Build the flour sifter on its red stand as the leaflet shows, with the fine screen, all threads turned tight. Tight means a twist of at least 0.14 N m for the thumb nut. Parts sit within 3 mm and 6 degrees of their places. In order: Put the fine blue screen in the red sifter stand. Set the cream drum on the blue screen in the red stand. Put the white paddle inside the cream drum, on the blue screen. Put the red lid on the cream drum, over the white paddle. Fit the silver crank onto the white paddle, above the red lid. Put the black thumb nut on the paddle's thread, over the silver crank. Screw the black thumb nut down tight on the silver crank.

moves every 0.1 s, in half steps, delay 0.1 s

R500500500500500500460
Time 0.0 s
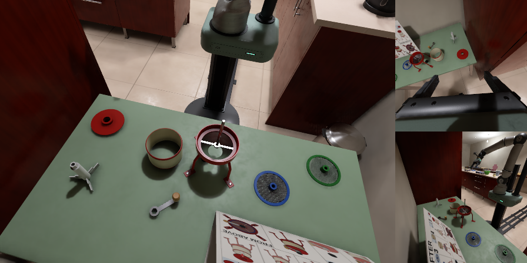C557 R453551428479578441410509543110e553484468

R505502494500500500460
R512506486500498500460
R527514468497498501470
R541522449496496503500
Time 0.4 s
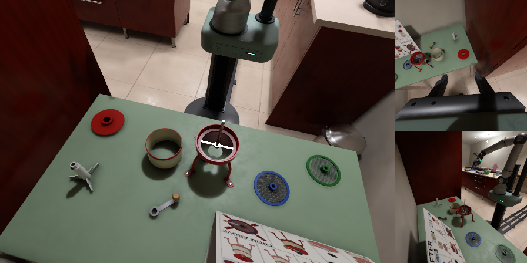C557 R456552425480578440410509542044e555484469

R556528432496494503500
R561530425496494503500
R565532423496492503500
R566534421496492503500
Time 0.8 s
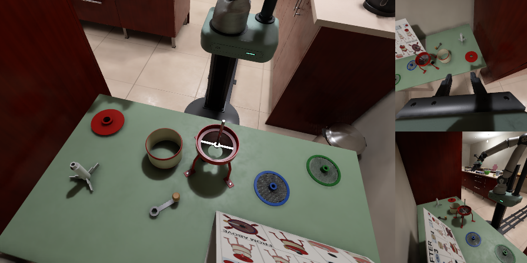C557 R469559409481576437408508538044e562486471

R566534421495494502500
R566532421495494502500
R566532421496492503500
R565534423496492503500
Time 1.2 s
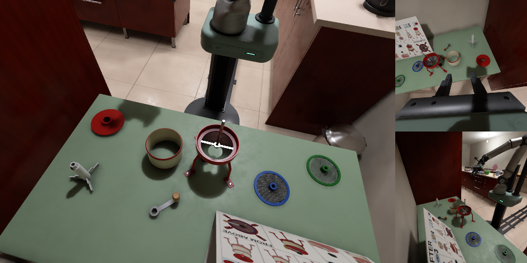C557 R484567391483573434406507533044e564486473

R564536424495494502500
R565536423495494502500e473492491
R564538424495492502500e462490486
R564540424495492502500
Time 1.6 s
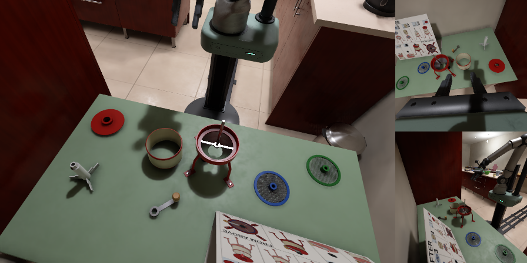C557 R496574376485571432404507528044e560485473

R559538433495492502500
R552534443497494501500
R544532450497496501500e464496460
R534524463497496501500e477498464
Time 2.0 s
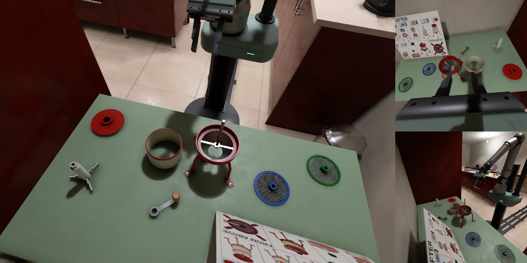C557 R510583361488569429403506523044e547483465

R517514479e487500480
R509506491
R506504492
R507506490499498502500
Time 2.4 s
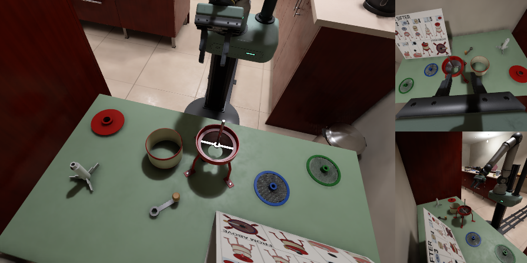C557 R513585358488569428403506522044e545483462

R506506492
R508506493
R508506493
R509506491498498499500
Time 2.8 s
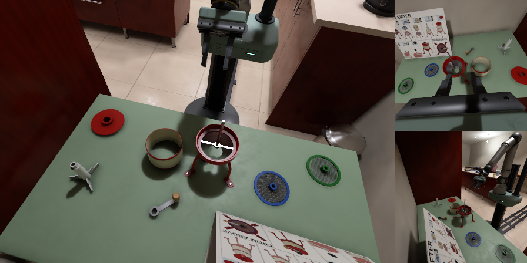C557 R515587356488568428402505521044e543483460

R509506491
R506506492
R506506492
R508504493
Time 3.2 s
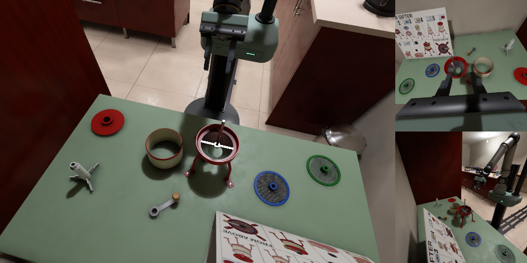C557 R516588355489568427402506521044e541483458

R508500493497498501500e504500491
R507500490e517500488
R507506490e522502482
R509512491
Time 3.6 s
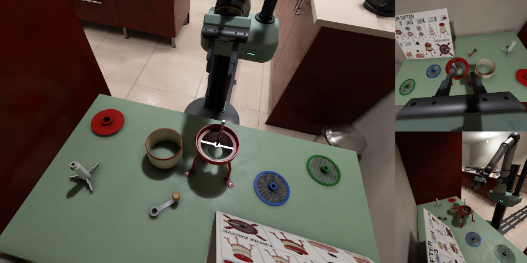C557 R518588353489567427402506520044e543483456

R520520483500498500500
R534530468499496502500
R540536459499496502500
R547542454497494501500e601540420
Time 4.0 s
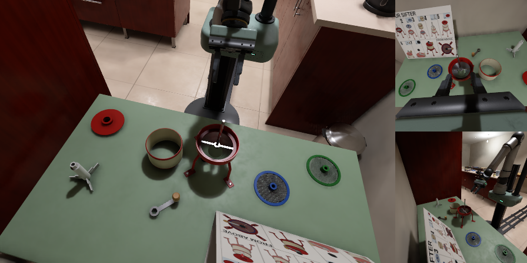C557 R524594346490567426402505518044e556487444

R555550447496494503500e618560413
R566560439496492503500e624578416
R565564440495492502500e619590425
R563564444495492502500e618602437
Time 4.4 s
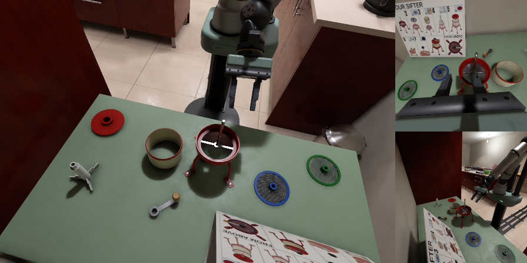C557 R537607334493564424401504512044e582503426

R563564444495492502500e613614451
R560568447496494503500e603620463
R561570448496494503500e588620474
R562570450495492502500e581622484
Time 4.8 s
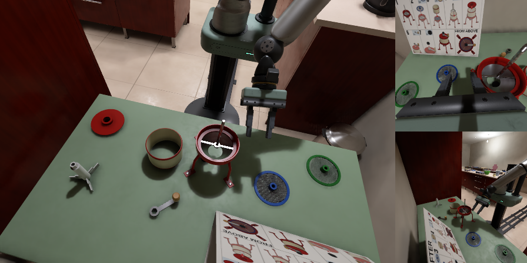C557 R551622322496562422400502507044e604529417

R560570456494492504500e562614488
R552566461496494503500e540588491
R544558466497496501500e523572489
R535546475496496503500e518554495
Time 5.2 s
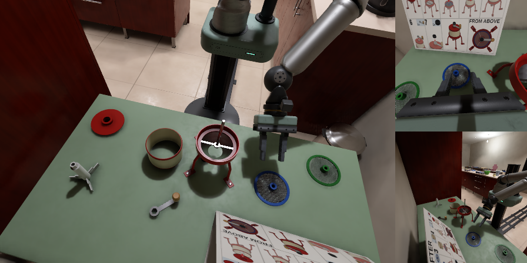C557 R563637313499560420400501502044e614550414

R524534483497496501500
R515520492
R504508495
R503502499499500502500
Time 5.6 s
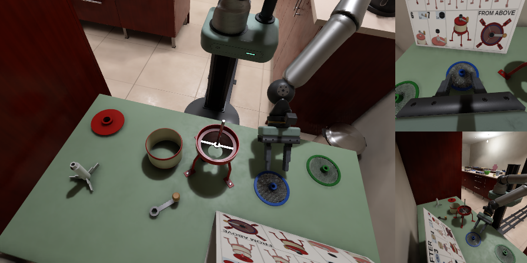C557 R567642311500559419400500501044e616555414

hold
hold
hold
R498506490
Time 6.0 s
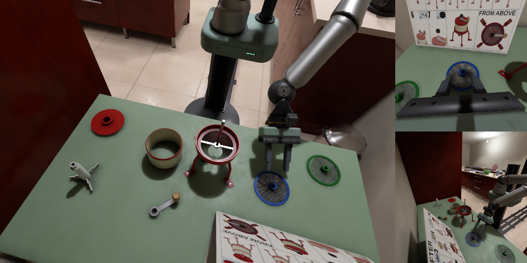C557 R567642311499558419400500501044e616556414

R497512479
R495524464
R494532457
R496536462
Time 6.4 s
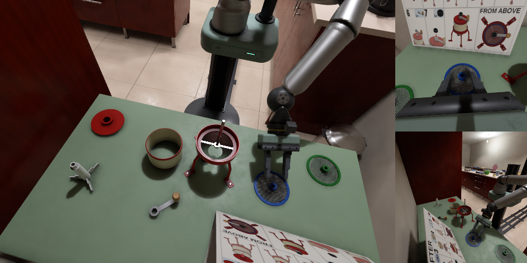C557 R566647303499558419400500501044e614561409

R498534477
R502522487
R500512496
hold
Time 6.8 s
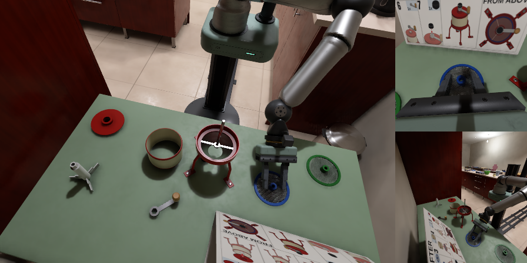C557 R566652300499558419400500501044e612566406

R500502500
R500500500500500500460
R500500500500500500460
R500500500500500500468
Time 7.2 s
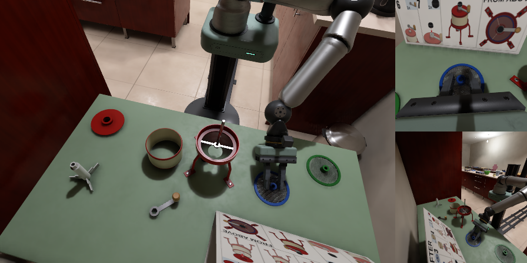C557 R566652300499558419400500501020e612566406

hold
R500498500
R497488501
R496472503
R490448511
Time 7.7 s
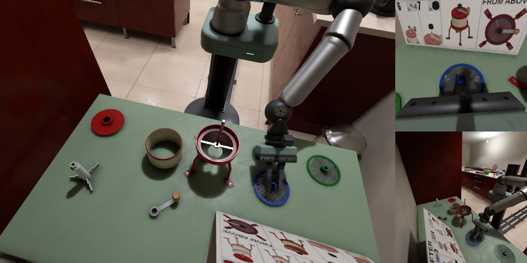C557 R566649300499558419400500501021e612563406

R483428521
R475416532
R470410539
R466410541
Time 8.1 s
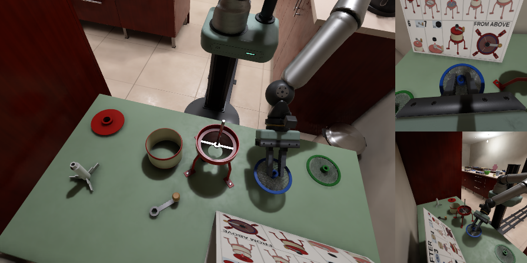C557 R561631307499558419400500501020e611547411

R465410541
R465410541e468406533
R464410542
R465412541
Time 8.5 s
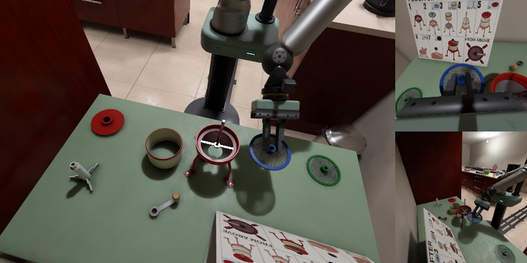C557 R552611316499558419400500501020e604527419

R468418538
R473430533
R478444527
R485460517
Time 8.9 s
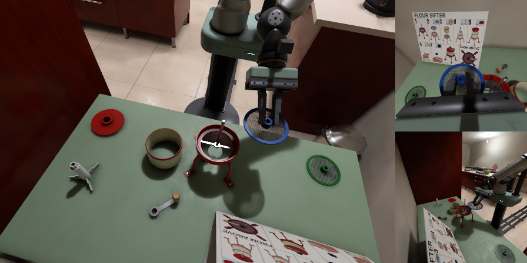C557 R546596324499558419400500501020e596511428

R490472511
hold
R497496501
hold
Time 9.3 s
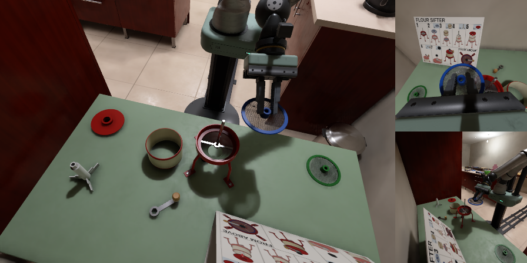C557 R545592325499559419400500501020e593508431

hold
hold
R489500499
R474500498
R448502497
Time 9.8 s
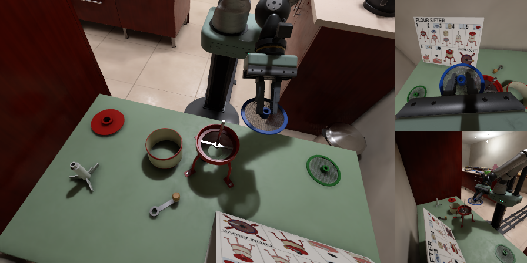C557 R543592325499558419400500501020e592508429

R429502494
R423502493
R428500496
R445502498
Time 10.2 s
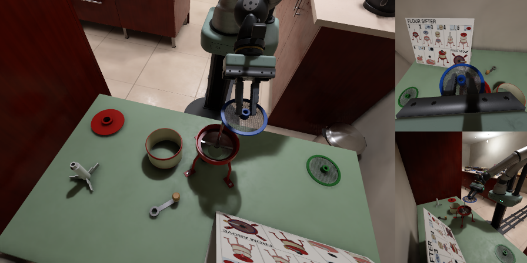C557 R528592324499558419400500501020e585508420

R462506497
R479510498
R489514499
R497516501
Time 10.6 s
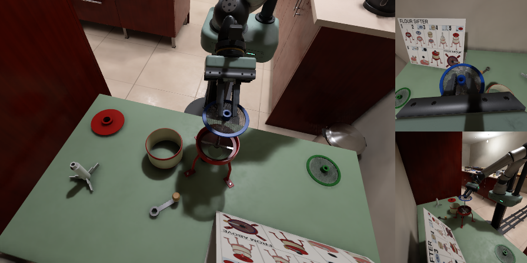C557 R521594323499558419400500501020e583510415

R500518500
R500520500
R500524500
R500540500
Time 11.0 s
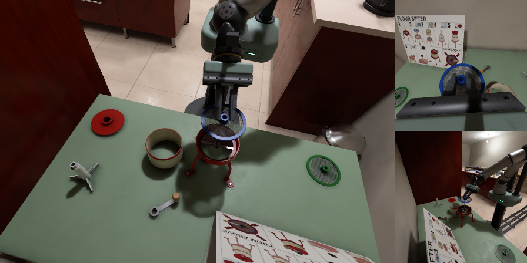C557 R521598323499558419400500501020e584514411

R500558500
R500570500
R500574500
R500572500
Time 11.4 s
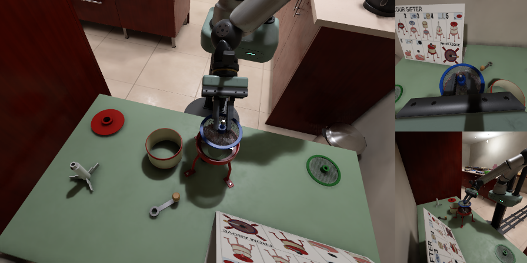C557 R521611323499558419400500501020e587525402

R500564500
R500550500
R500536500
R500520500
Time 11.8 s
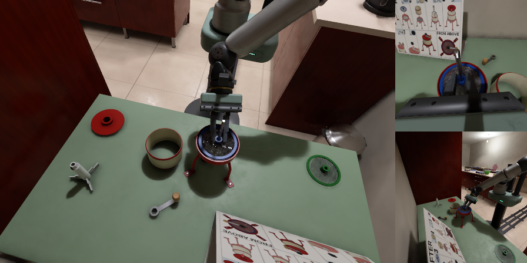C557 R521624323499558419400500501020e588535396

R502508501
hold
hold
hold
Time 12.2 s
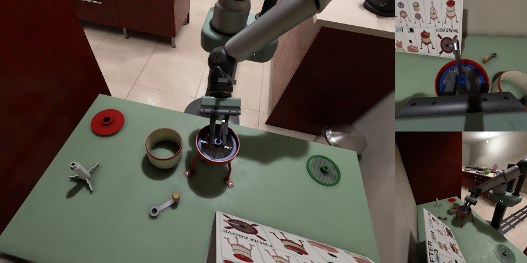C557 R521626323499558419400500501020e588536395

R500502500500500500519
hold
hold
hold
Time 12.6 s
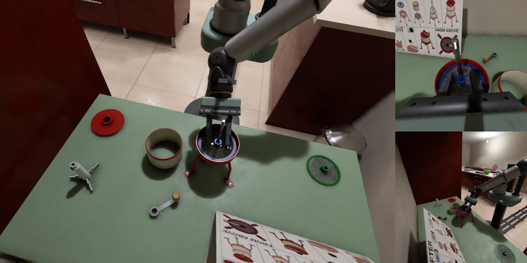C557 R521626323499558419400500501039e588536395

R500494504
R500488513
R499478524500500500494
R496468536
R490470538
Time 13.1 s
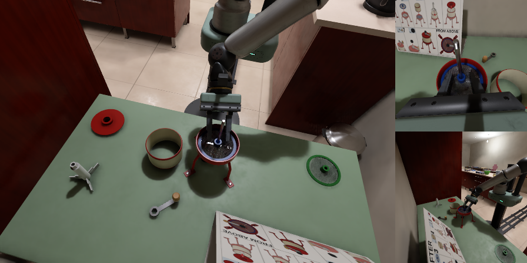C557 R521623327499558419400500501039e588531399

R481480526500502500500
R463492515500504500500
R441500511503508499500
R426508510503510499500
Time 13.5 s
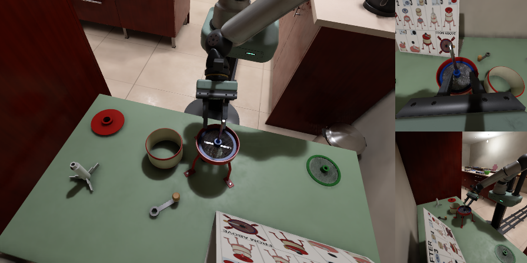C557 R514619333497559419400500503033e584529397

R420514508500510500500
R418518509500510500500
R413520509502510501500
R409520509502512501500
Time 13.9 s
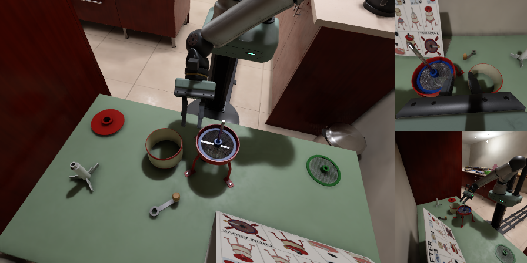C557 R496622334491559420401500511033e572534388

R406522510503512499500
R414522511501512498500
R427520509500510500500
R444516506502508501500
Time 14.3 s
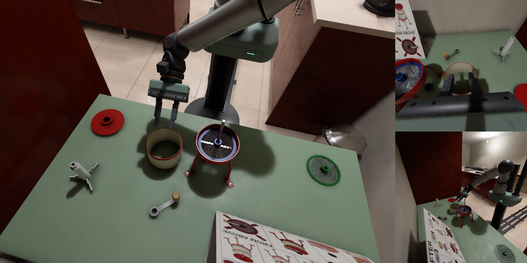C557 R477627336485560422402501520033e559541380

R460510505
R476506504500502500500
R490504502
R497500501
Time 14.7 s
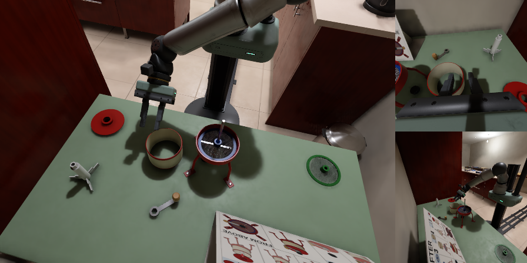C557 R469629337482561423403500522033e554543378

hold
hold
hold
R499506493
R496512485
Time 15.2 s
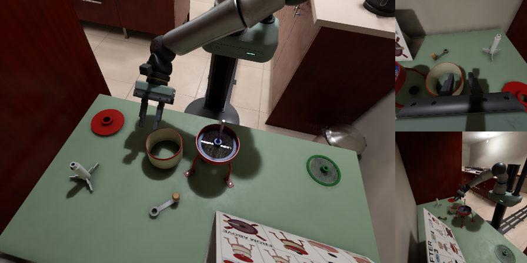C557 R469629337482561422403500522033e554543378

R494522475
R493528470
R494532472
R494532479
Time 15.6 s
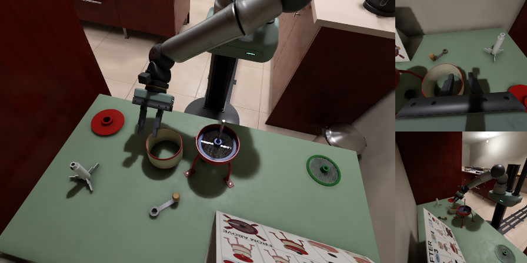C557 R468634331482561422403500522033e552548376

R497532487
R497528492
R499520497
R501510498
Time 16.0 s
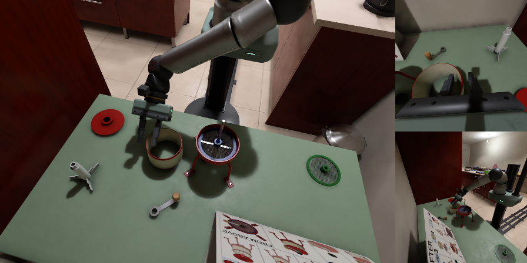C557 R467641329482561423403500522033e551553374

R500504500
hold
R500500500500502500466
R500500500
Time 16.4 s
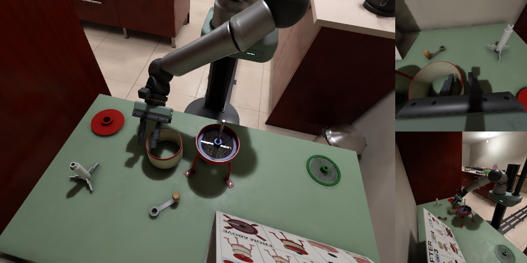C557 R467642329482561422403500523031e551554374

hold
hold
R500498500
R500486500
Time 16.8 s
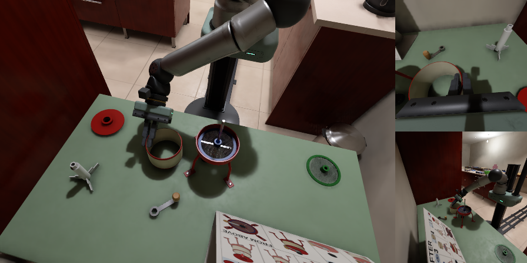C557 R467642329482561423403500523007e552554374

R500470500
R500442500
R503416499
R509398500
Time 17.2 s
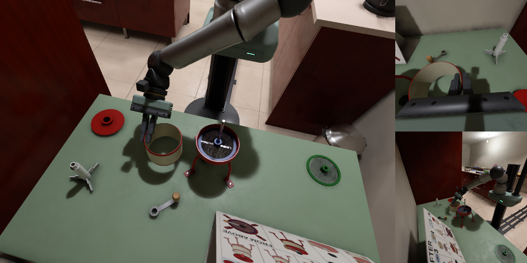C557 R467630328482561423403500523007e553544378

R514394498
R523394498
R530394497
R538396494
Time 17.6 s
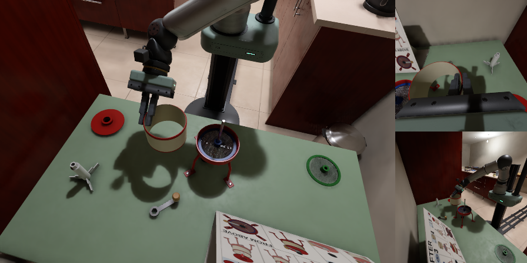C557 R472606328482561423403500523007e560526389

R546402493
R555406492
R564410491
R576426490
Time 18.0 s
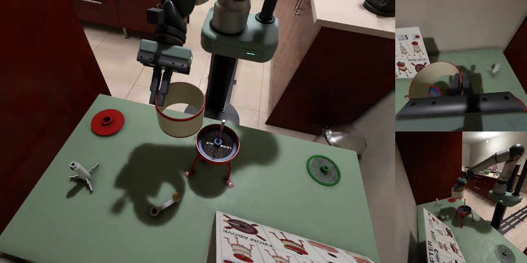C557 R484585327482561423403500523007e570511405

R584446488e556472568
R584476488
R574506490
R553530492
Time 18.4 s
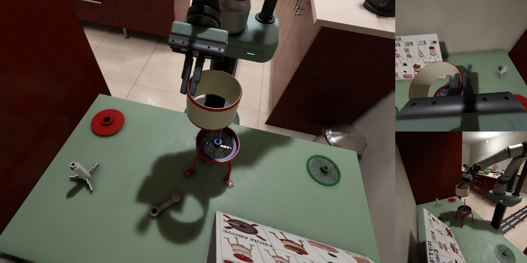C557 R502579325481561423403500523007e581508417

R533548496
R517570497
R507586499
R503586499500498500500
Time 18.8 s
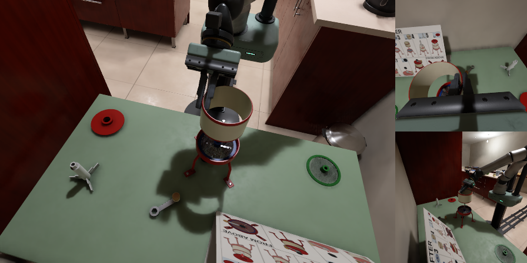C557 R507594324482561423403500523007e587517410

R500572500
R499550502
R500532500
R500516500
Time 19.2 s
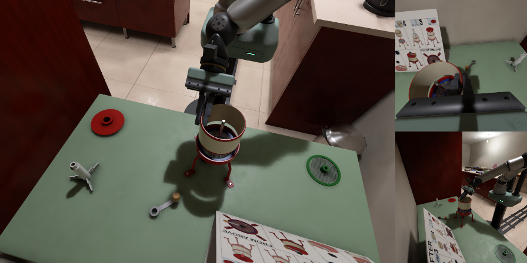C557 R507606324482561422403500522007e589526403

R500504500
hold
hold
R500500500
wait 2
R500504500
R501508498
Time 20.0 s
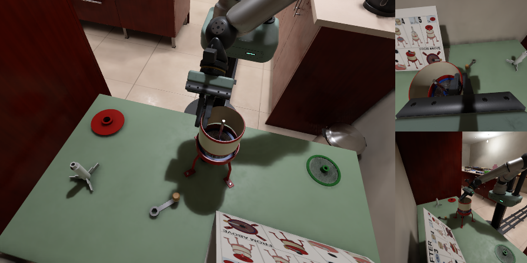C557 R507607324482561423403500523007e589527402

R501510498
R500510500
R500510500
R500510500
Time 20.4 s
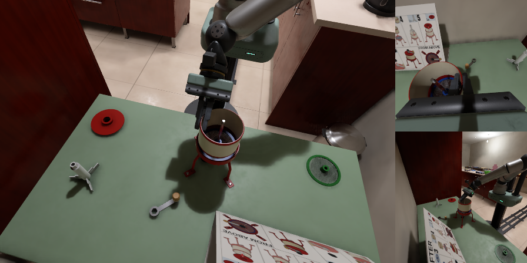C557 R507609324482561423403500523007e589529401

R502510501
R500510500
R500510500
R500510500
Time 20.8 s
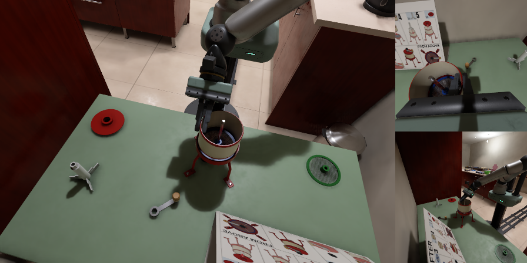C557 R507611324482561423403500522007e589530400

R499510502
R500510500
R500510500
R500508500
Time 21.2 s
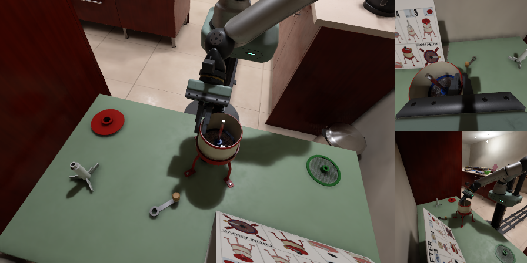C557 R507614324482561423403500522007e590533399

hold
R500502500
hold
hold
R500500500
hold
hold
hold
R500500500500500500520
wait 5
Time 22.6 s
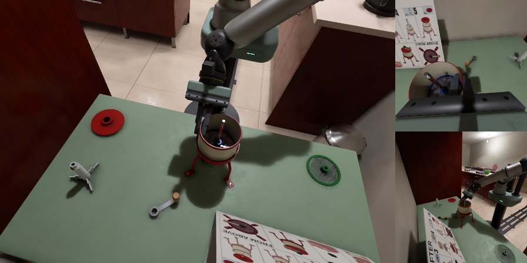C557 R507614324482561423403500523007e590533398

hold
hold
R500496500500500500507
R500488500
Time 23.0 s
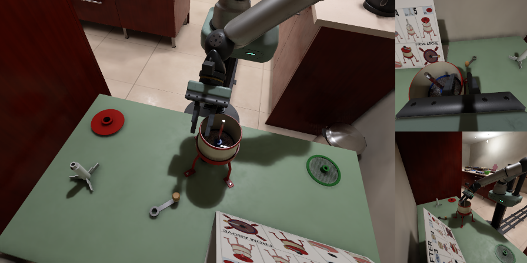C557 R507614324482561423403500523034e590533399

R501476503
R502462505
R502454505
R501458503
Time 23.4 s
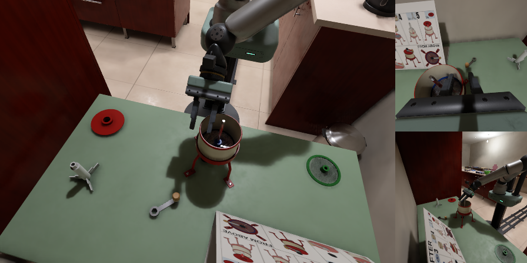C557 R507608324482561423403500523034e589526403

R500470500
R500484500
R502494501
hold
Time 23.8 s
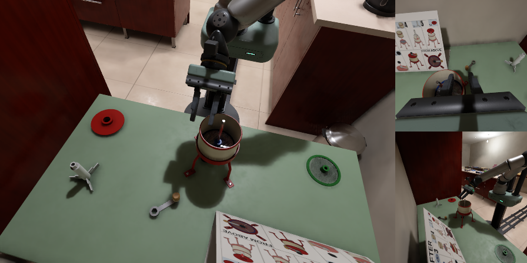C557 R507602325482561423403500523034e588523406

hold
hold
B500500494
B500500482
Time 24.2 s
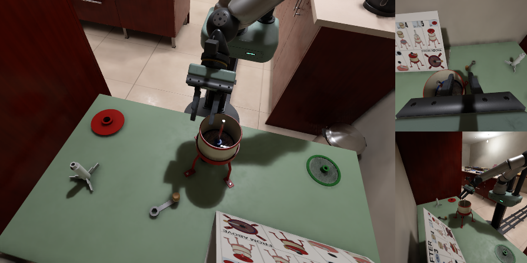C557 R506602325482561423403500523034e588523405

B500500467
B500500454
B500500443
B500500435
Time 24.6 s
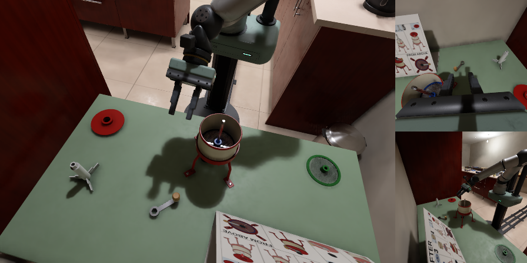C557 R487602331472561426407500536034e578523400

B500500431
B500500429
R500498500 B500500430
B500500436
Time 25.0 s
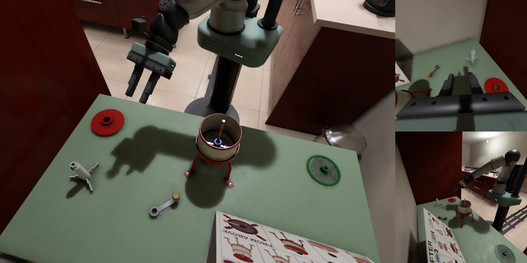C557 R457602346456561434416500555034e561522394

R500500500 B500500444
B500500455
B500500468
B500500482
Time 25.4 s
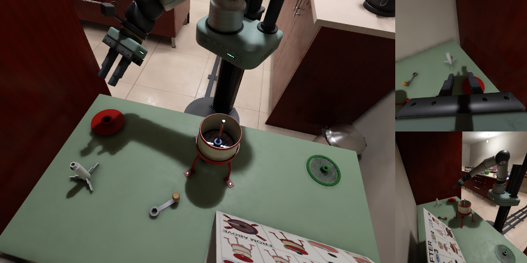C557 R439602359447561440425500566034e549522392

hold
hold
hold
hold
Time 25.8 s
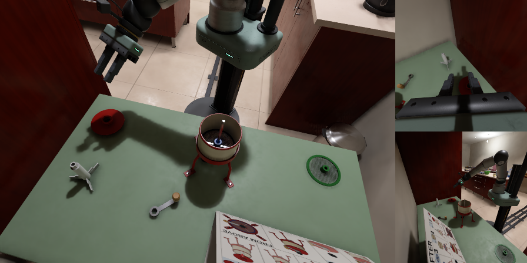C557 R438602360447561441426500567034e548522392

hold
R497504492500498500513
R494512479500494500500
R491522460497490501500
R485530444497486501500
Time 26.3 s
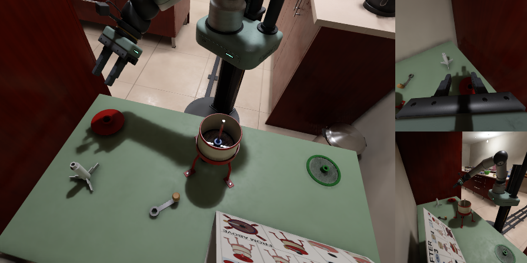C557 R437604357448560439424500565047e546526389

R481538430497482501500
R478542422496480503500
R478544418496478503500
R478546418496478503500
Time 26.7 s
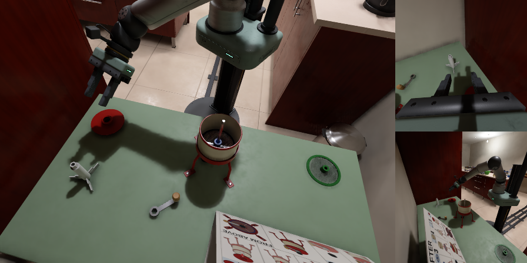C557 R433612341457558431416500554047e537537382

R478544422496480503500
R481540426496482503500
R484534437497484501500
R487528449497486501500
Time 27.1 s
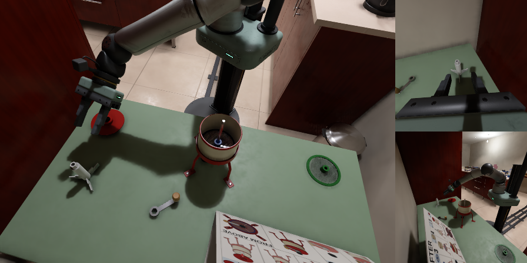C557 R429622324466556424409500541047e527548378

R492520462497490501500
R494512475497494501500
R497506487
R498502495500498500500
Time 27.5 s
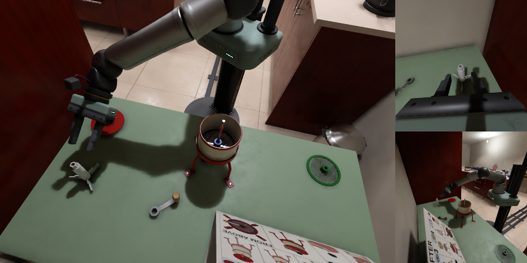C557 R427626317471555421406500534047e523553377

hold
hold
hold
R498508495
R495518488
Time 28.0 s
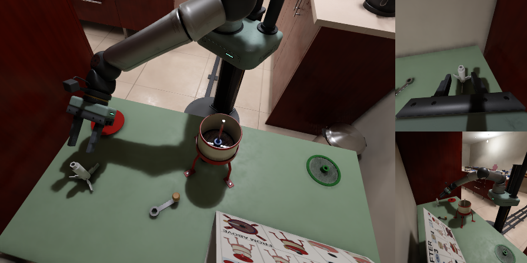C557 R427626316472555421406500534047e522553377

R491530478
R488538470
R489536468
R490530471
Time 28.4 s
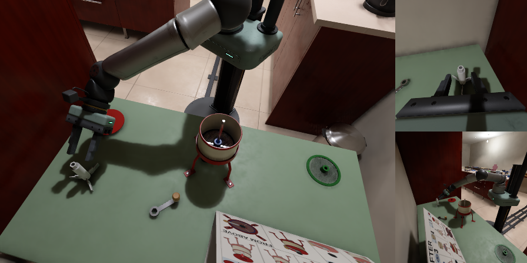C557 R425633311472555421406500534047e519560376

R491524473
R490520475
R493512483
R496506489
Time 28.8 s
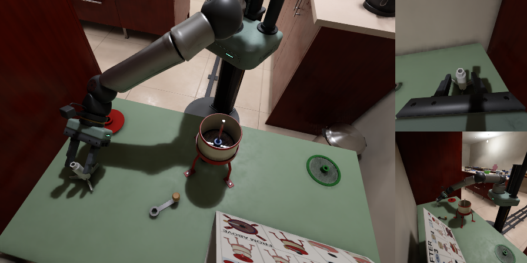C557 R422638305472555421406500534047e516565376

hold
hold
R500500500500500500460
R500500500500500500460
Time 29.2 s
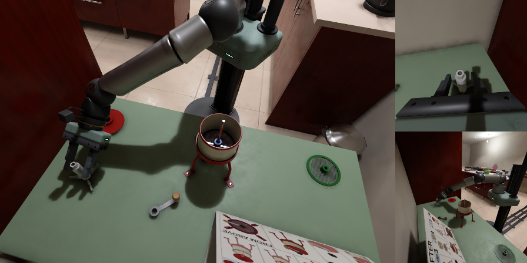C557 R422639304472555421406500534047e515565376

R500500500500500500460
R499500502500500500490
R500498500500500500490
R502488501500500500490
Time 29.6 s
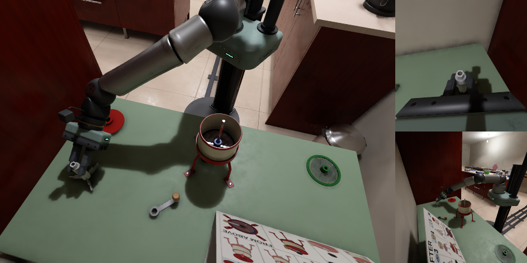C557 R422639304472555421406500534021e515565376

R508474502
R527456504500502500500
R546442507
R566438510500504500500
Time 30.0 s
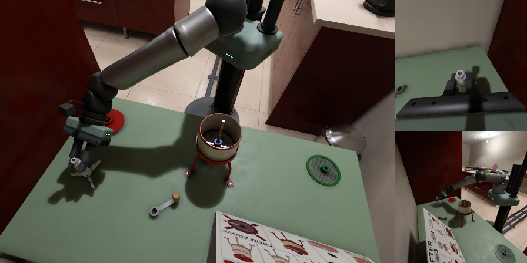C557 R428630305471555422406500535021e522557376

R580440515500506500500
R587442514
R586444515500504500500
R586446515500506500500
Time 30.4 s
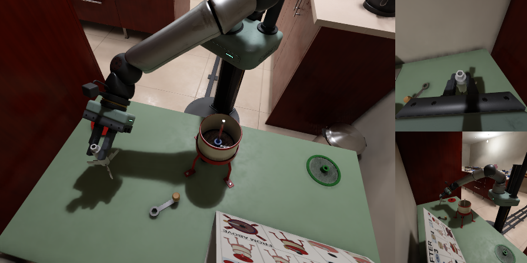C557 R446617309468555422407500538021e541543380

R587444514500506500500
R587446514500504500500
R588446516500504500500
R589448515500506500500
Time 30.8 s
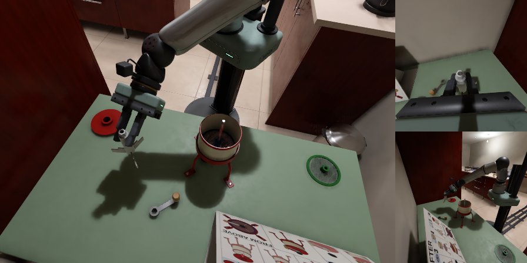C557 R465605313465554424409500541021e559530389

R589448515500506500500
R589448515502504501500
R589448515500504500500
R589452515500506500500
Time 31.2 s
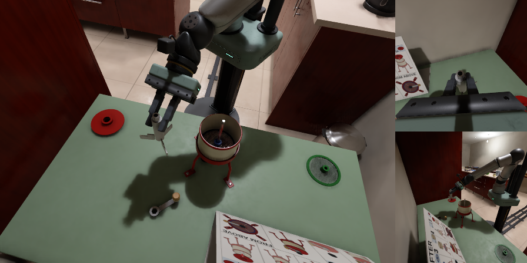C557 R485593316462554425411500545021e573518405

R590454515500506500500
R592454516500504500500
R590456515500504500500
R582462514500504500500
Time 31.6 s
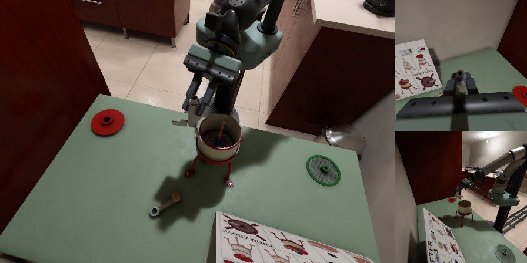C557 R505583320460554427412500548021e581508423

R573474511500504500500
R554494509500504500500
R539510506
R521522503
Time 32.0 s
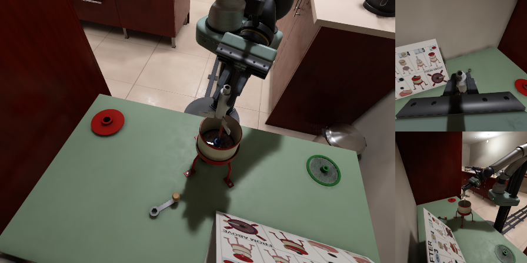C557 R518581322458555428414500550021e585506432

R508524502
R503516499
hold
hold
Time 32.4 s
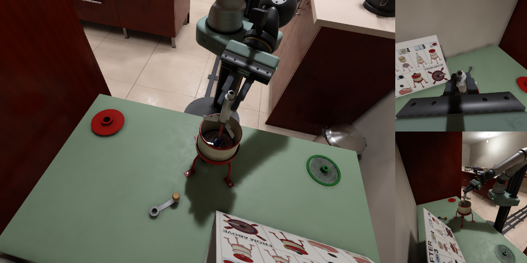C557 R519584322458555428414500550021e589509431

hold
R500504500
R500510500
R500514500
R500516500
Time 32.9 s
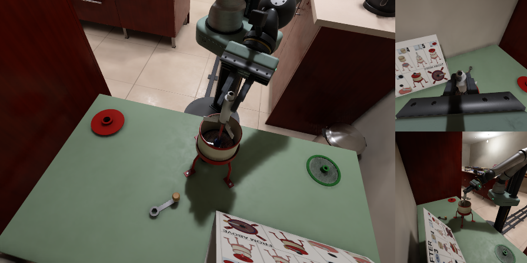C557 R519586322458555428414500550021e590511429

R500524500
R500536500
R500554500
R500566500
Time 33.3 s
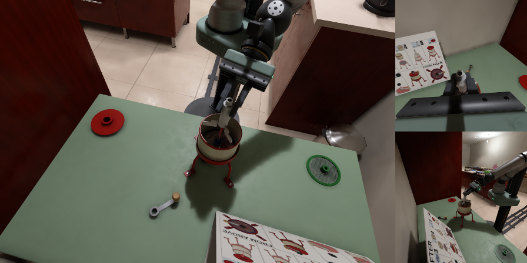C557 R519592322458554428414500550021e596519425

R500568500
R500564500
R500552500
R500538500
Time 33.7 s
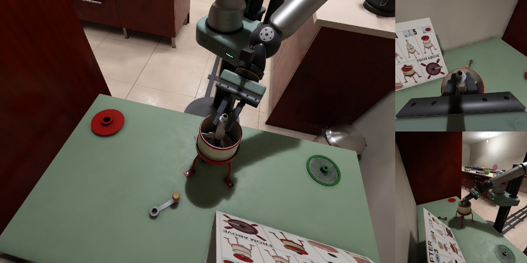C557 R519607322458554428414500550021e604534419

R500522500
R500510500
R500504500
hold
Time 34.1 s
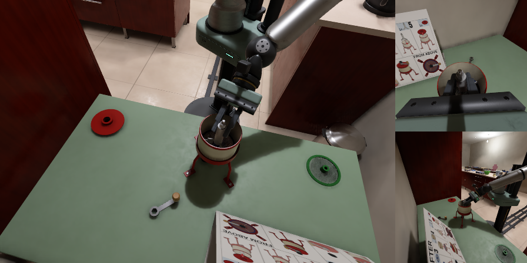C557 R519611322458555428414500550021e605538417

hold
R500500500500500500520
hold
hold
hold
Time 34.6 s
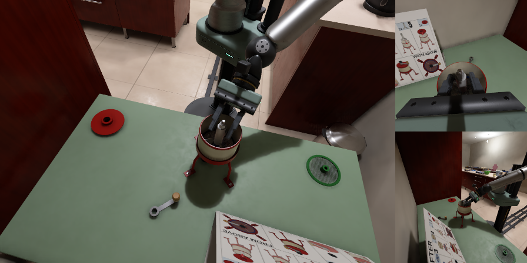C557 R519611322458555428414500550041e605538417

R502494501
R504482506e503488513
R504480506e497480514
R501488503e484470505
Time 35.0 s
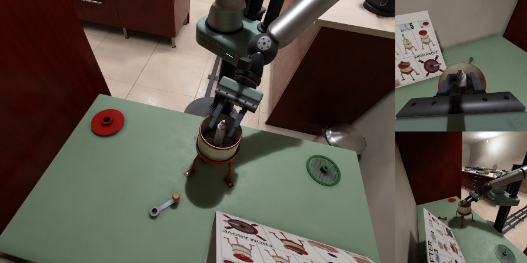C557 R520608323458554427414500550041e605535419

Re476462499
Re472462498
Re474466498
R502488505500500500518
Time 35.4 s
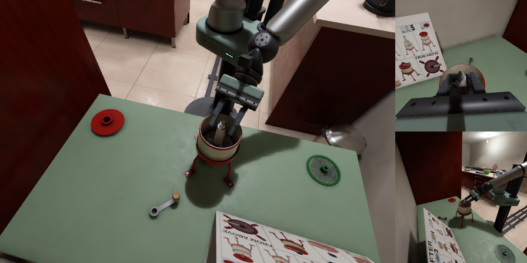C557 R520608323458554427414500550041e599528419

R504460515
R502446523
R495454529
R479474534503500499500
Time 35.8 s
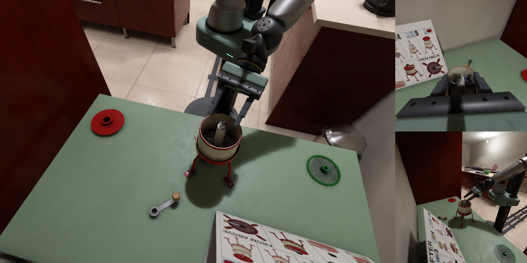C557 R519599328458555428414500550059e596518426

R456494545e496494505
R432510553e511528478
R421524553e502536454
R411534550501500498500e481534435
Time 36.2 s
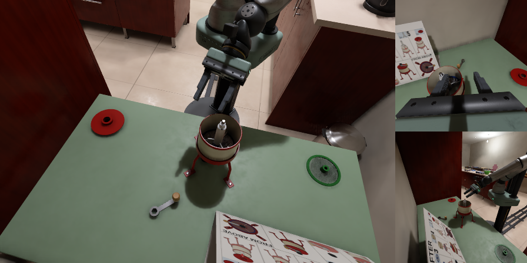C557 R506600339458555428414500550059e596521422

R406538545503500499500e465534422
R408542542503500499500e452536416
R407544539
R408546537503500499500
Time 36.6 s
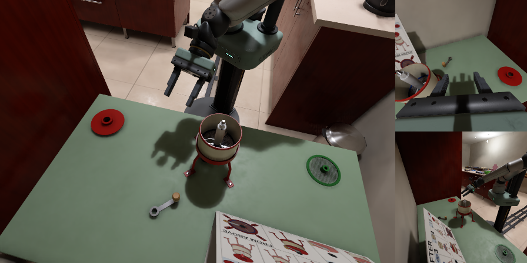C557 R486609348459557429414500550059e586529404

R409548536
R408550533
R408548533501500498500e395536433
R408548533e388534443
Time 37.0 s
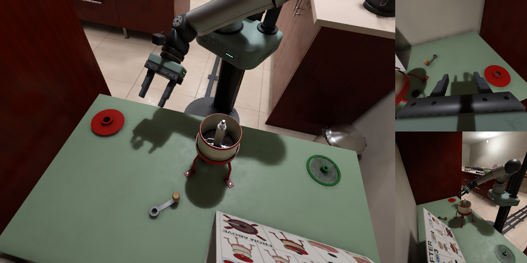C557 R465620355459558429413500550059e565539387

R409550531503500499500e393548450
R410552529e393552459
R412550530e381530475
R417546528501500498500e386522487
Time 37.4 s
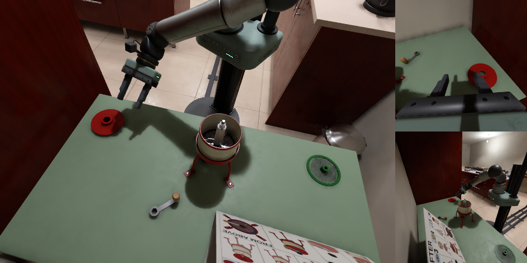C557 R445631362460559430413500550059e540548378

R429540523
R444532519
R460522514e451516500
R476514508502500501500e461494507
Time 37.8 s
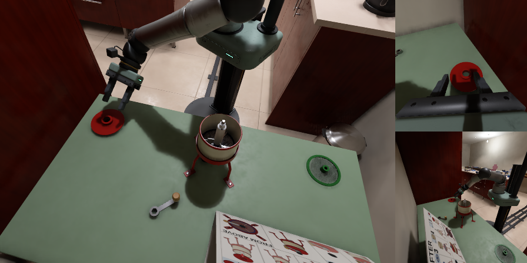C557 R432639366460559430413500550059e524553377

R489506504e473484509
R495500502e486486506
hold
hold
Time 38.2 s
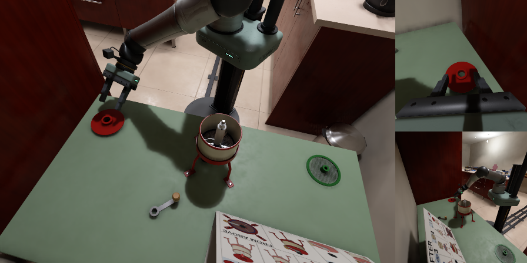C557 R430639366460560431413500550059e520551378

R495508491
R489518481
R485530472
R481536466
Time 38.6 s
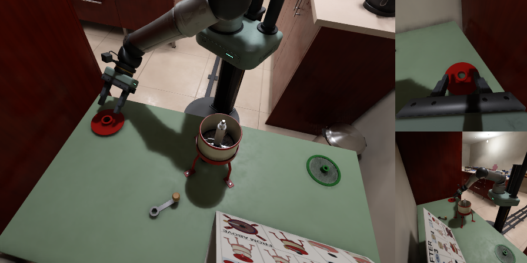C557 R428643363460560431413500550059e519554377

R484538470
R487534480
R494524490
R497514496
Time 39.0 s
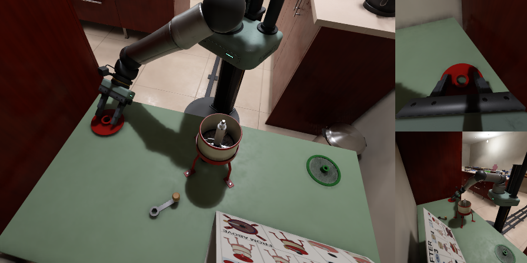C557 R425650358460560431413500550059e517560376

hold
R500502500
R500500500500500500460
R500500500500500500460
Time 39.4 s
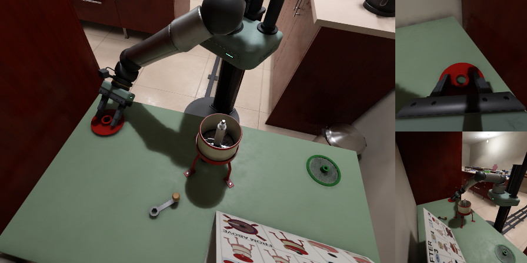C557 R425651358460560431413500550054e517561376

R500500500500500500460
R500500500500500500490
R500498500500500500490
R503486499500500500490
R508472497
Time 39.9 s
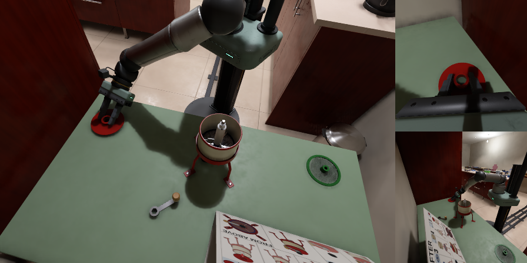C557 R425651358460560431413500550036e517560376

R525450490500496500500
R544432484500494500500
R562426477500494500500
R574426472501492498500
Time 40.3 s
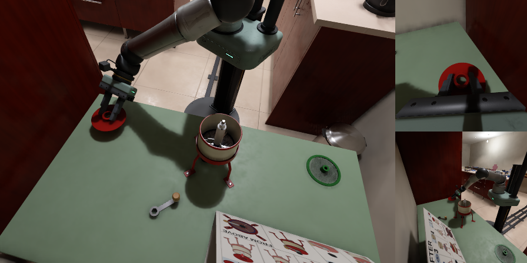C557 R433639355462560430412500547036e527548378

R578428469500490500500
R580430468500490500500
R582430469500492500500
R582430469500492500500
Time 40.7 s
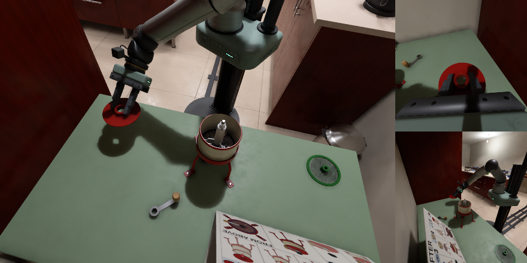C557 R448625349466560427409500542036e540536383

R583434467500490500500
R583436467500490500500
R585438468498492499500
R587438467498490499500
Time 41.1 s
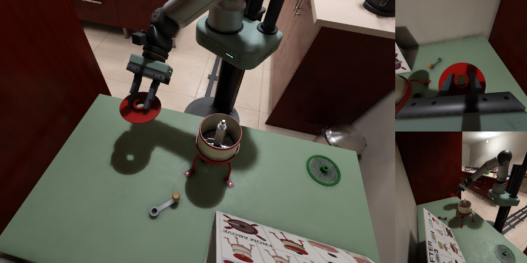C557 R469608342472560425406500535036e559518398

R588442465500490500500
R591446464500490500500
R594450463500490500500
R595456464500492500500
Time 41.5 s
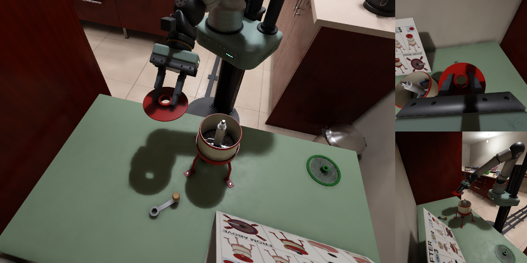C557 R489596334478560423404500528036e569507414

R598464463500490500500
R596474463500490500500
R586490466500492500500
R574504472498494499500
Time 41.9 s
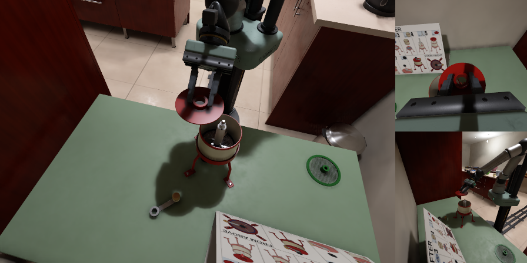C557 R510589327483560422402500521036e575503425

R552526481498494499500
R530540488
R513540495
R504530500
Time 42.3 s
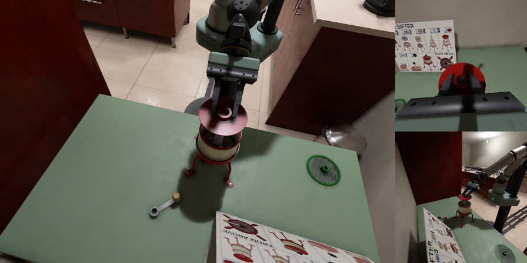C557 R520595323485560421402500518036e583510421

R500518500
hold
hold
hold
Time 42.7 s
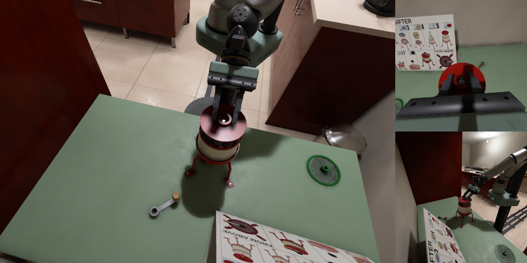C557 R520598323485560421402500518036e584512420

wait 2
R500504500
R500508500
R500510500
R500510500
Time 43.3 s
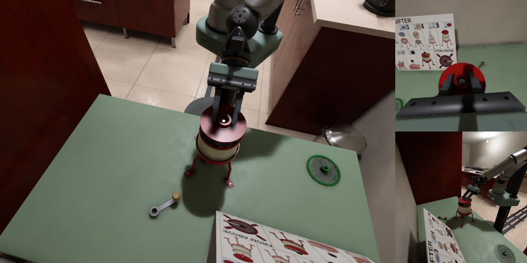C557 R520599323486560421402500518036e585513419

R500510500
R500510500
R500510500
R500510500
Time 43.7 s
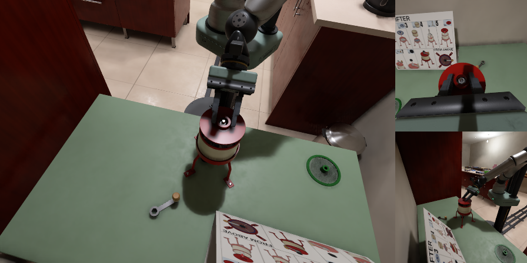C557 R520602323485560421402500518036e586515417

R500510500
R500510500502500501500
R500510500
R500510500
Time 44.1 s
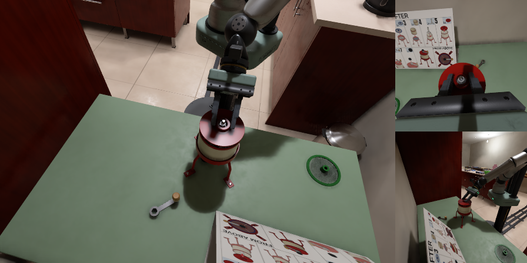C557 R520604323485560421402500518036e586517416

R500510500
R500510500
R500510500
R500510500
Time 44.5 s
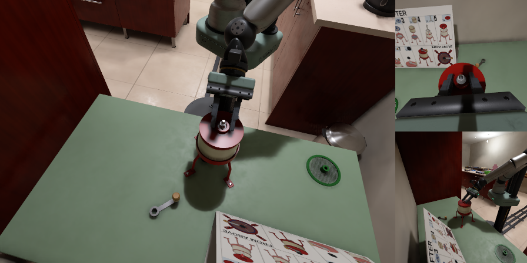C557 R520606323485560422402500518036e587519415

hold
hold
hold
R500500500500500500519
hold
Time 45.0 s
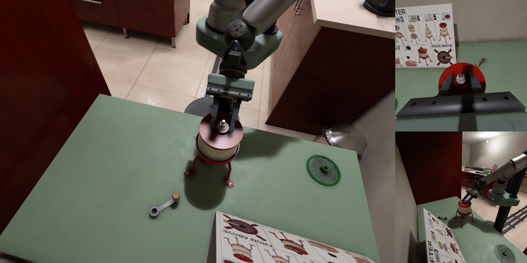C557 R520607323485560421402500518036e588520414

hold
hold
R502494501
R501484503
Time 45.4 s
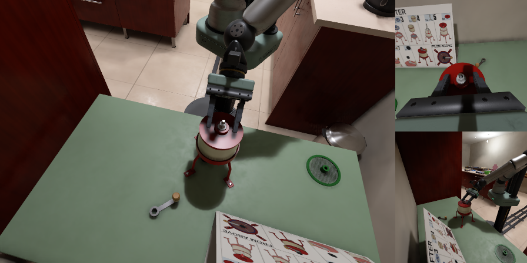C557 R520607323485560421402500518055e588520415

R500468504500500500492
R497450505e470448534
R493448501501502498500e461444534
R486458493503502499500
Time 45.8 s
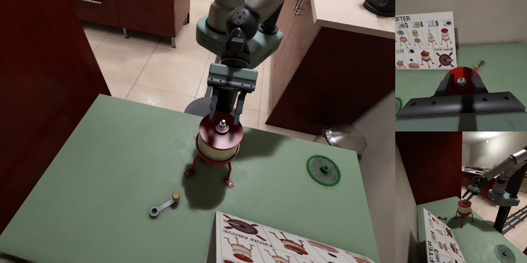C557 R520597324485560422402500519047e582510421

R473478478505504498500
R458498464508506497500
R443516452511508496500
R436526444513510495500
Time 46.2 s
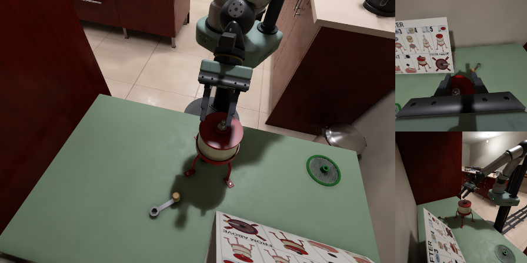C557 R511596316483565426403501523047e571508415

R432538440516512495500
R432548442516512495500
R437556447514512494500
R442564449514510494500
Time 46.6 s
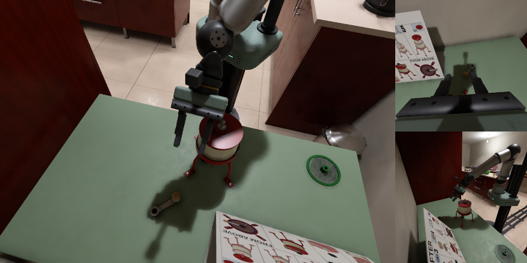C557 R496606303480574436405502532047e560517399

R447572454514510494500
R451578458513512495500
R458580464513512495500
R464584469513510495500
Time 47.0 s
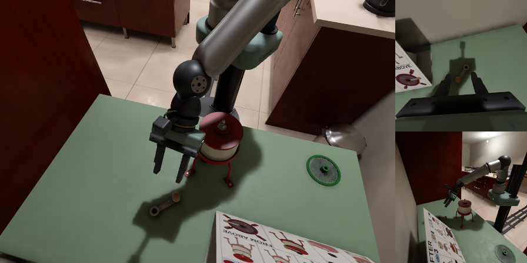C557 R485623294478582447408501540047e555536385

R471580477513510495500
R482570487511508496500
R492554494508506497500
R496540498505506498500
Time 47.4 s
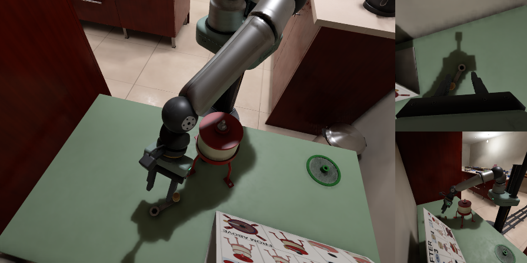C557 R481637290477586455411500545047e551550378

R500524500
R500510500
R500502500
R500500500501500498500
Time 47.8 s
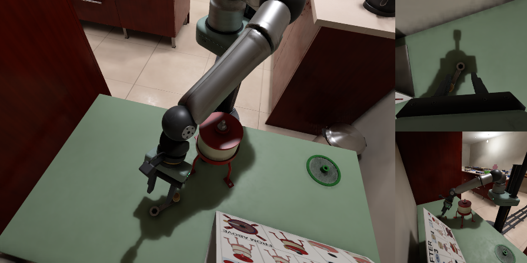C557 R481642290477587457412500547047e550555377

hold
R500500500500500500500
hold
R498504495
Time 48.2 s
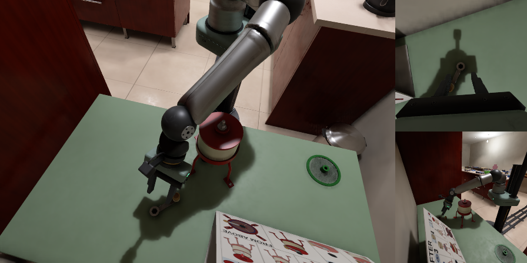C557 R481642290477587457412500547047e550555377

R493510488
R486522478
R481534466
R482540464
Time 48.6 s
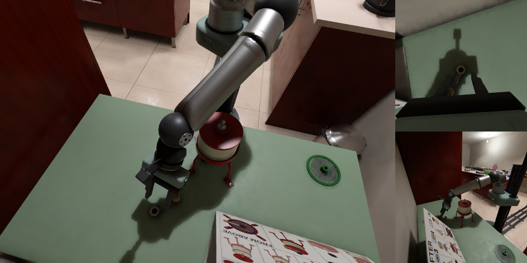C557 R478646285477588457412500547047e546562375

R485538475
R492528485
R497518492
R499508497
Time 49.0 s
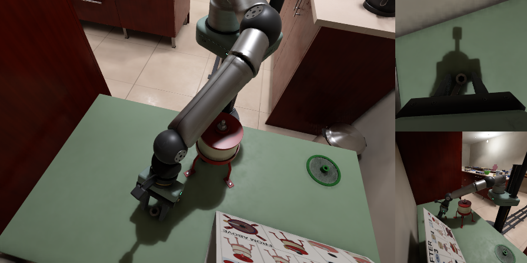C557 R476653281477588457412500547047e541569373

hold
R498500499
R500500500500500500460
R500500500500500500460
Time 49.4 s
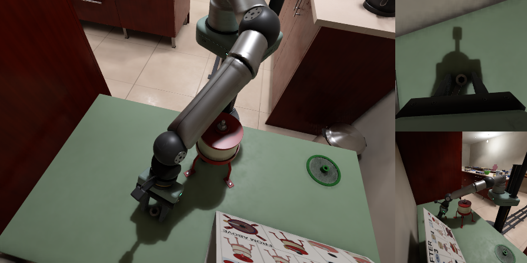C557 R476653281477587457412500547030e541570373

R500500500500500500470
hold
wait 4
R502488501500498500500
R504474502500494500500
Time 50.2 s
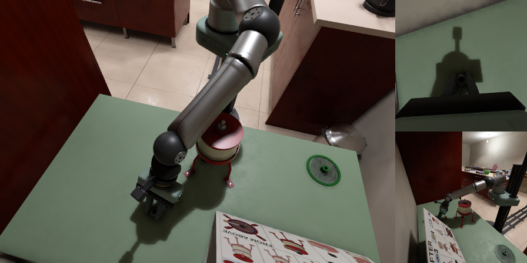C557 R476653281477587457412500547023e541569373

R509458504500486500500e499454506
R513448509500476500500
R518448513500468500500
R522458515500464500500
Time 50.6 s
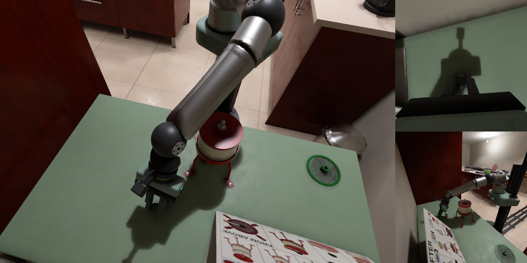C557 R478643283483587454406500534023e541557375

R522462515500464500500
R522462515501464498500e495462511
R523464516503464499500e500472509
R523466518500464500500e500472509
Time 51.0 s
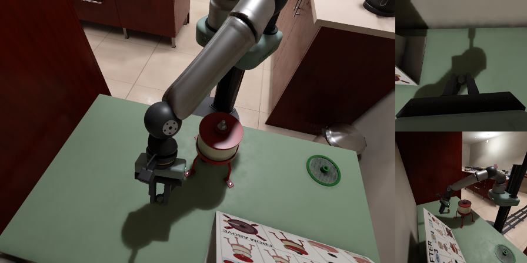C557 R483635286497587451400500507023e540548378

R523466518500464500500e500476509
R523466518500464500500e501480507
R523466518500462500500e499482506
R522466520501462498500
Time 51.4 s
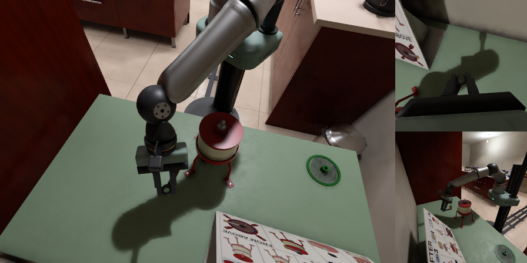C557 R488627290510587452402500480023e540543380

R522468520503464499500e495484506
R523466518500464500500e503492504
R524468519500464500500
R523470522500464500500
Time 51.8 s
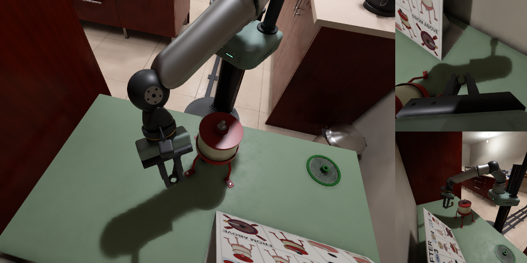C557 R493620294523587457412500453023e540540381

R523468522500464500500
R525468521501464498500
R525470521503464499500
R522472524502464501500
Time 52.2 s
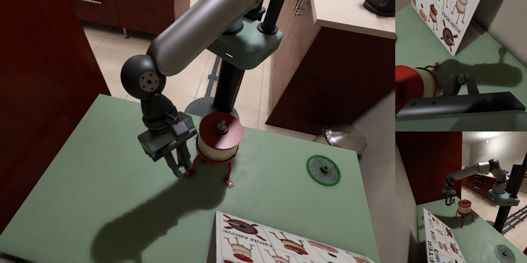C557 R498613299534587465428500431023e538536383

R524470523500464500500e501494503
R524472523500464500500e507500499
R526474524500464500500e506498501
R525474526501464498500
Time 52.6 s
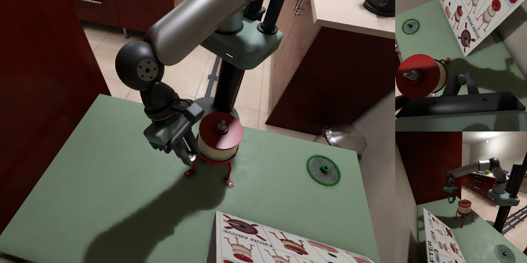C557 R504607304542588476450500413023e540534383

R523474527501464498500
R524476528500464500500
R526476528500464500500
R526476528500464500500
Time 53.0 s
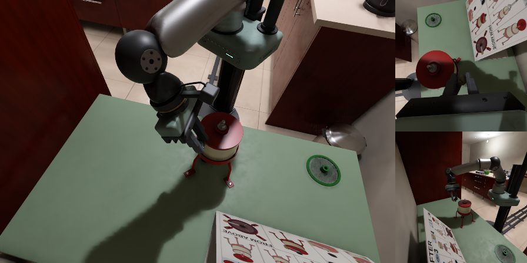C557 R508602310547587486472500404023e540533384

R524478528502464501500
R526478528502464501500
R528480529500462500500
R528482529501464498500
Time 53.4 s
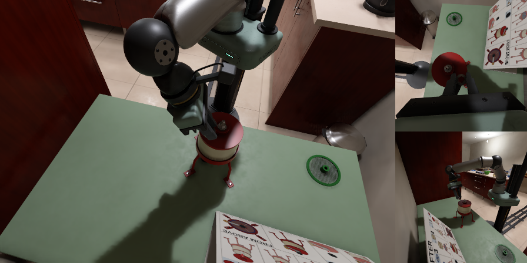C557 R515596317548588501503500400023e542530386

R526484528501466498500
R523488529500468500500
R521494526500472500500
R517502520500476500500
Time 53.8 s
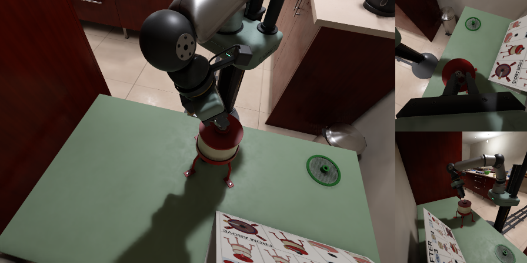C557 R520593323547587513529499404023e546527388

R512514512502484501500
R505520507502492501500
R501514503
hold
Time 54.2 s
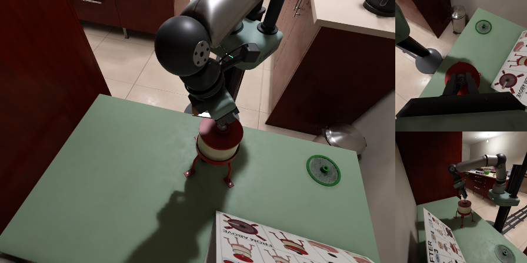C557 R522596326545587519539500408023e547528388

hold
hold
R499504497498500504500
R499510497497500505500
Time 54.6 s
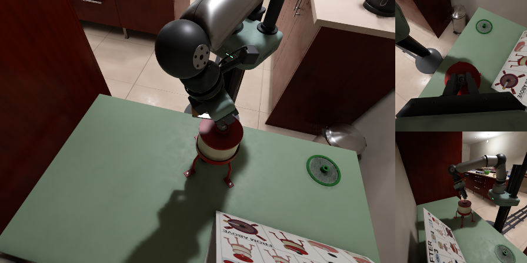C557 R522597326544588518538500408023e548528388

R501512498
R498510499499500502500
R498510499
R500510500
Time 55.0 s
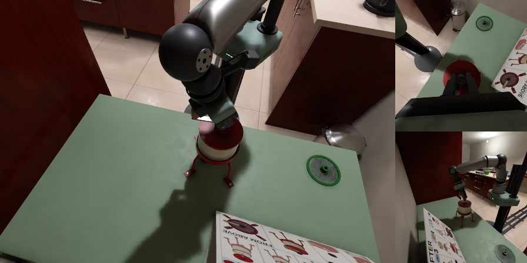C557 R522599325542589518538500408023e549529387

R502508501
R500506500
R500504500
R500504500
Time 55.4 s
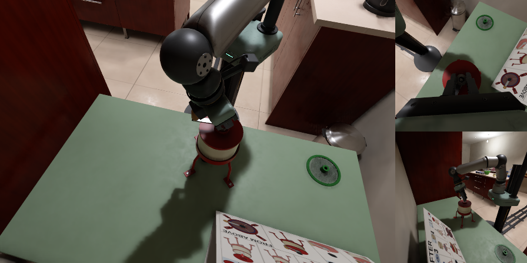C557 R522600325542589518538500408023e549530387

R500506500
R500508500
R500508500
R500508500
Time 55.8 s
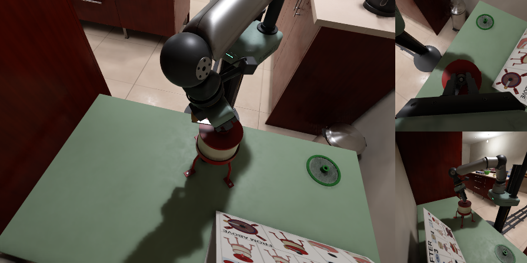C557 R522602325543589518538500408023e549530387

R500508500
R500508500
hold
hold
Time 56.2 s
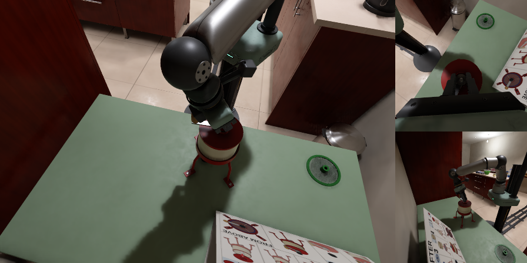C557 R523603326543589518538500408023e549531387

R498504499502500501521
Re495496502
R500502500
hold
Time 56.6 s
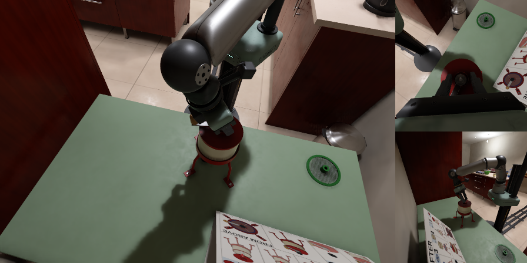C557 R522604325542589518538501408044e548530386

R500498500
R496490498
R490476497498500499497
R481458497498502499500
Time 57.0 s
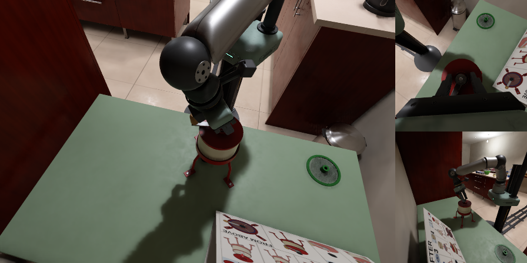C557 R521601325542589518538500408040e547530387

R472446498501504498500
R462452504501506494500
R450464511500512491500
R434470521500518487500
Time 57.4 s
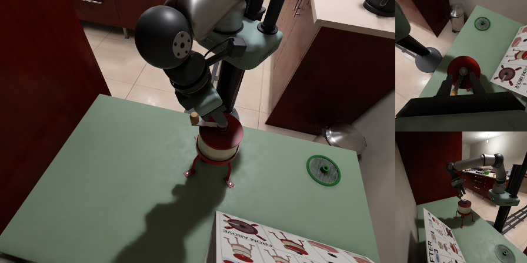C557 R513591326547587515533499406041e541527388

R422480528502522483500
R419506529501524480500
R430534526501524480500
R454562517501524480500
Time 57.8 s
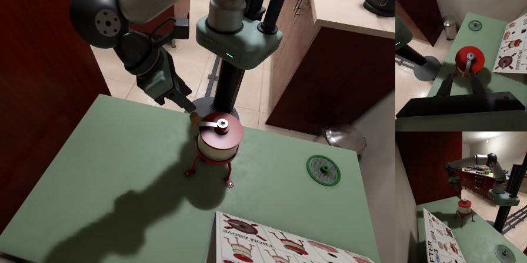C557 R496592332560579507516496401041e527528387

R475582510502524483500
R494594504501522485500e474534485
R508596497500522482500
R516596495500522482500
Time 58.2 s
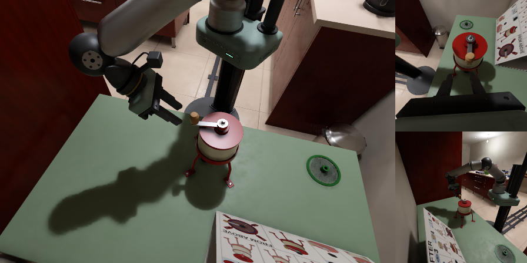C557 R494611333571570495498496400041e521536384

R520596492501522485500
R522592491501522485500e497554479
R522588491501520485500e503562477
R521578493500518487500e501556480
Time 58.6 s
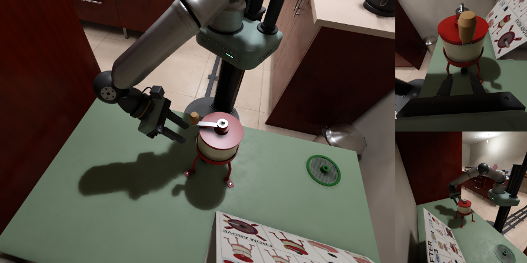C557 R499632331578561484481498402041e520548379

R519562494501514489500e496538489
R512544495501510494500
R509530495500508496500
R505516498
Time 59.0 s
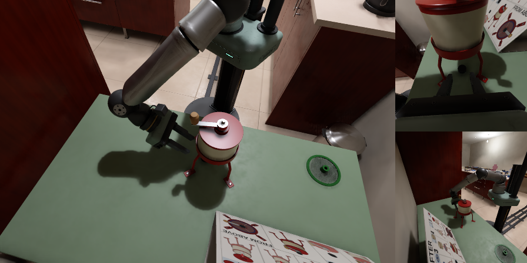C557 R502643330580556477473500404041e519555377

hold
hold
hold
R508506497
R516512495
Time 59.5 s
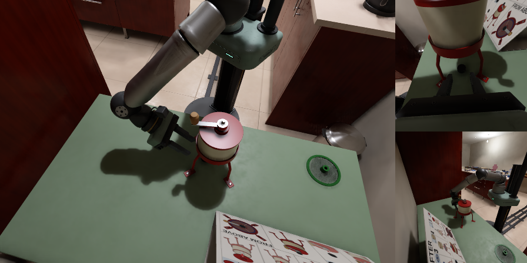C557 R502643330579556477472500404041e519556377

R529520490
R537526487
R537526487
R532524489
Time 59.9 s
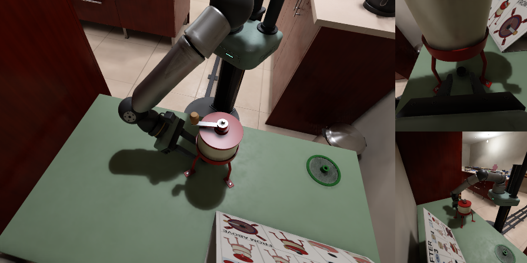C557 R509648327580556477472500404041e523558376

R529520490
R527518491
R518512495
R510506498
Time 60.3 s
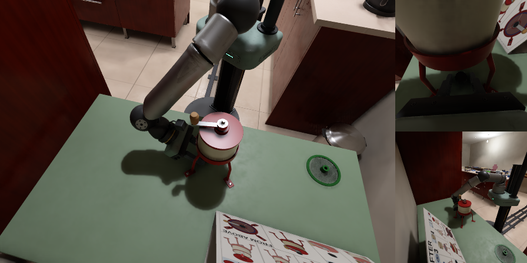C557 R515653325580556477472500404041e526560375

hold
hold
R500500500500500500460
hold
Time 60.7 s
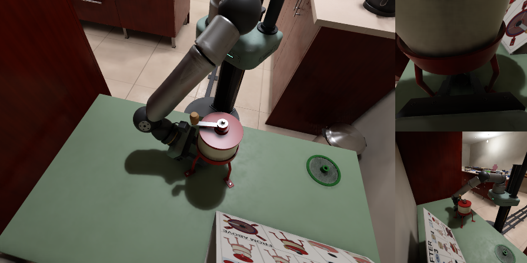C557 R516653325580556477472500404041e527560375

hold
hold
R498500499
R490494502
R477484506
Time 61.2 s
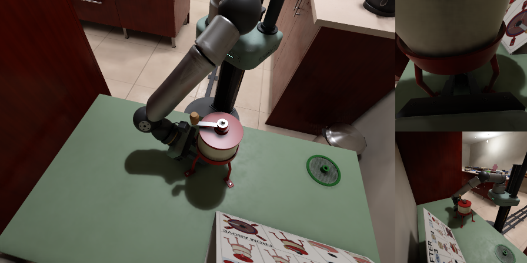C557 R516653325580556477472500404029e526560375

R458466513500504500500
R441450516500508500500
R435432515500516500500
R434420512501524498500
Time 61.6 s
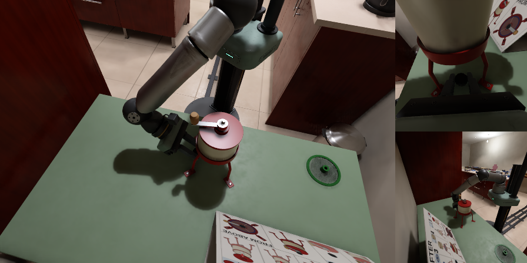C557 R505644328578556473468500405029e521553377

R439414510500530500500e500444518
R443410508500532500500e511444519
R450404507498534499500e510436525
R452402508498536499500e511426532
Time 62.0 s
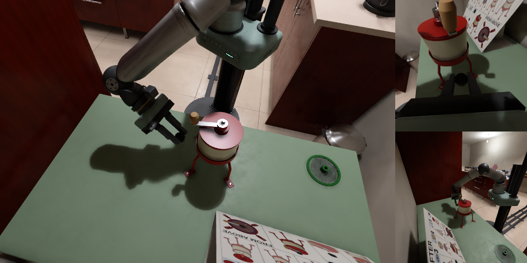C557 R492625330570556456447500415029e522539382

R464400505500536500500
R478398500500536500500
R498400499500536500500
R521404494500536500500
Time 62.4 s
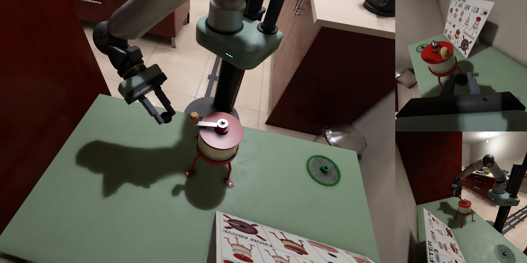C557 R485602331555556438425500434029e530522391

R546424489500536500500
R563448486500536500500
R576472482500536500500
R584492479500536500500
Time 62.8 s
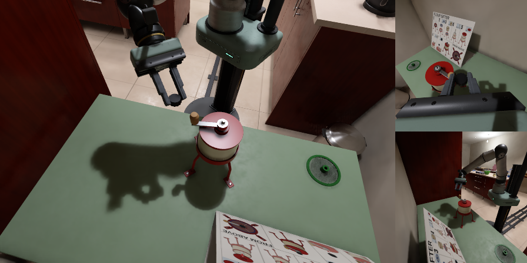C557 R496587328536556425410500457029e549507405

R588508479500536500500
R586518480500534500500
R572526484500526500500
R554530489500518500500
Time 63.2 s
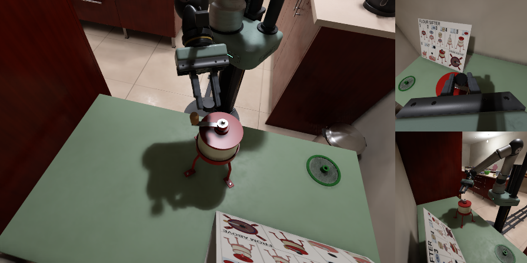C557 R515590324515556418402500482029e567505416

R530528493500512500500
R513526495
R503516499
R500506500
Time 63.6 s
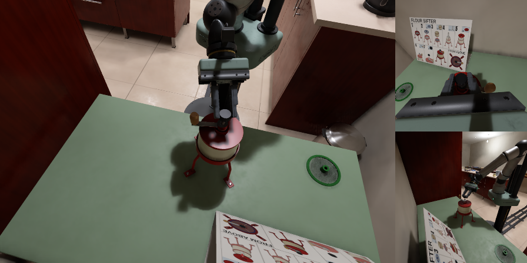C557 R521596323509556417401500489029e572508415

hold
hold
hold
R500502500
R500506500
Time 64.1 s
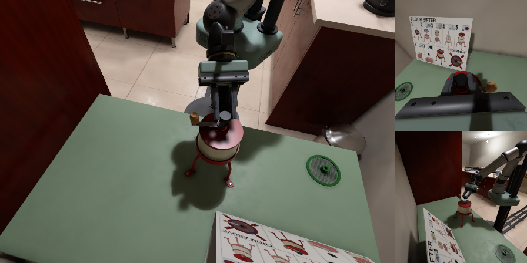C557 R521596323509556417401500489029e572508415

R500508500
R500508500
R500508500
R500508500
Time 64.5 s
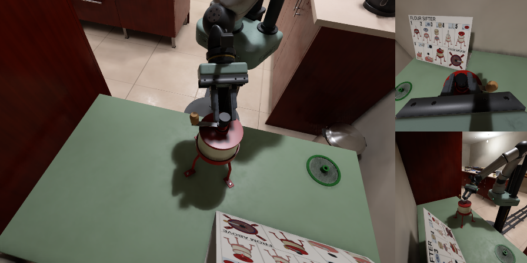C557 R521598323509556417401500489029e573509414

hold
R500502500
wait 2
R500502500500500500513
hold
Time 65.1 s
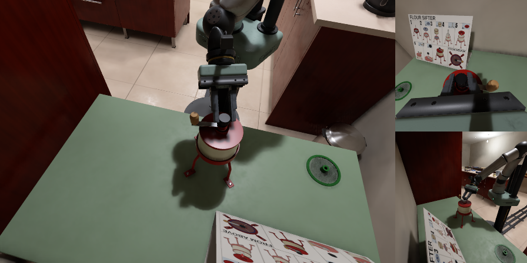C557 R521598323509556417401500489031e573510413

hold
hold
R500498500502500501500
R500498500506500501500
R500500500513496502500e485486508
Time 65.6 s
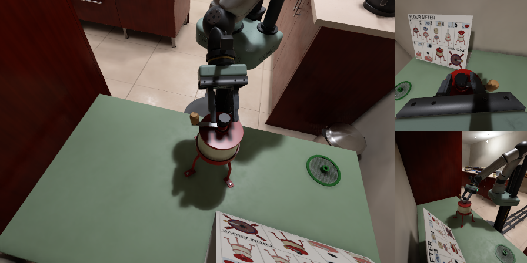C557 R521598323509557418401500489042e572509414

R500502500521494503500
R502502501527494504500
R502502501530492506500
R499502502532492507500
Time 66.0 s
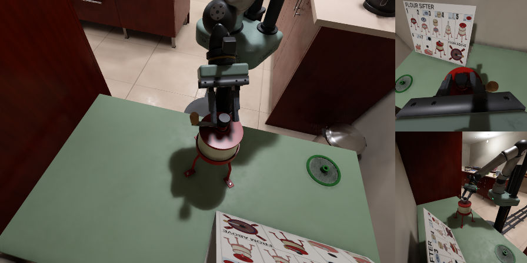C557 R521599323511570429401499484042e569506416

R499502502532492507500
R499502502534492508500
R499502502534490508500
R500504504534490508500
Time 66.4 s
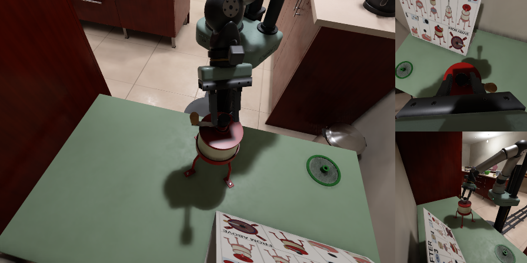C557 R521599323510586449403499478042e570510412

R500504504534492508500
R500504504531492509500
R498502504531492509500
R498502504531492509500
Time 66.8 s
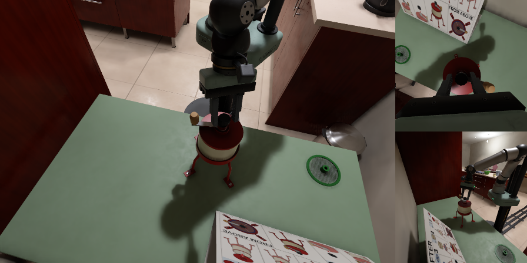C557 R521600324507596473404499471042e573517405

R498504504530492508500
R498502504525494508500
R499502502520494505500
R499502502514496503500
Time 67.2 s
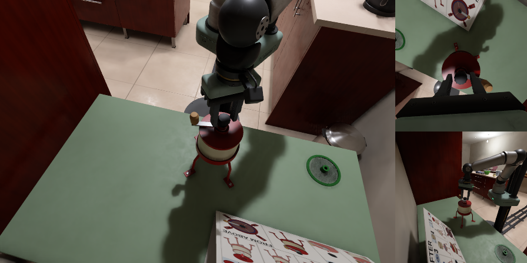C557 R521600325501600494406499466042e572524399

R499500502510498503500
R502500501505498503500
hold
hold
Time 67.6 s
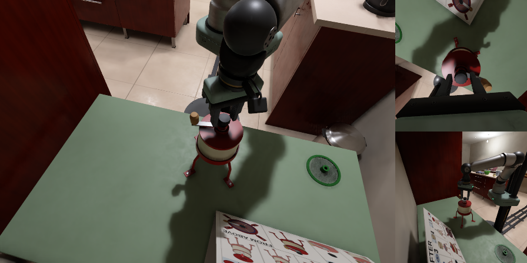C557 R521600325500600500407500464042e572526398

hold
hold
R501500498500486500496
R501500498500468500500e488486505
R500500500500438500500
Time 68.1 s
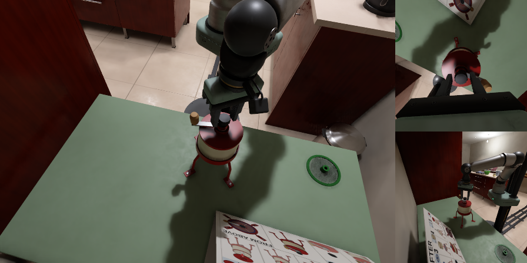C557 R521600325500600500410500457038e571524398

R499500502500410500500
R500500500500398500500
R500500500501396498500
R498500499500394500500e469472509
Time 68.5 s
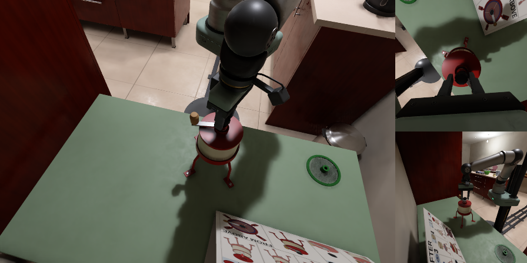C557 R521600325500600500457500410038e566520400

R500498500500394500500
R500498500500396500500e481484506
R500500500500396500500
R500500500500396500500e497498501
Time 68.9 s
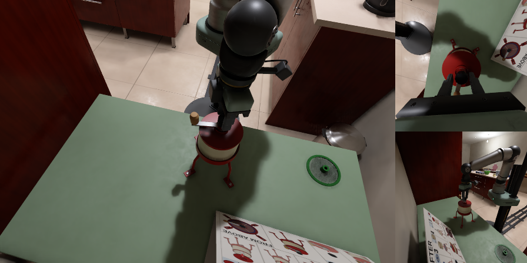C557 R521600325500600500535500406038e561515402

R499500502500396500500e501502498
R503502499500394500500e501502498
R498500499500394500500e504504497
R500500500500396500500
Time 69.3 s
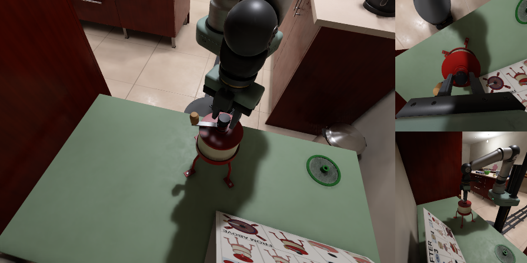C557 R520600325500600499592500460038e562516401

R502500501502396501500e497498501
R499498502500396500500e503502499
R503502499500394500500e503504499
R500500500500394500500e503502499
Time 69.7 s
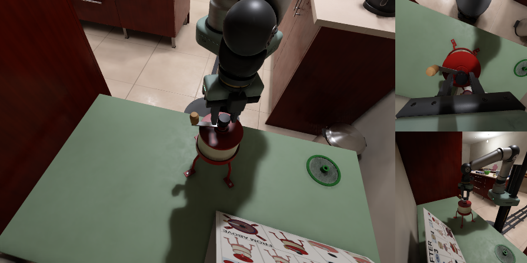C557 R521600325500600500593500538038e561515402

R498500499500394500500e503502499
R500500500500394500500
R500500500500396500500e499498502
R500498500500396500500e510504498
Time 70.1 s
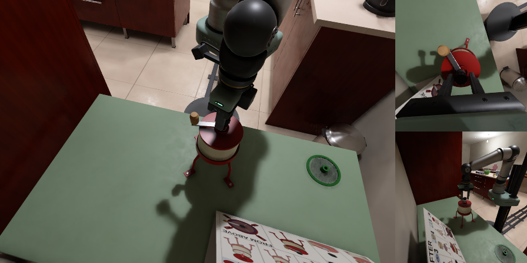C557 R521600325500600500537500593038e561515401

R503502499500396500500e502500501
R498500499500394500500
R497500501500394500500
R500500500500396500500
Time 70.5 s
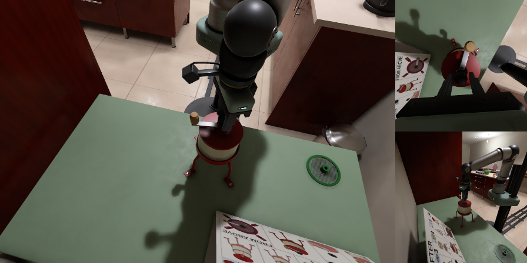C557 R520600325500600500459500591038e558513402

R500500500500404500500e466480510
R500498500498440499500
R500498500498478499500
hold
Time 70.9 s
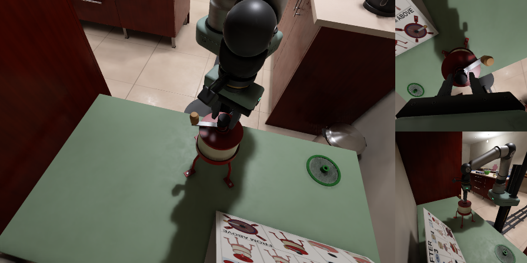C557 R520600325500600500416500555038e554510403

hold
R500500500500548500462
R500500500500594500500
R500502500500608500500e544526488
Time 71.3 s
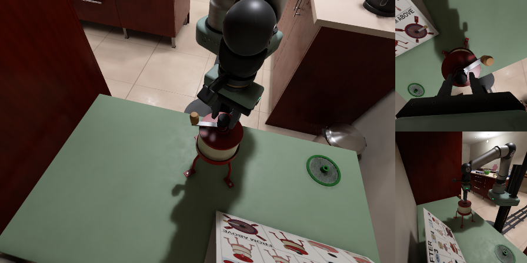C557 R521600325500600500432500573028e557512403

R499502502500608500500
R499502502502608501500
R499502502500608500500
R499502502500608500500
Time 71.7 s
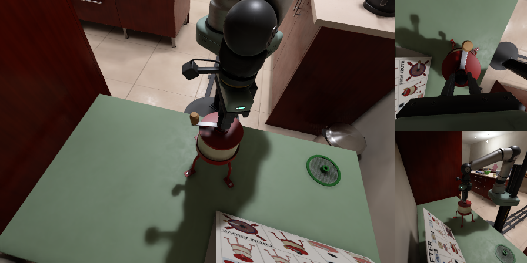C557 R521600325500600500507500600028e565518401

R499502502502608501500
R499502502500608500500
R499502502500610500500
R499502502502610501500
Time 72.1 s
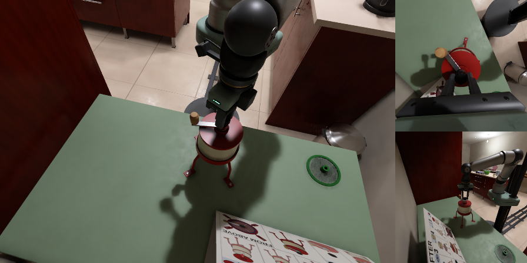C557 R521600325500600499578500562028e571524398

R499502502500608500500
R499502502500608500500e513522491
R499502502501608498500
R499502502500608500500
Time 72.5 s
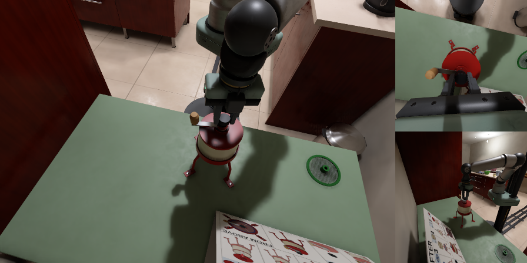C557 R521600325500600500599500484028e575529397

R499502502500608500500
R499502502501608498500
R499502502500608500500
R499502502500610500500
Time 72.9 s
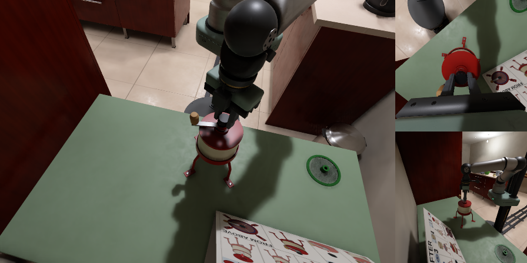C557 R521600325500600500556500417028e578536395

R499502502500610500500
R499502502500608500500
R499502502500608500500
R499502502500608500500
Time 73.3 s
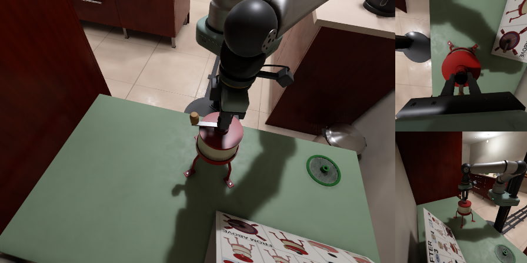C557 R521600325500600500477500403028e580541393

R499502502500608500500
R499502502500610500500
R499502502500610500500e502502501
R499502502500608500500e498492504
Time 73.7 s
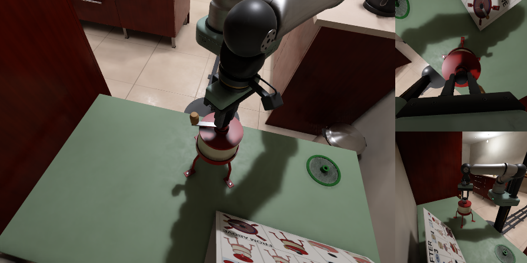C557 R521600325500600500413500452028e581544392

R499502502500608500500
R499502502500608500500
R499500502500600500500
R499500502500564500500
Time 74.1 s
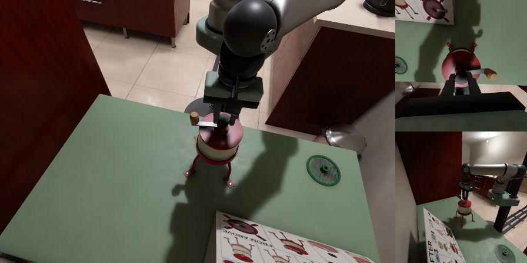C557 R521600325500600500405500530028e582547391

hold
hold
R499500502500500500500
hold
R499500502500498500510
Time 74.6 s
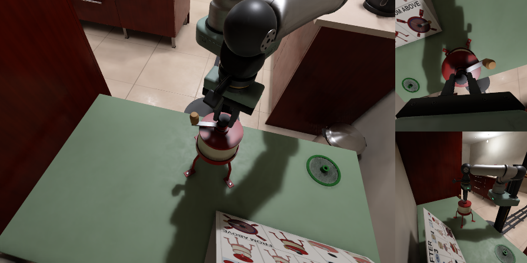C557 R521600325500600500412500548028e582547391

R499500502500486500500
R500500500500468500500
R500502500500436500500
R500502500500408500500
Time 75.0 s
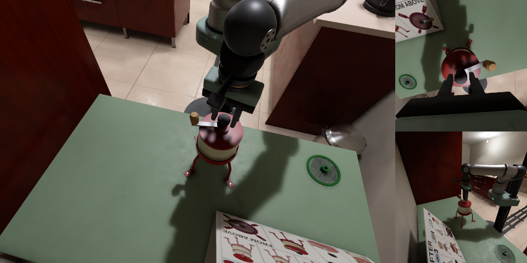C557 R521600325500600500405500531038e582545392

R500500500500396500500e496482505
R500498500500394500500
R498500499500394500500
R500500500500394500500
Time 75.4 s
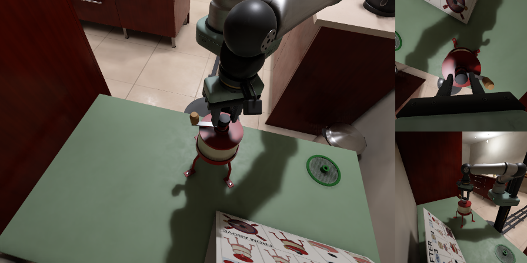C557 R521601325500600500411500455038e580540393

R500500500500394500500
R500500500500394500500
R500500500500394500500
R500500500500394500500
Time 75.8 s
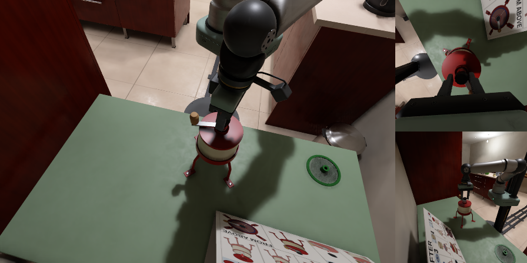C557 R520601325500600500471500404038e577534395

R500498500500394500500
R500498500500394500500
R500500500500394500500
R500500500500394500500
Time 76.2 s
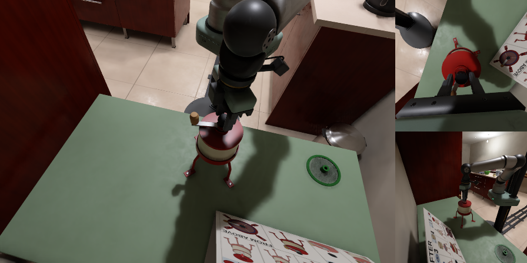C557 R521601325500600500550500413038e573528397

R500500500500394500500
R500500500500394500500
R500500500500394500500
R500500500500394500500
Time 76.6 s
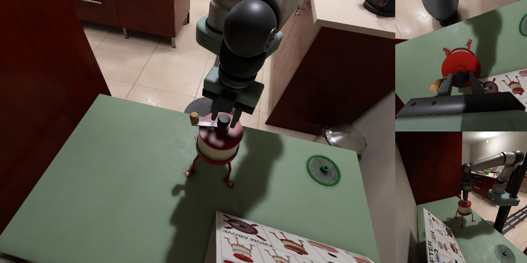C557 R520601325500600500597500476038e569522399

R500500500500394500500
R498500499500394500500
R500498500500394500500
R500498500500394500500
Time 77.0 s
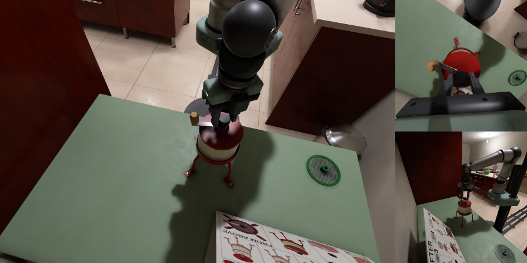C557 R521601325500600500589500545038e564518400

R500500500500394500500e491492505
R500500500499394502500e502500501
R502502501500394500500e504500502
R500500500500394500500e500500500
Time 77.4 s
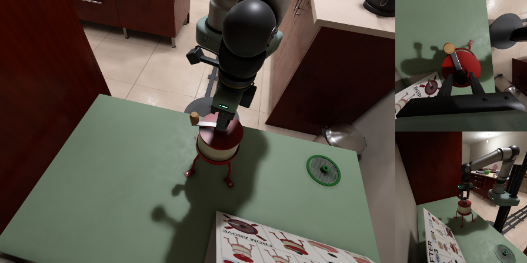C557 R521601325500600500519500598038e562516401

R498500499500394500500
R500500500500394500500
R499500502500394500500
R500500500500402500500e462476510
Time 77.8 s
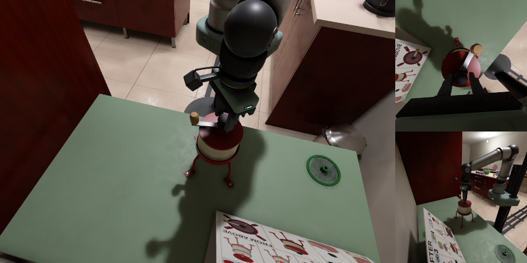C557 R520601325500600500442500581038e557513402

R500498500500440500500
R498498499498480499500
hold
R500500500500500500500
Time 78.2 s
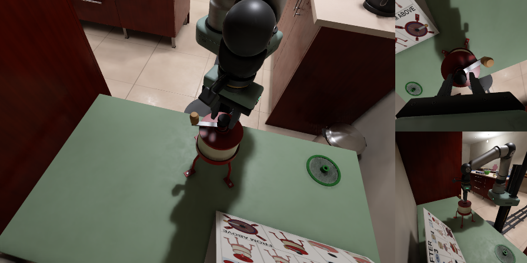C557 R521601325500600500416500554038e554510403

hold
R500500500500508500462
R500500500500546500500
R500502500500588500500
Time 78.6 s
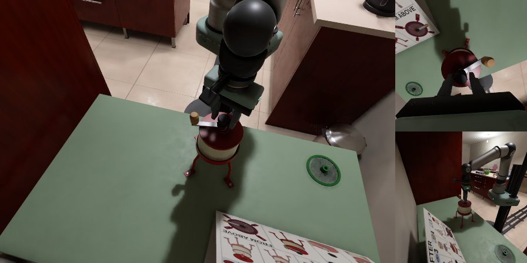C557 R521601325500600500420500560028e555511403

R499500502500606500500e544528488
R499500502500608500500
R499500502500608500500
R499500502500608500500
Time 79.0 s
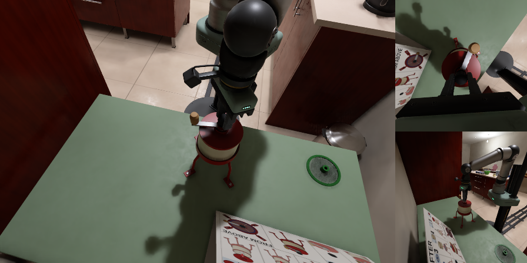C557 R521601325500600500486500599028e563517401

R499500502500610500500
R499500502500610500500
R499500502500608500500
R499500502500608500500
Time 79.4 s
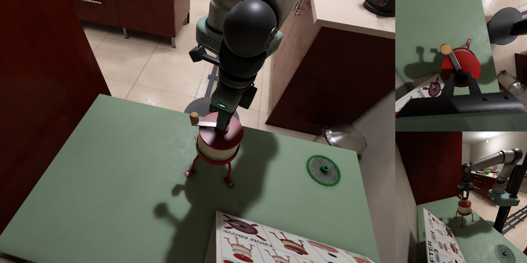C557 R521601325500600500564500577028e569523399

R499500502500608500500
R499500502500608500500
R499500502502608501500e515522492
R499500502502608501500
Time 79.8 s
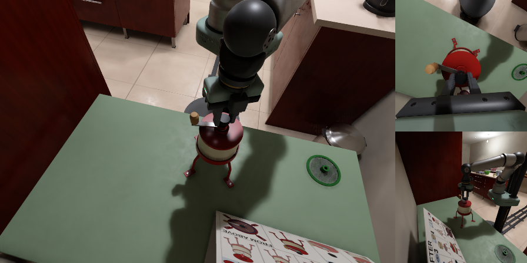C557 R521601325500600500600500505028e574528397

R499500502500608500500
R499500502500610500500
R499500502500610500500
R499500502500608500500
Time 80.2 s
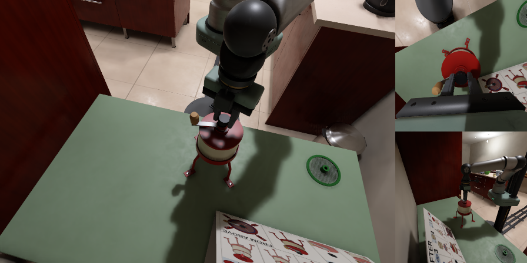C557 R521601325500600500571500430028e578534395

R499500502500608500500
R499500502500608500500
R499500502500608500500
R499500502500608500500
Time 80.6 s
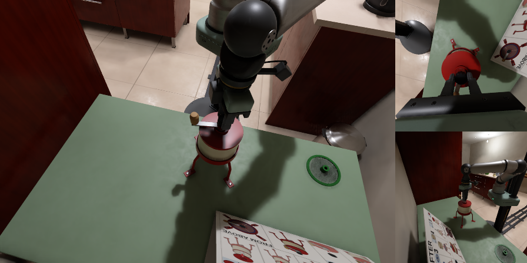C557 R521601325500600500507500400028e579538394

R499500502500608500500
R499500502500608500500
R499500502500608500500
R499500502500608500500e500502500
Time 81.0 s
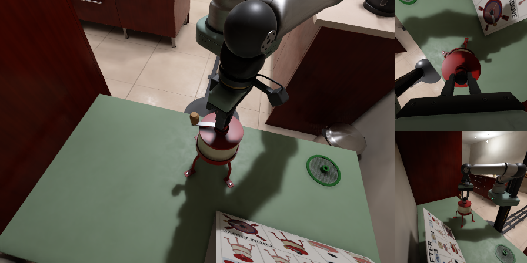C557 R521601325500600500432500427028e581544392

R499500502500608500500e497494501
R499500502500610500500
R499500502500610500500
R499500502500600500500
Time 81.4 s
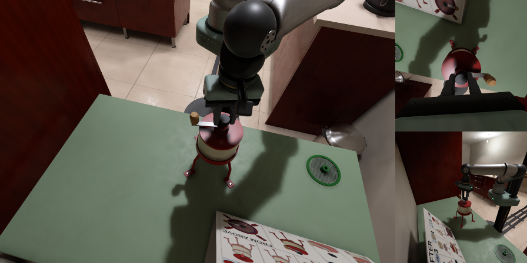C557 R521601325500600500401500511028e582546392

R499500502500562500500
R499500502500522500500
hold
hold
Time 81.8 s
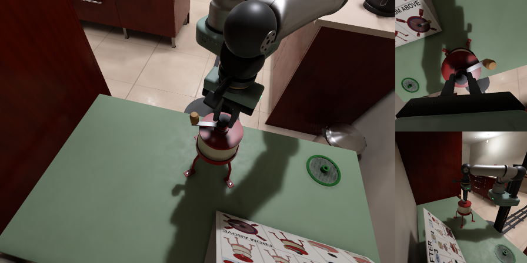C557 R521601325500600500412500548028e582548391

R499500502500486500510
R499500502500468500509
R500500500500436500500
R500500500500408500500
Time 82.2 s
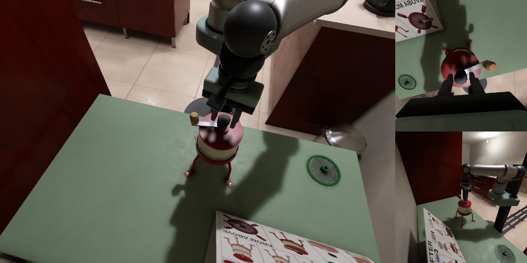C557 R520601325500600500405500532037e582546392

R500500500500396500500
R500500500500394500500
R500500500500394500500e493480505
R500500500500394500500
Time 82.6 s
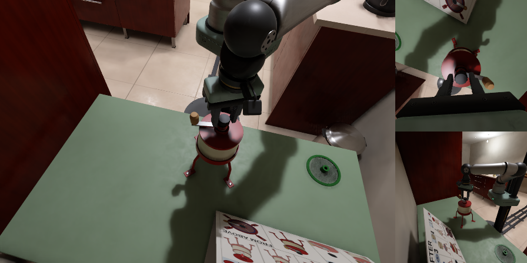C557 R521601325500600500411500455037e580540393

R500500500500394500500
R500500500500394500500
R500500500500394500500
R500500500500394500500
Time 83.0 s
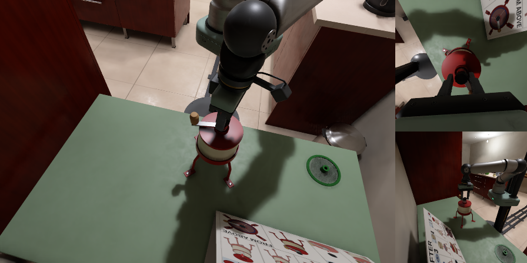C557 R521601325500600500471500404037e578534395

R500500500500394500500
R500500500502394501500
R500500500502394501500
R500498500500394500500
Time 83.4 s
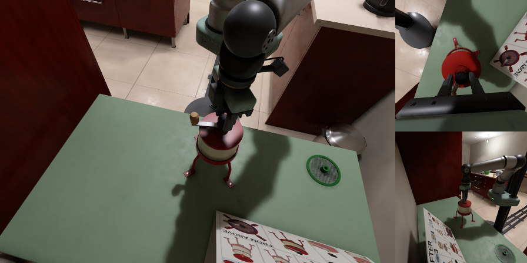C557 R521601325500600500549500413037e574528397

R500498500500394500500
R500500500500394500500
R500500500500394500500
R498500499500394500500
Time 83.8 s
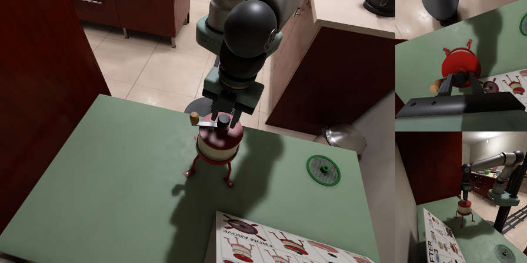C557 R521601325500600500597500476037e569522399

R500500500500394500500
R500500500500394500500
R500498500500394500500
R500500500500394500500
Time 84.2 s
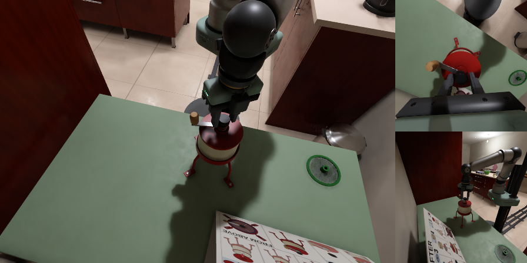C557 R521601325500600500584500554037e563517401

R500500500500394500500e489490504
R500500500500394500500e500498500
R502500501500394500500e502500501
R500500500500394500500e501500503
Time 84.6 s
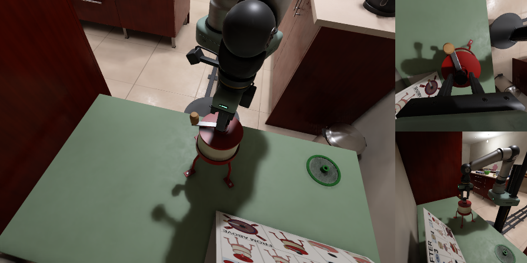C557 R521601325500600500519500598037e561515401

R500500500500394500500
R500500500500394500500
R497500501500394500500
R500500500500402500500e462476510
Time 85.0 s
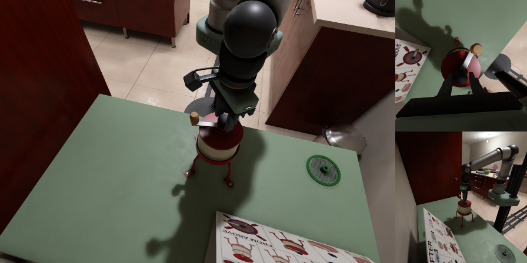C557 R520601325500600500442500582037e557513402

R501500498500440500500
R498498499498478499500
hold
hold
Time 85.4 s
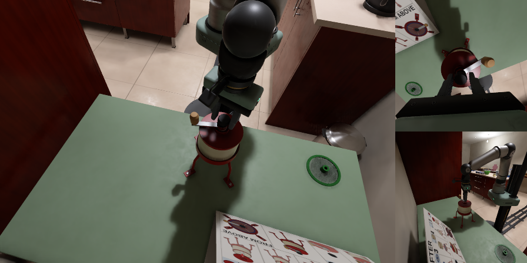C557 R521601325500600500416500554037e553511403

R500500500500548500462
R500500500500594500500
R499502502502608501500e546528489
R499500502500608500500
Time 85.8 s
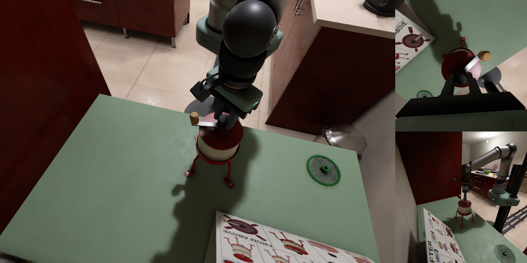C557 R521601325501600500448501585029e559514402

R499500502500608500500
R499500502502608501500
R499500502502608501500
R499500502500608500500
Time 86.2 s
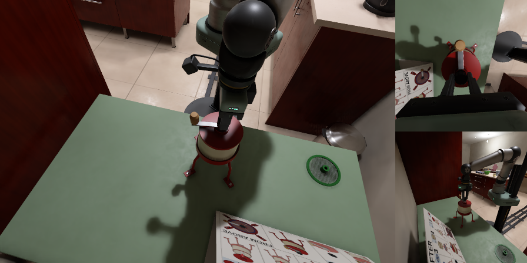C557 R521601325500600500527500596029e566519400

R499500502500608500500
R499500502502608501500
R499500502502608501500
R499500502500608500500
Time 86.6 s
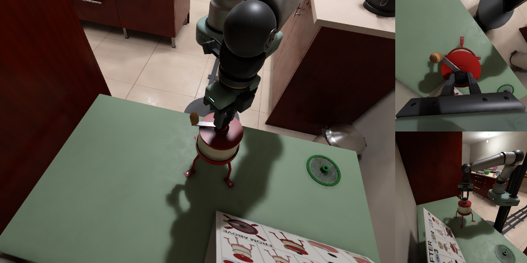C557 R521601325500600500584500554029e571524398

R499500502500608500500e514522494
R499500502500610500500
R499500502501610498500
R499500502500608500500
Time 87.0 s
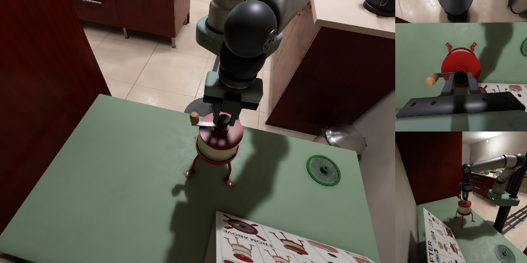C557 R521601325500600500593500464029e576531396

R499500502500608500500
R499500502500608500500
R499500502500608500500
R499500502498608499500
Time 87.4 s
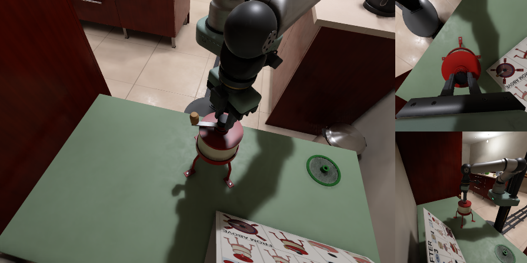C557 R521601325500600500537500407029e579537394

R499500502500608500500
R499500502500608500500
R499500502500608500500
R499500502500608500500
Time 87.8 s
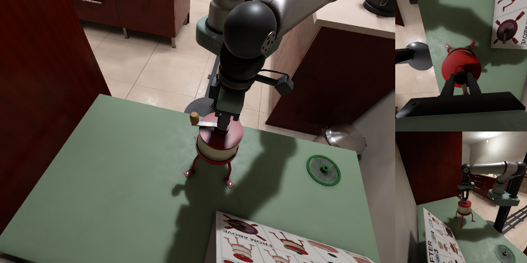C557 R521601325500600500457500409029e581543392

R499500502499610502500
R499500502499610502500e505510498
R499500502500608500500e499492502
R499500502500608500500
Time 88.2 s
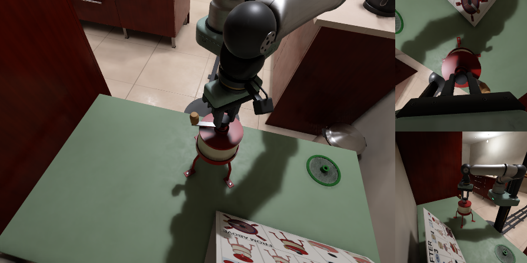C557 R521601325500600500404500470029e581544392

R499500502499608502500
R499500502501600503500
R499500502502564501500
hold
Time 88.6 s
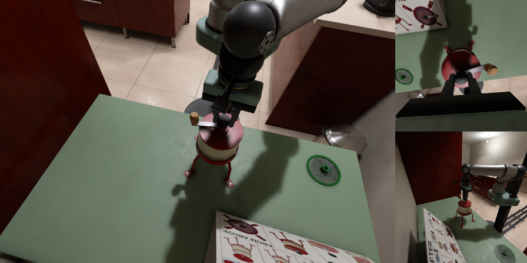C557 R521601325500600500410501544029e582547391

hold
hold
R499500502502486501510
R499500502501468503509
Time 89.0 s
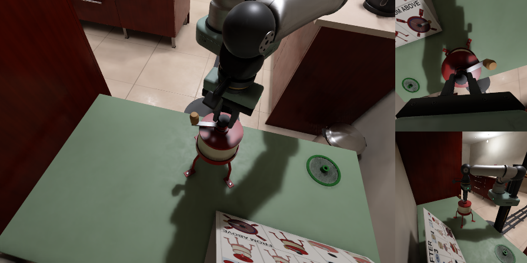C557 R521601325501600500411501546029e582547391

R499500502499438502500
R500500500500408500500
R500500500502396501500
R500500500500394500500
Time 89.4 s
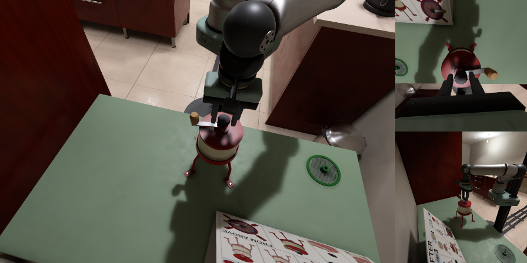C557 R520601325500600500400500494038e581543392

R500500500500394500500e493480505
R498500499500394500500
R501500498500394500500
R500498500500394500500
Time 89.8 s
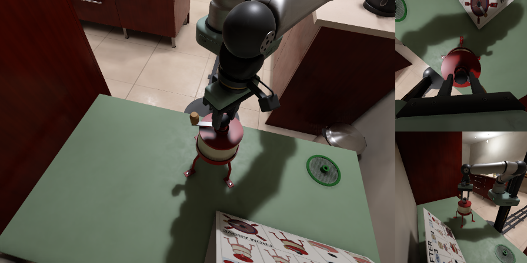C557 R521601325500600500436500423038e579537394

R502500501500394500500
R500500500500394500500
R500500500500394500500
R500500500500394500500
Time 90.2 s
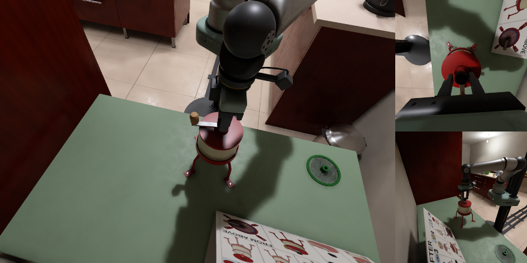C557 R520601325500600500511500401038e576531396

R500500500500394500500
R500500500500394500500
R500500500500394500500
R500500500500394500500
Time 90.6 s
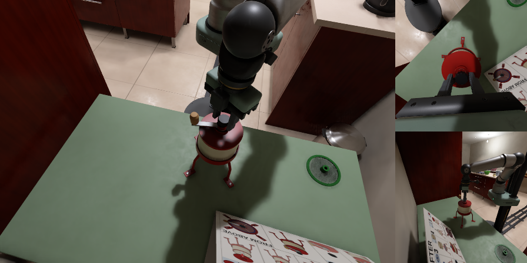C557 R521601325500600500580500440038e571525398

R499498502500394500500
R500498500500394500500
R500500500500394500500
R498500499499394502500
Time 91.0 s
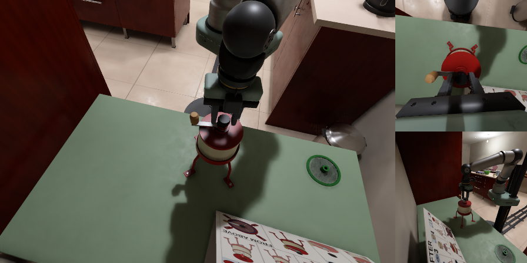C557 R521601325500600500599500516038e566519400

R500500500499394502500
R502500501500394500500
R500500500500394500500e485490504
R500498500500394500500e501502498
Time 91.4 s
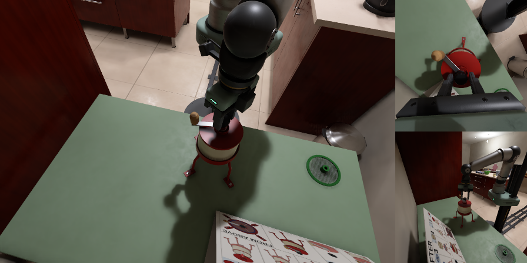C557 R521601325500600500556500583038e561515401

R502500501500394500500e503502499
R500500500500394500500e498500499
R497500501500394500500
R500500500500394500500
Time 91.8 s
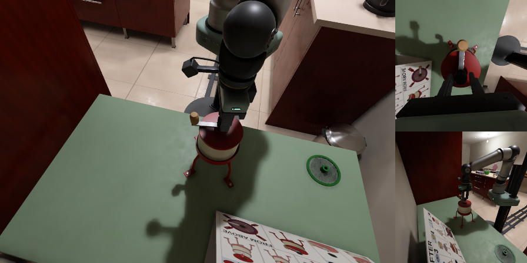C557 R520601325500600500479500598038e560515401

R500500500500394500500
R500500500500402500500e462478510
R501500498500440500500
R498498499498480499500
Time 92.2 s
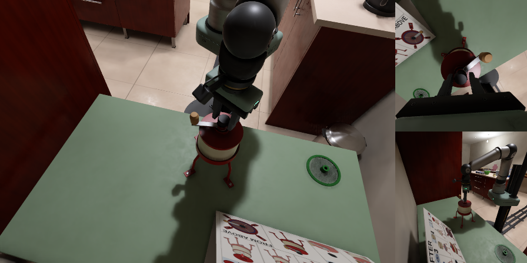C557 R521601325500600500418500558038e554511403

hold
hold
R500500500500546500462e508504497
R500502500502590501500e533518492
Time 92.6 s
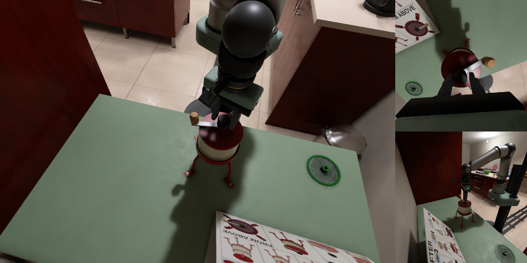C557 R520601325501600500419501559035e554511403

R499502502502606501500e546528487
R499502502500606500500
R499502502502606501500
R499500502502608501500
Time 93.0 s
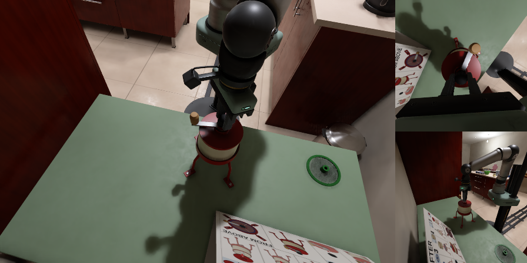C557 R521601325500600499485501599028e563517401

R499500502500606500500
R499500502502606501500
R499500502502606501500
R499500502500606500500
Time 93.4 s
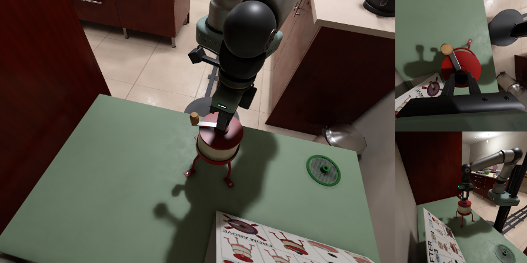C557 R521601325500600500561500579028e569522399

R499500502500606500500
R499500502501606498500
R499500502501606498500
R499500502500606500500e512520493
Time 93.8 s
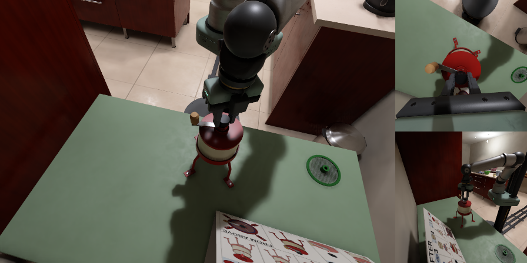C557 R521601325500600500599500510028e574528397

R499500502500608500500
R499500502501608498500
R499500502500606500500
R499500502500606500500
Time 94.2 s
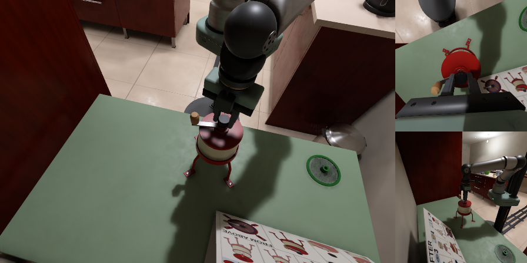C557 R521601325500600500576500435028e577534395

R499500502500606500500
R499500502500606500500
R499500502500606500500
R499500502500606500500
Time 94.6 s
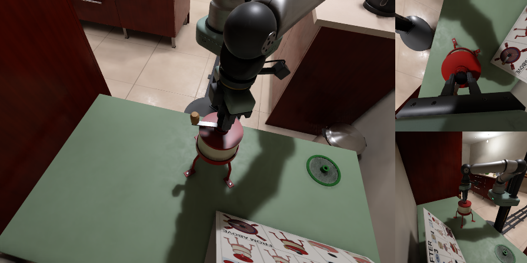C557 R521601325500600500505500400028e580539393

R499500502500606500500
R499500502500606500500
R499500502499606502500
R499500502499606502500
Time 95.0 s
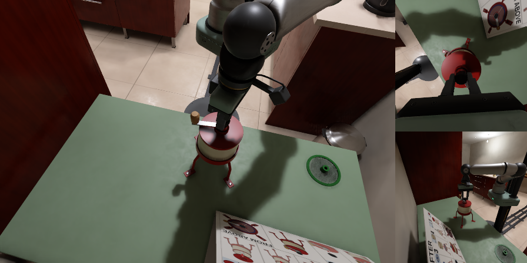C557 R521601325500600500431500427028e581544392

R499500502500608500500e499496502
R499500502500608500500
R499500502500606500500
R499500502500598500500
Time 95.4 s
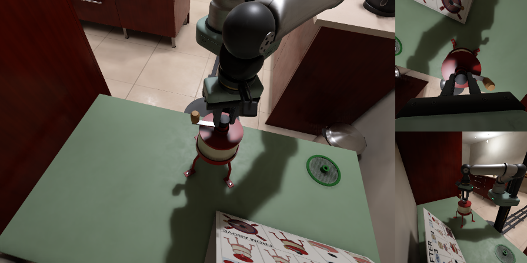C557 R521601325500600500400500500028e582546392

R499500502500562500500
hold
hold
hold
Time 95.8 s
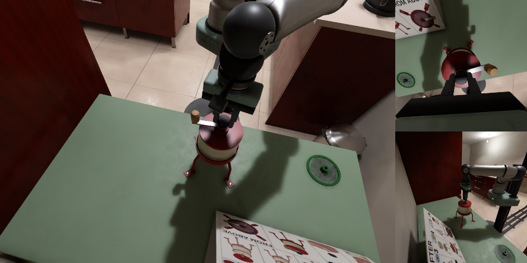C557 R521601325500600500407501537028e582547391

R499500502502486501510
R499500502502468501500
R500500500500436500500
R500502500498408499500
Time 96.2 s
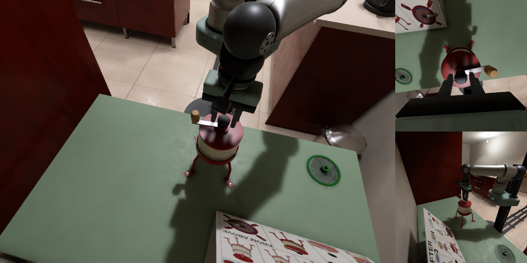C557 R521601325500600500402500520038e581545392

R500500500500396500500
R500500500500394500500
R500500500500394500500
R500500500500394500500
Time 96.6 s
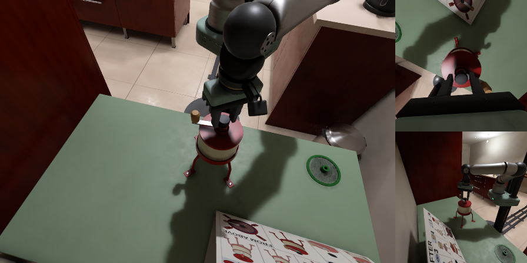C557 R521602325500600500417500445038e580539393

R500500500500394500500
R500500500500394500500
R500500500500394500500e489478508
R500498500500400500500
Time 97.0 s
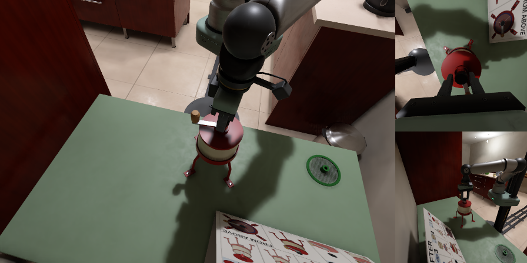C557 R521602325500600500482500402038e577533395

R500498500500438500500
hold
R500502500500498500500
hold
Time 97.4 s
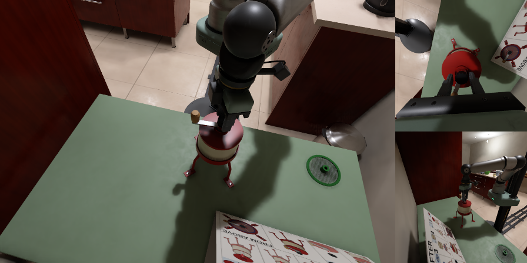C557 R521601325500600500520500402038e576532396

R500500500500506500485
R500500500500540500500
R499500502500576500500
R499500502500592500500
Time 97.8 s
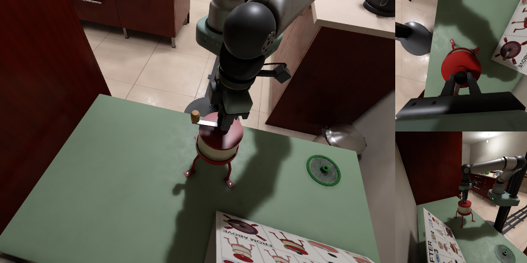C557 R521602325500600500507500400028e576533395

R500500500500596500493
R500500500500596500500
R500500500500596500504
R500500500500598500500
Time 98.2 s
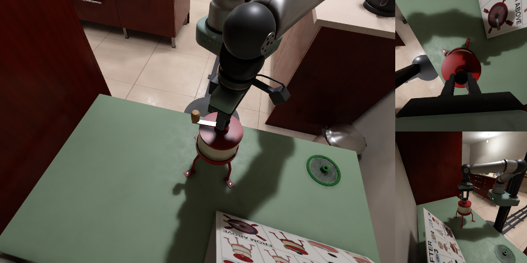C557 R521602325500600500434500425029e579539394

R499500502500596500490
R499500502500584500490
R500500500500568500500
R500500500500542500500
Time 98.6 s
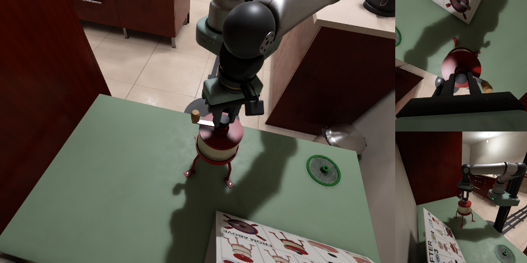C557 R521601325500600500402500480029e581543392

hold
hold
hold
hold
R500500500500530500500
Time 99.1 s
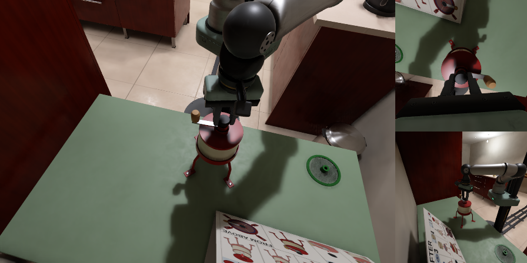C557 R521601325500600500400500492029e581543392

R500500500500552500500
R500500500500538500500
hold
hold
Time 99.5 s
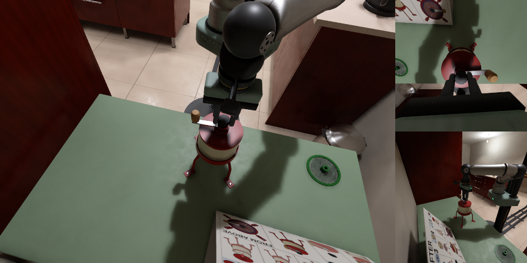C557 R521601325500600500401500516028e581545392

R498500499500502500518
hold
hold
hold
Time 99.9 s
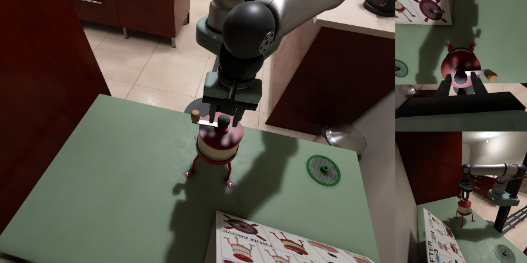C557 R520601325500600500401500517046e581545392

hold
hold
R501490503500500500513
R502480505
R501484503e493470510
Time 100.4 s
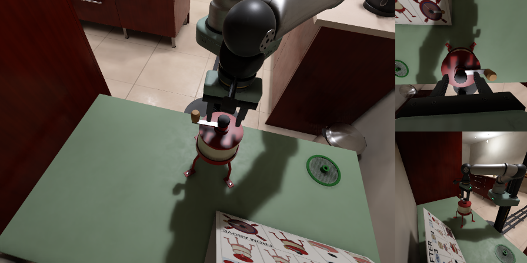C557 R521599326500600500401500517059e581544392

R500494500e484450514
Re475438519
Re471438519
Re468442520
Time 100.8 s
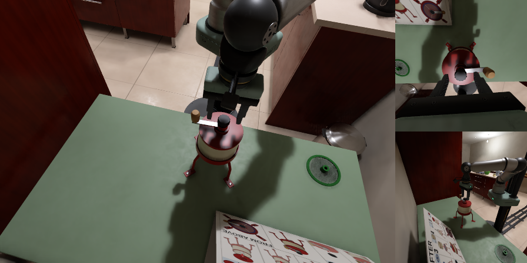C557 R521599326500600500401500517059e576531396

Re463444520
R500500500e460448518
Re461454516
R500492504500500500521e465456521
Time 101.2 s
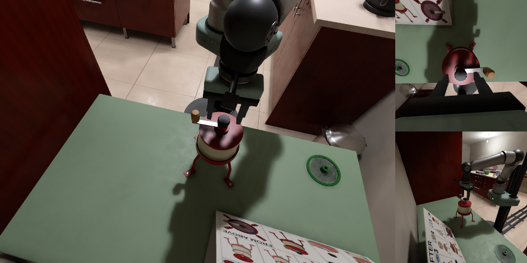C557 R521599326500600500401500517059e568520400

R503466517496500500500e483454534
R503448535490500502500e503446557
R507454559480500504500
R509472578471500504500
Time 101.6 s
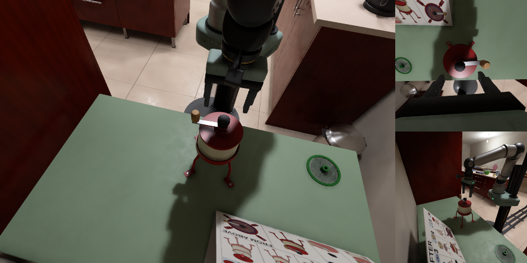C557 R521590333499600491401500517080e567508413

R511482588467500504500
R509486587467500504500
R507490577471500504500e460436627
R507492563477500502500e449450609
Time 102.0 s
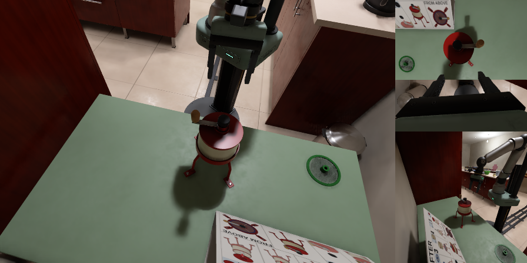C557 R523587352497594467401502516080e563491442

R505494545484500501500e456468581
R505498531490500502500e479484552
R503500517495500502500e498494526
hold
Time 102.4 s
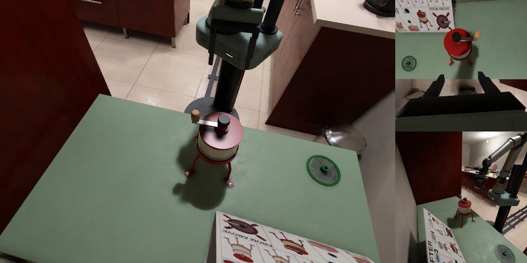C557 R524586359496591458401503516080e557486455

R500498500
R500500500500500500500
hold
R500500500
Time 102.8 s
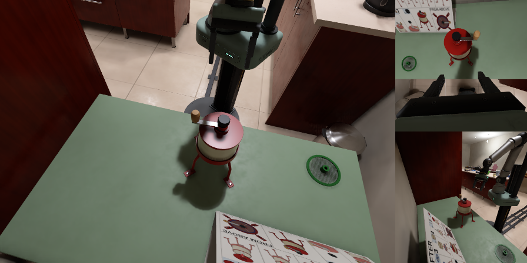C557 R524586359496591458401503516080e557486455

hold
hold
hold
hold
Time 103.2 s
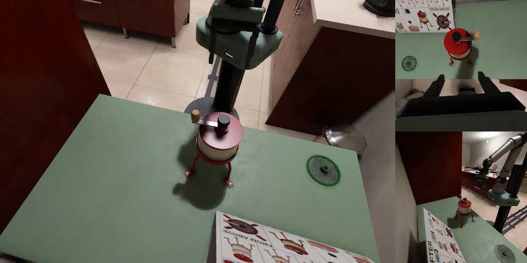C557 R524586359496591458401503516080e557486455

hold
hold
hold
hold
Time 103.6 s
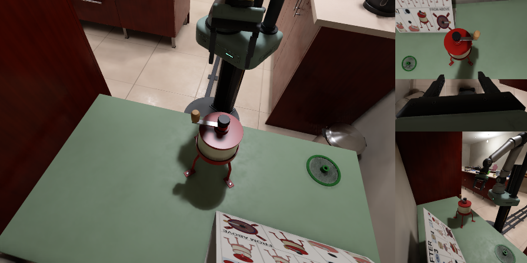C557 R524586359496591458401503516080e557486455

done
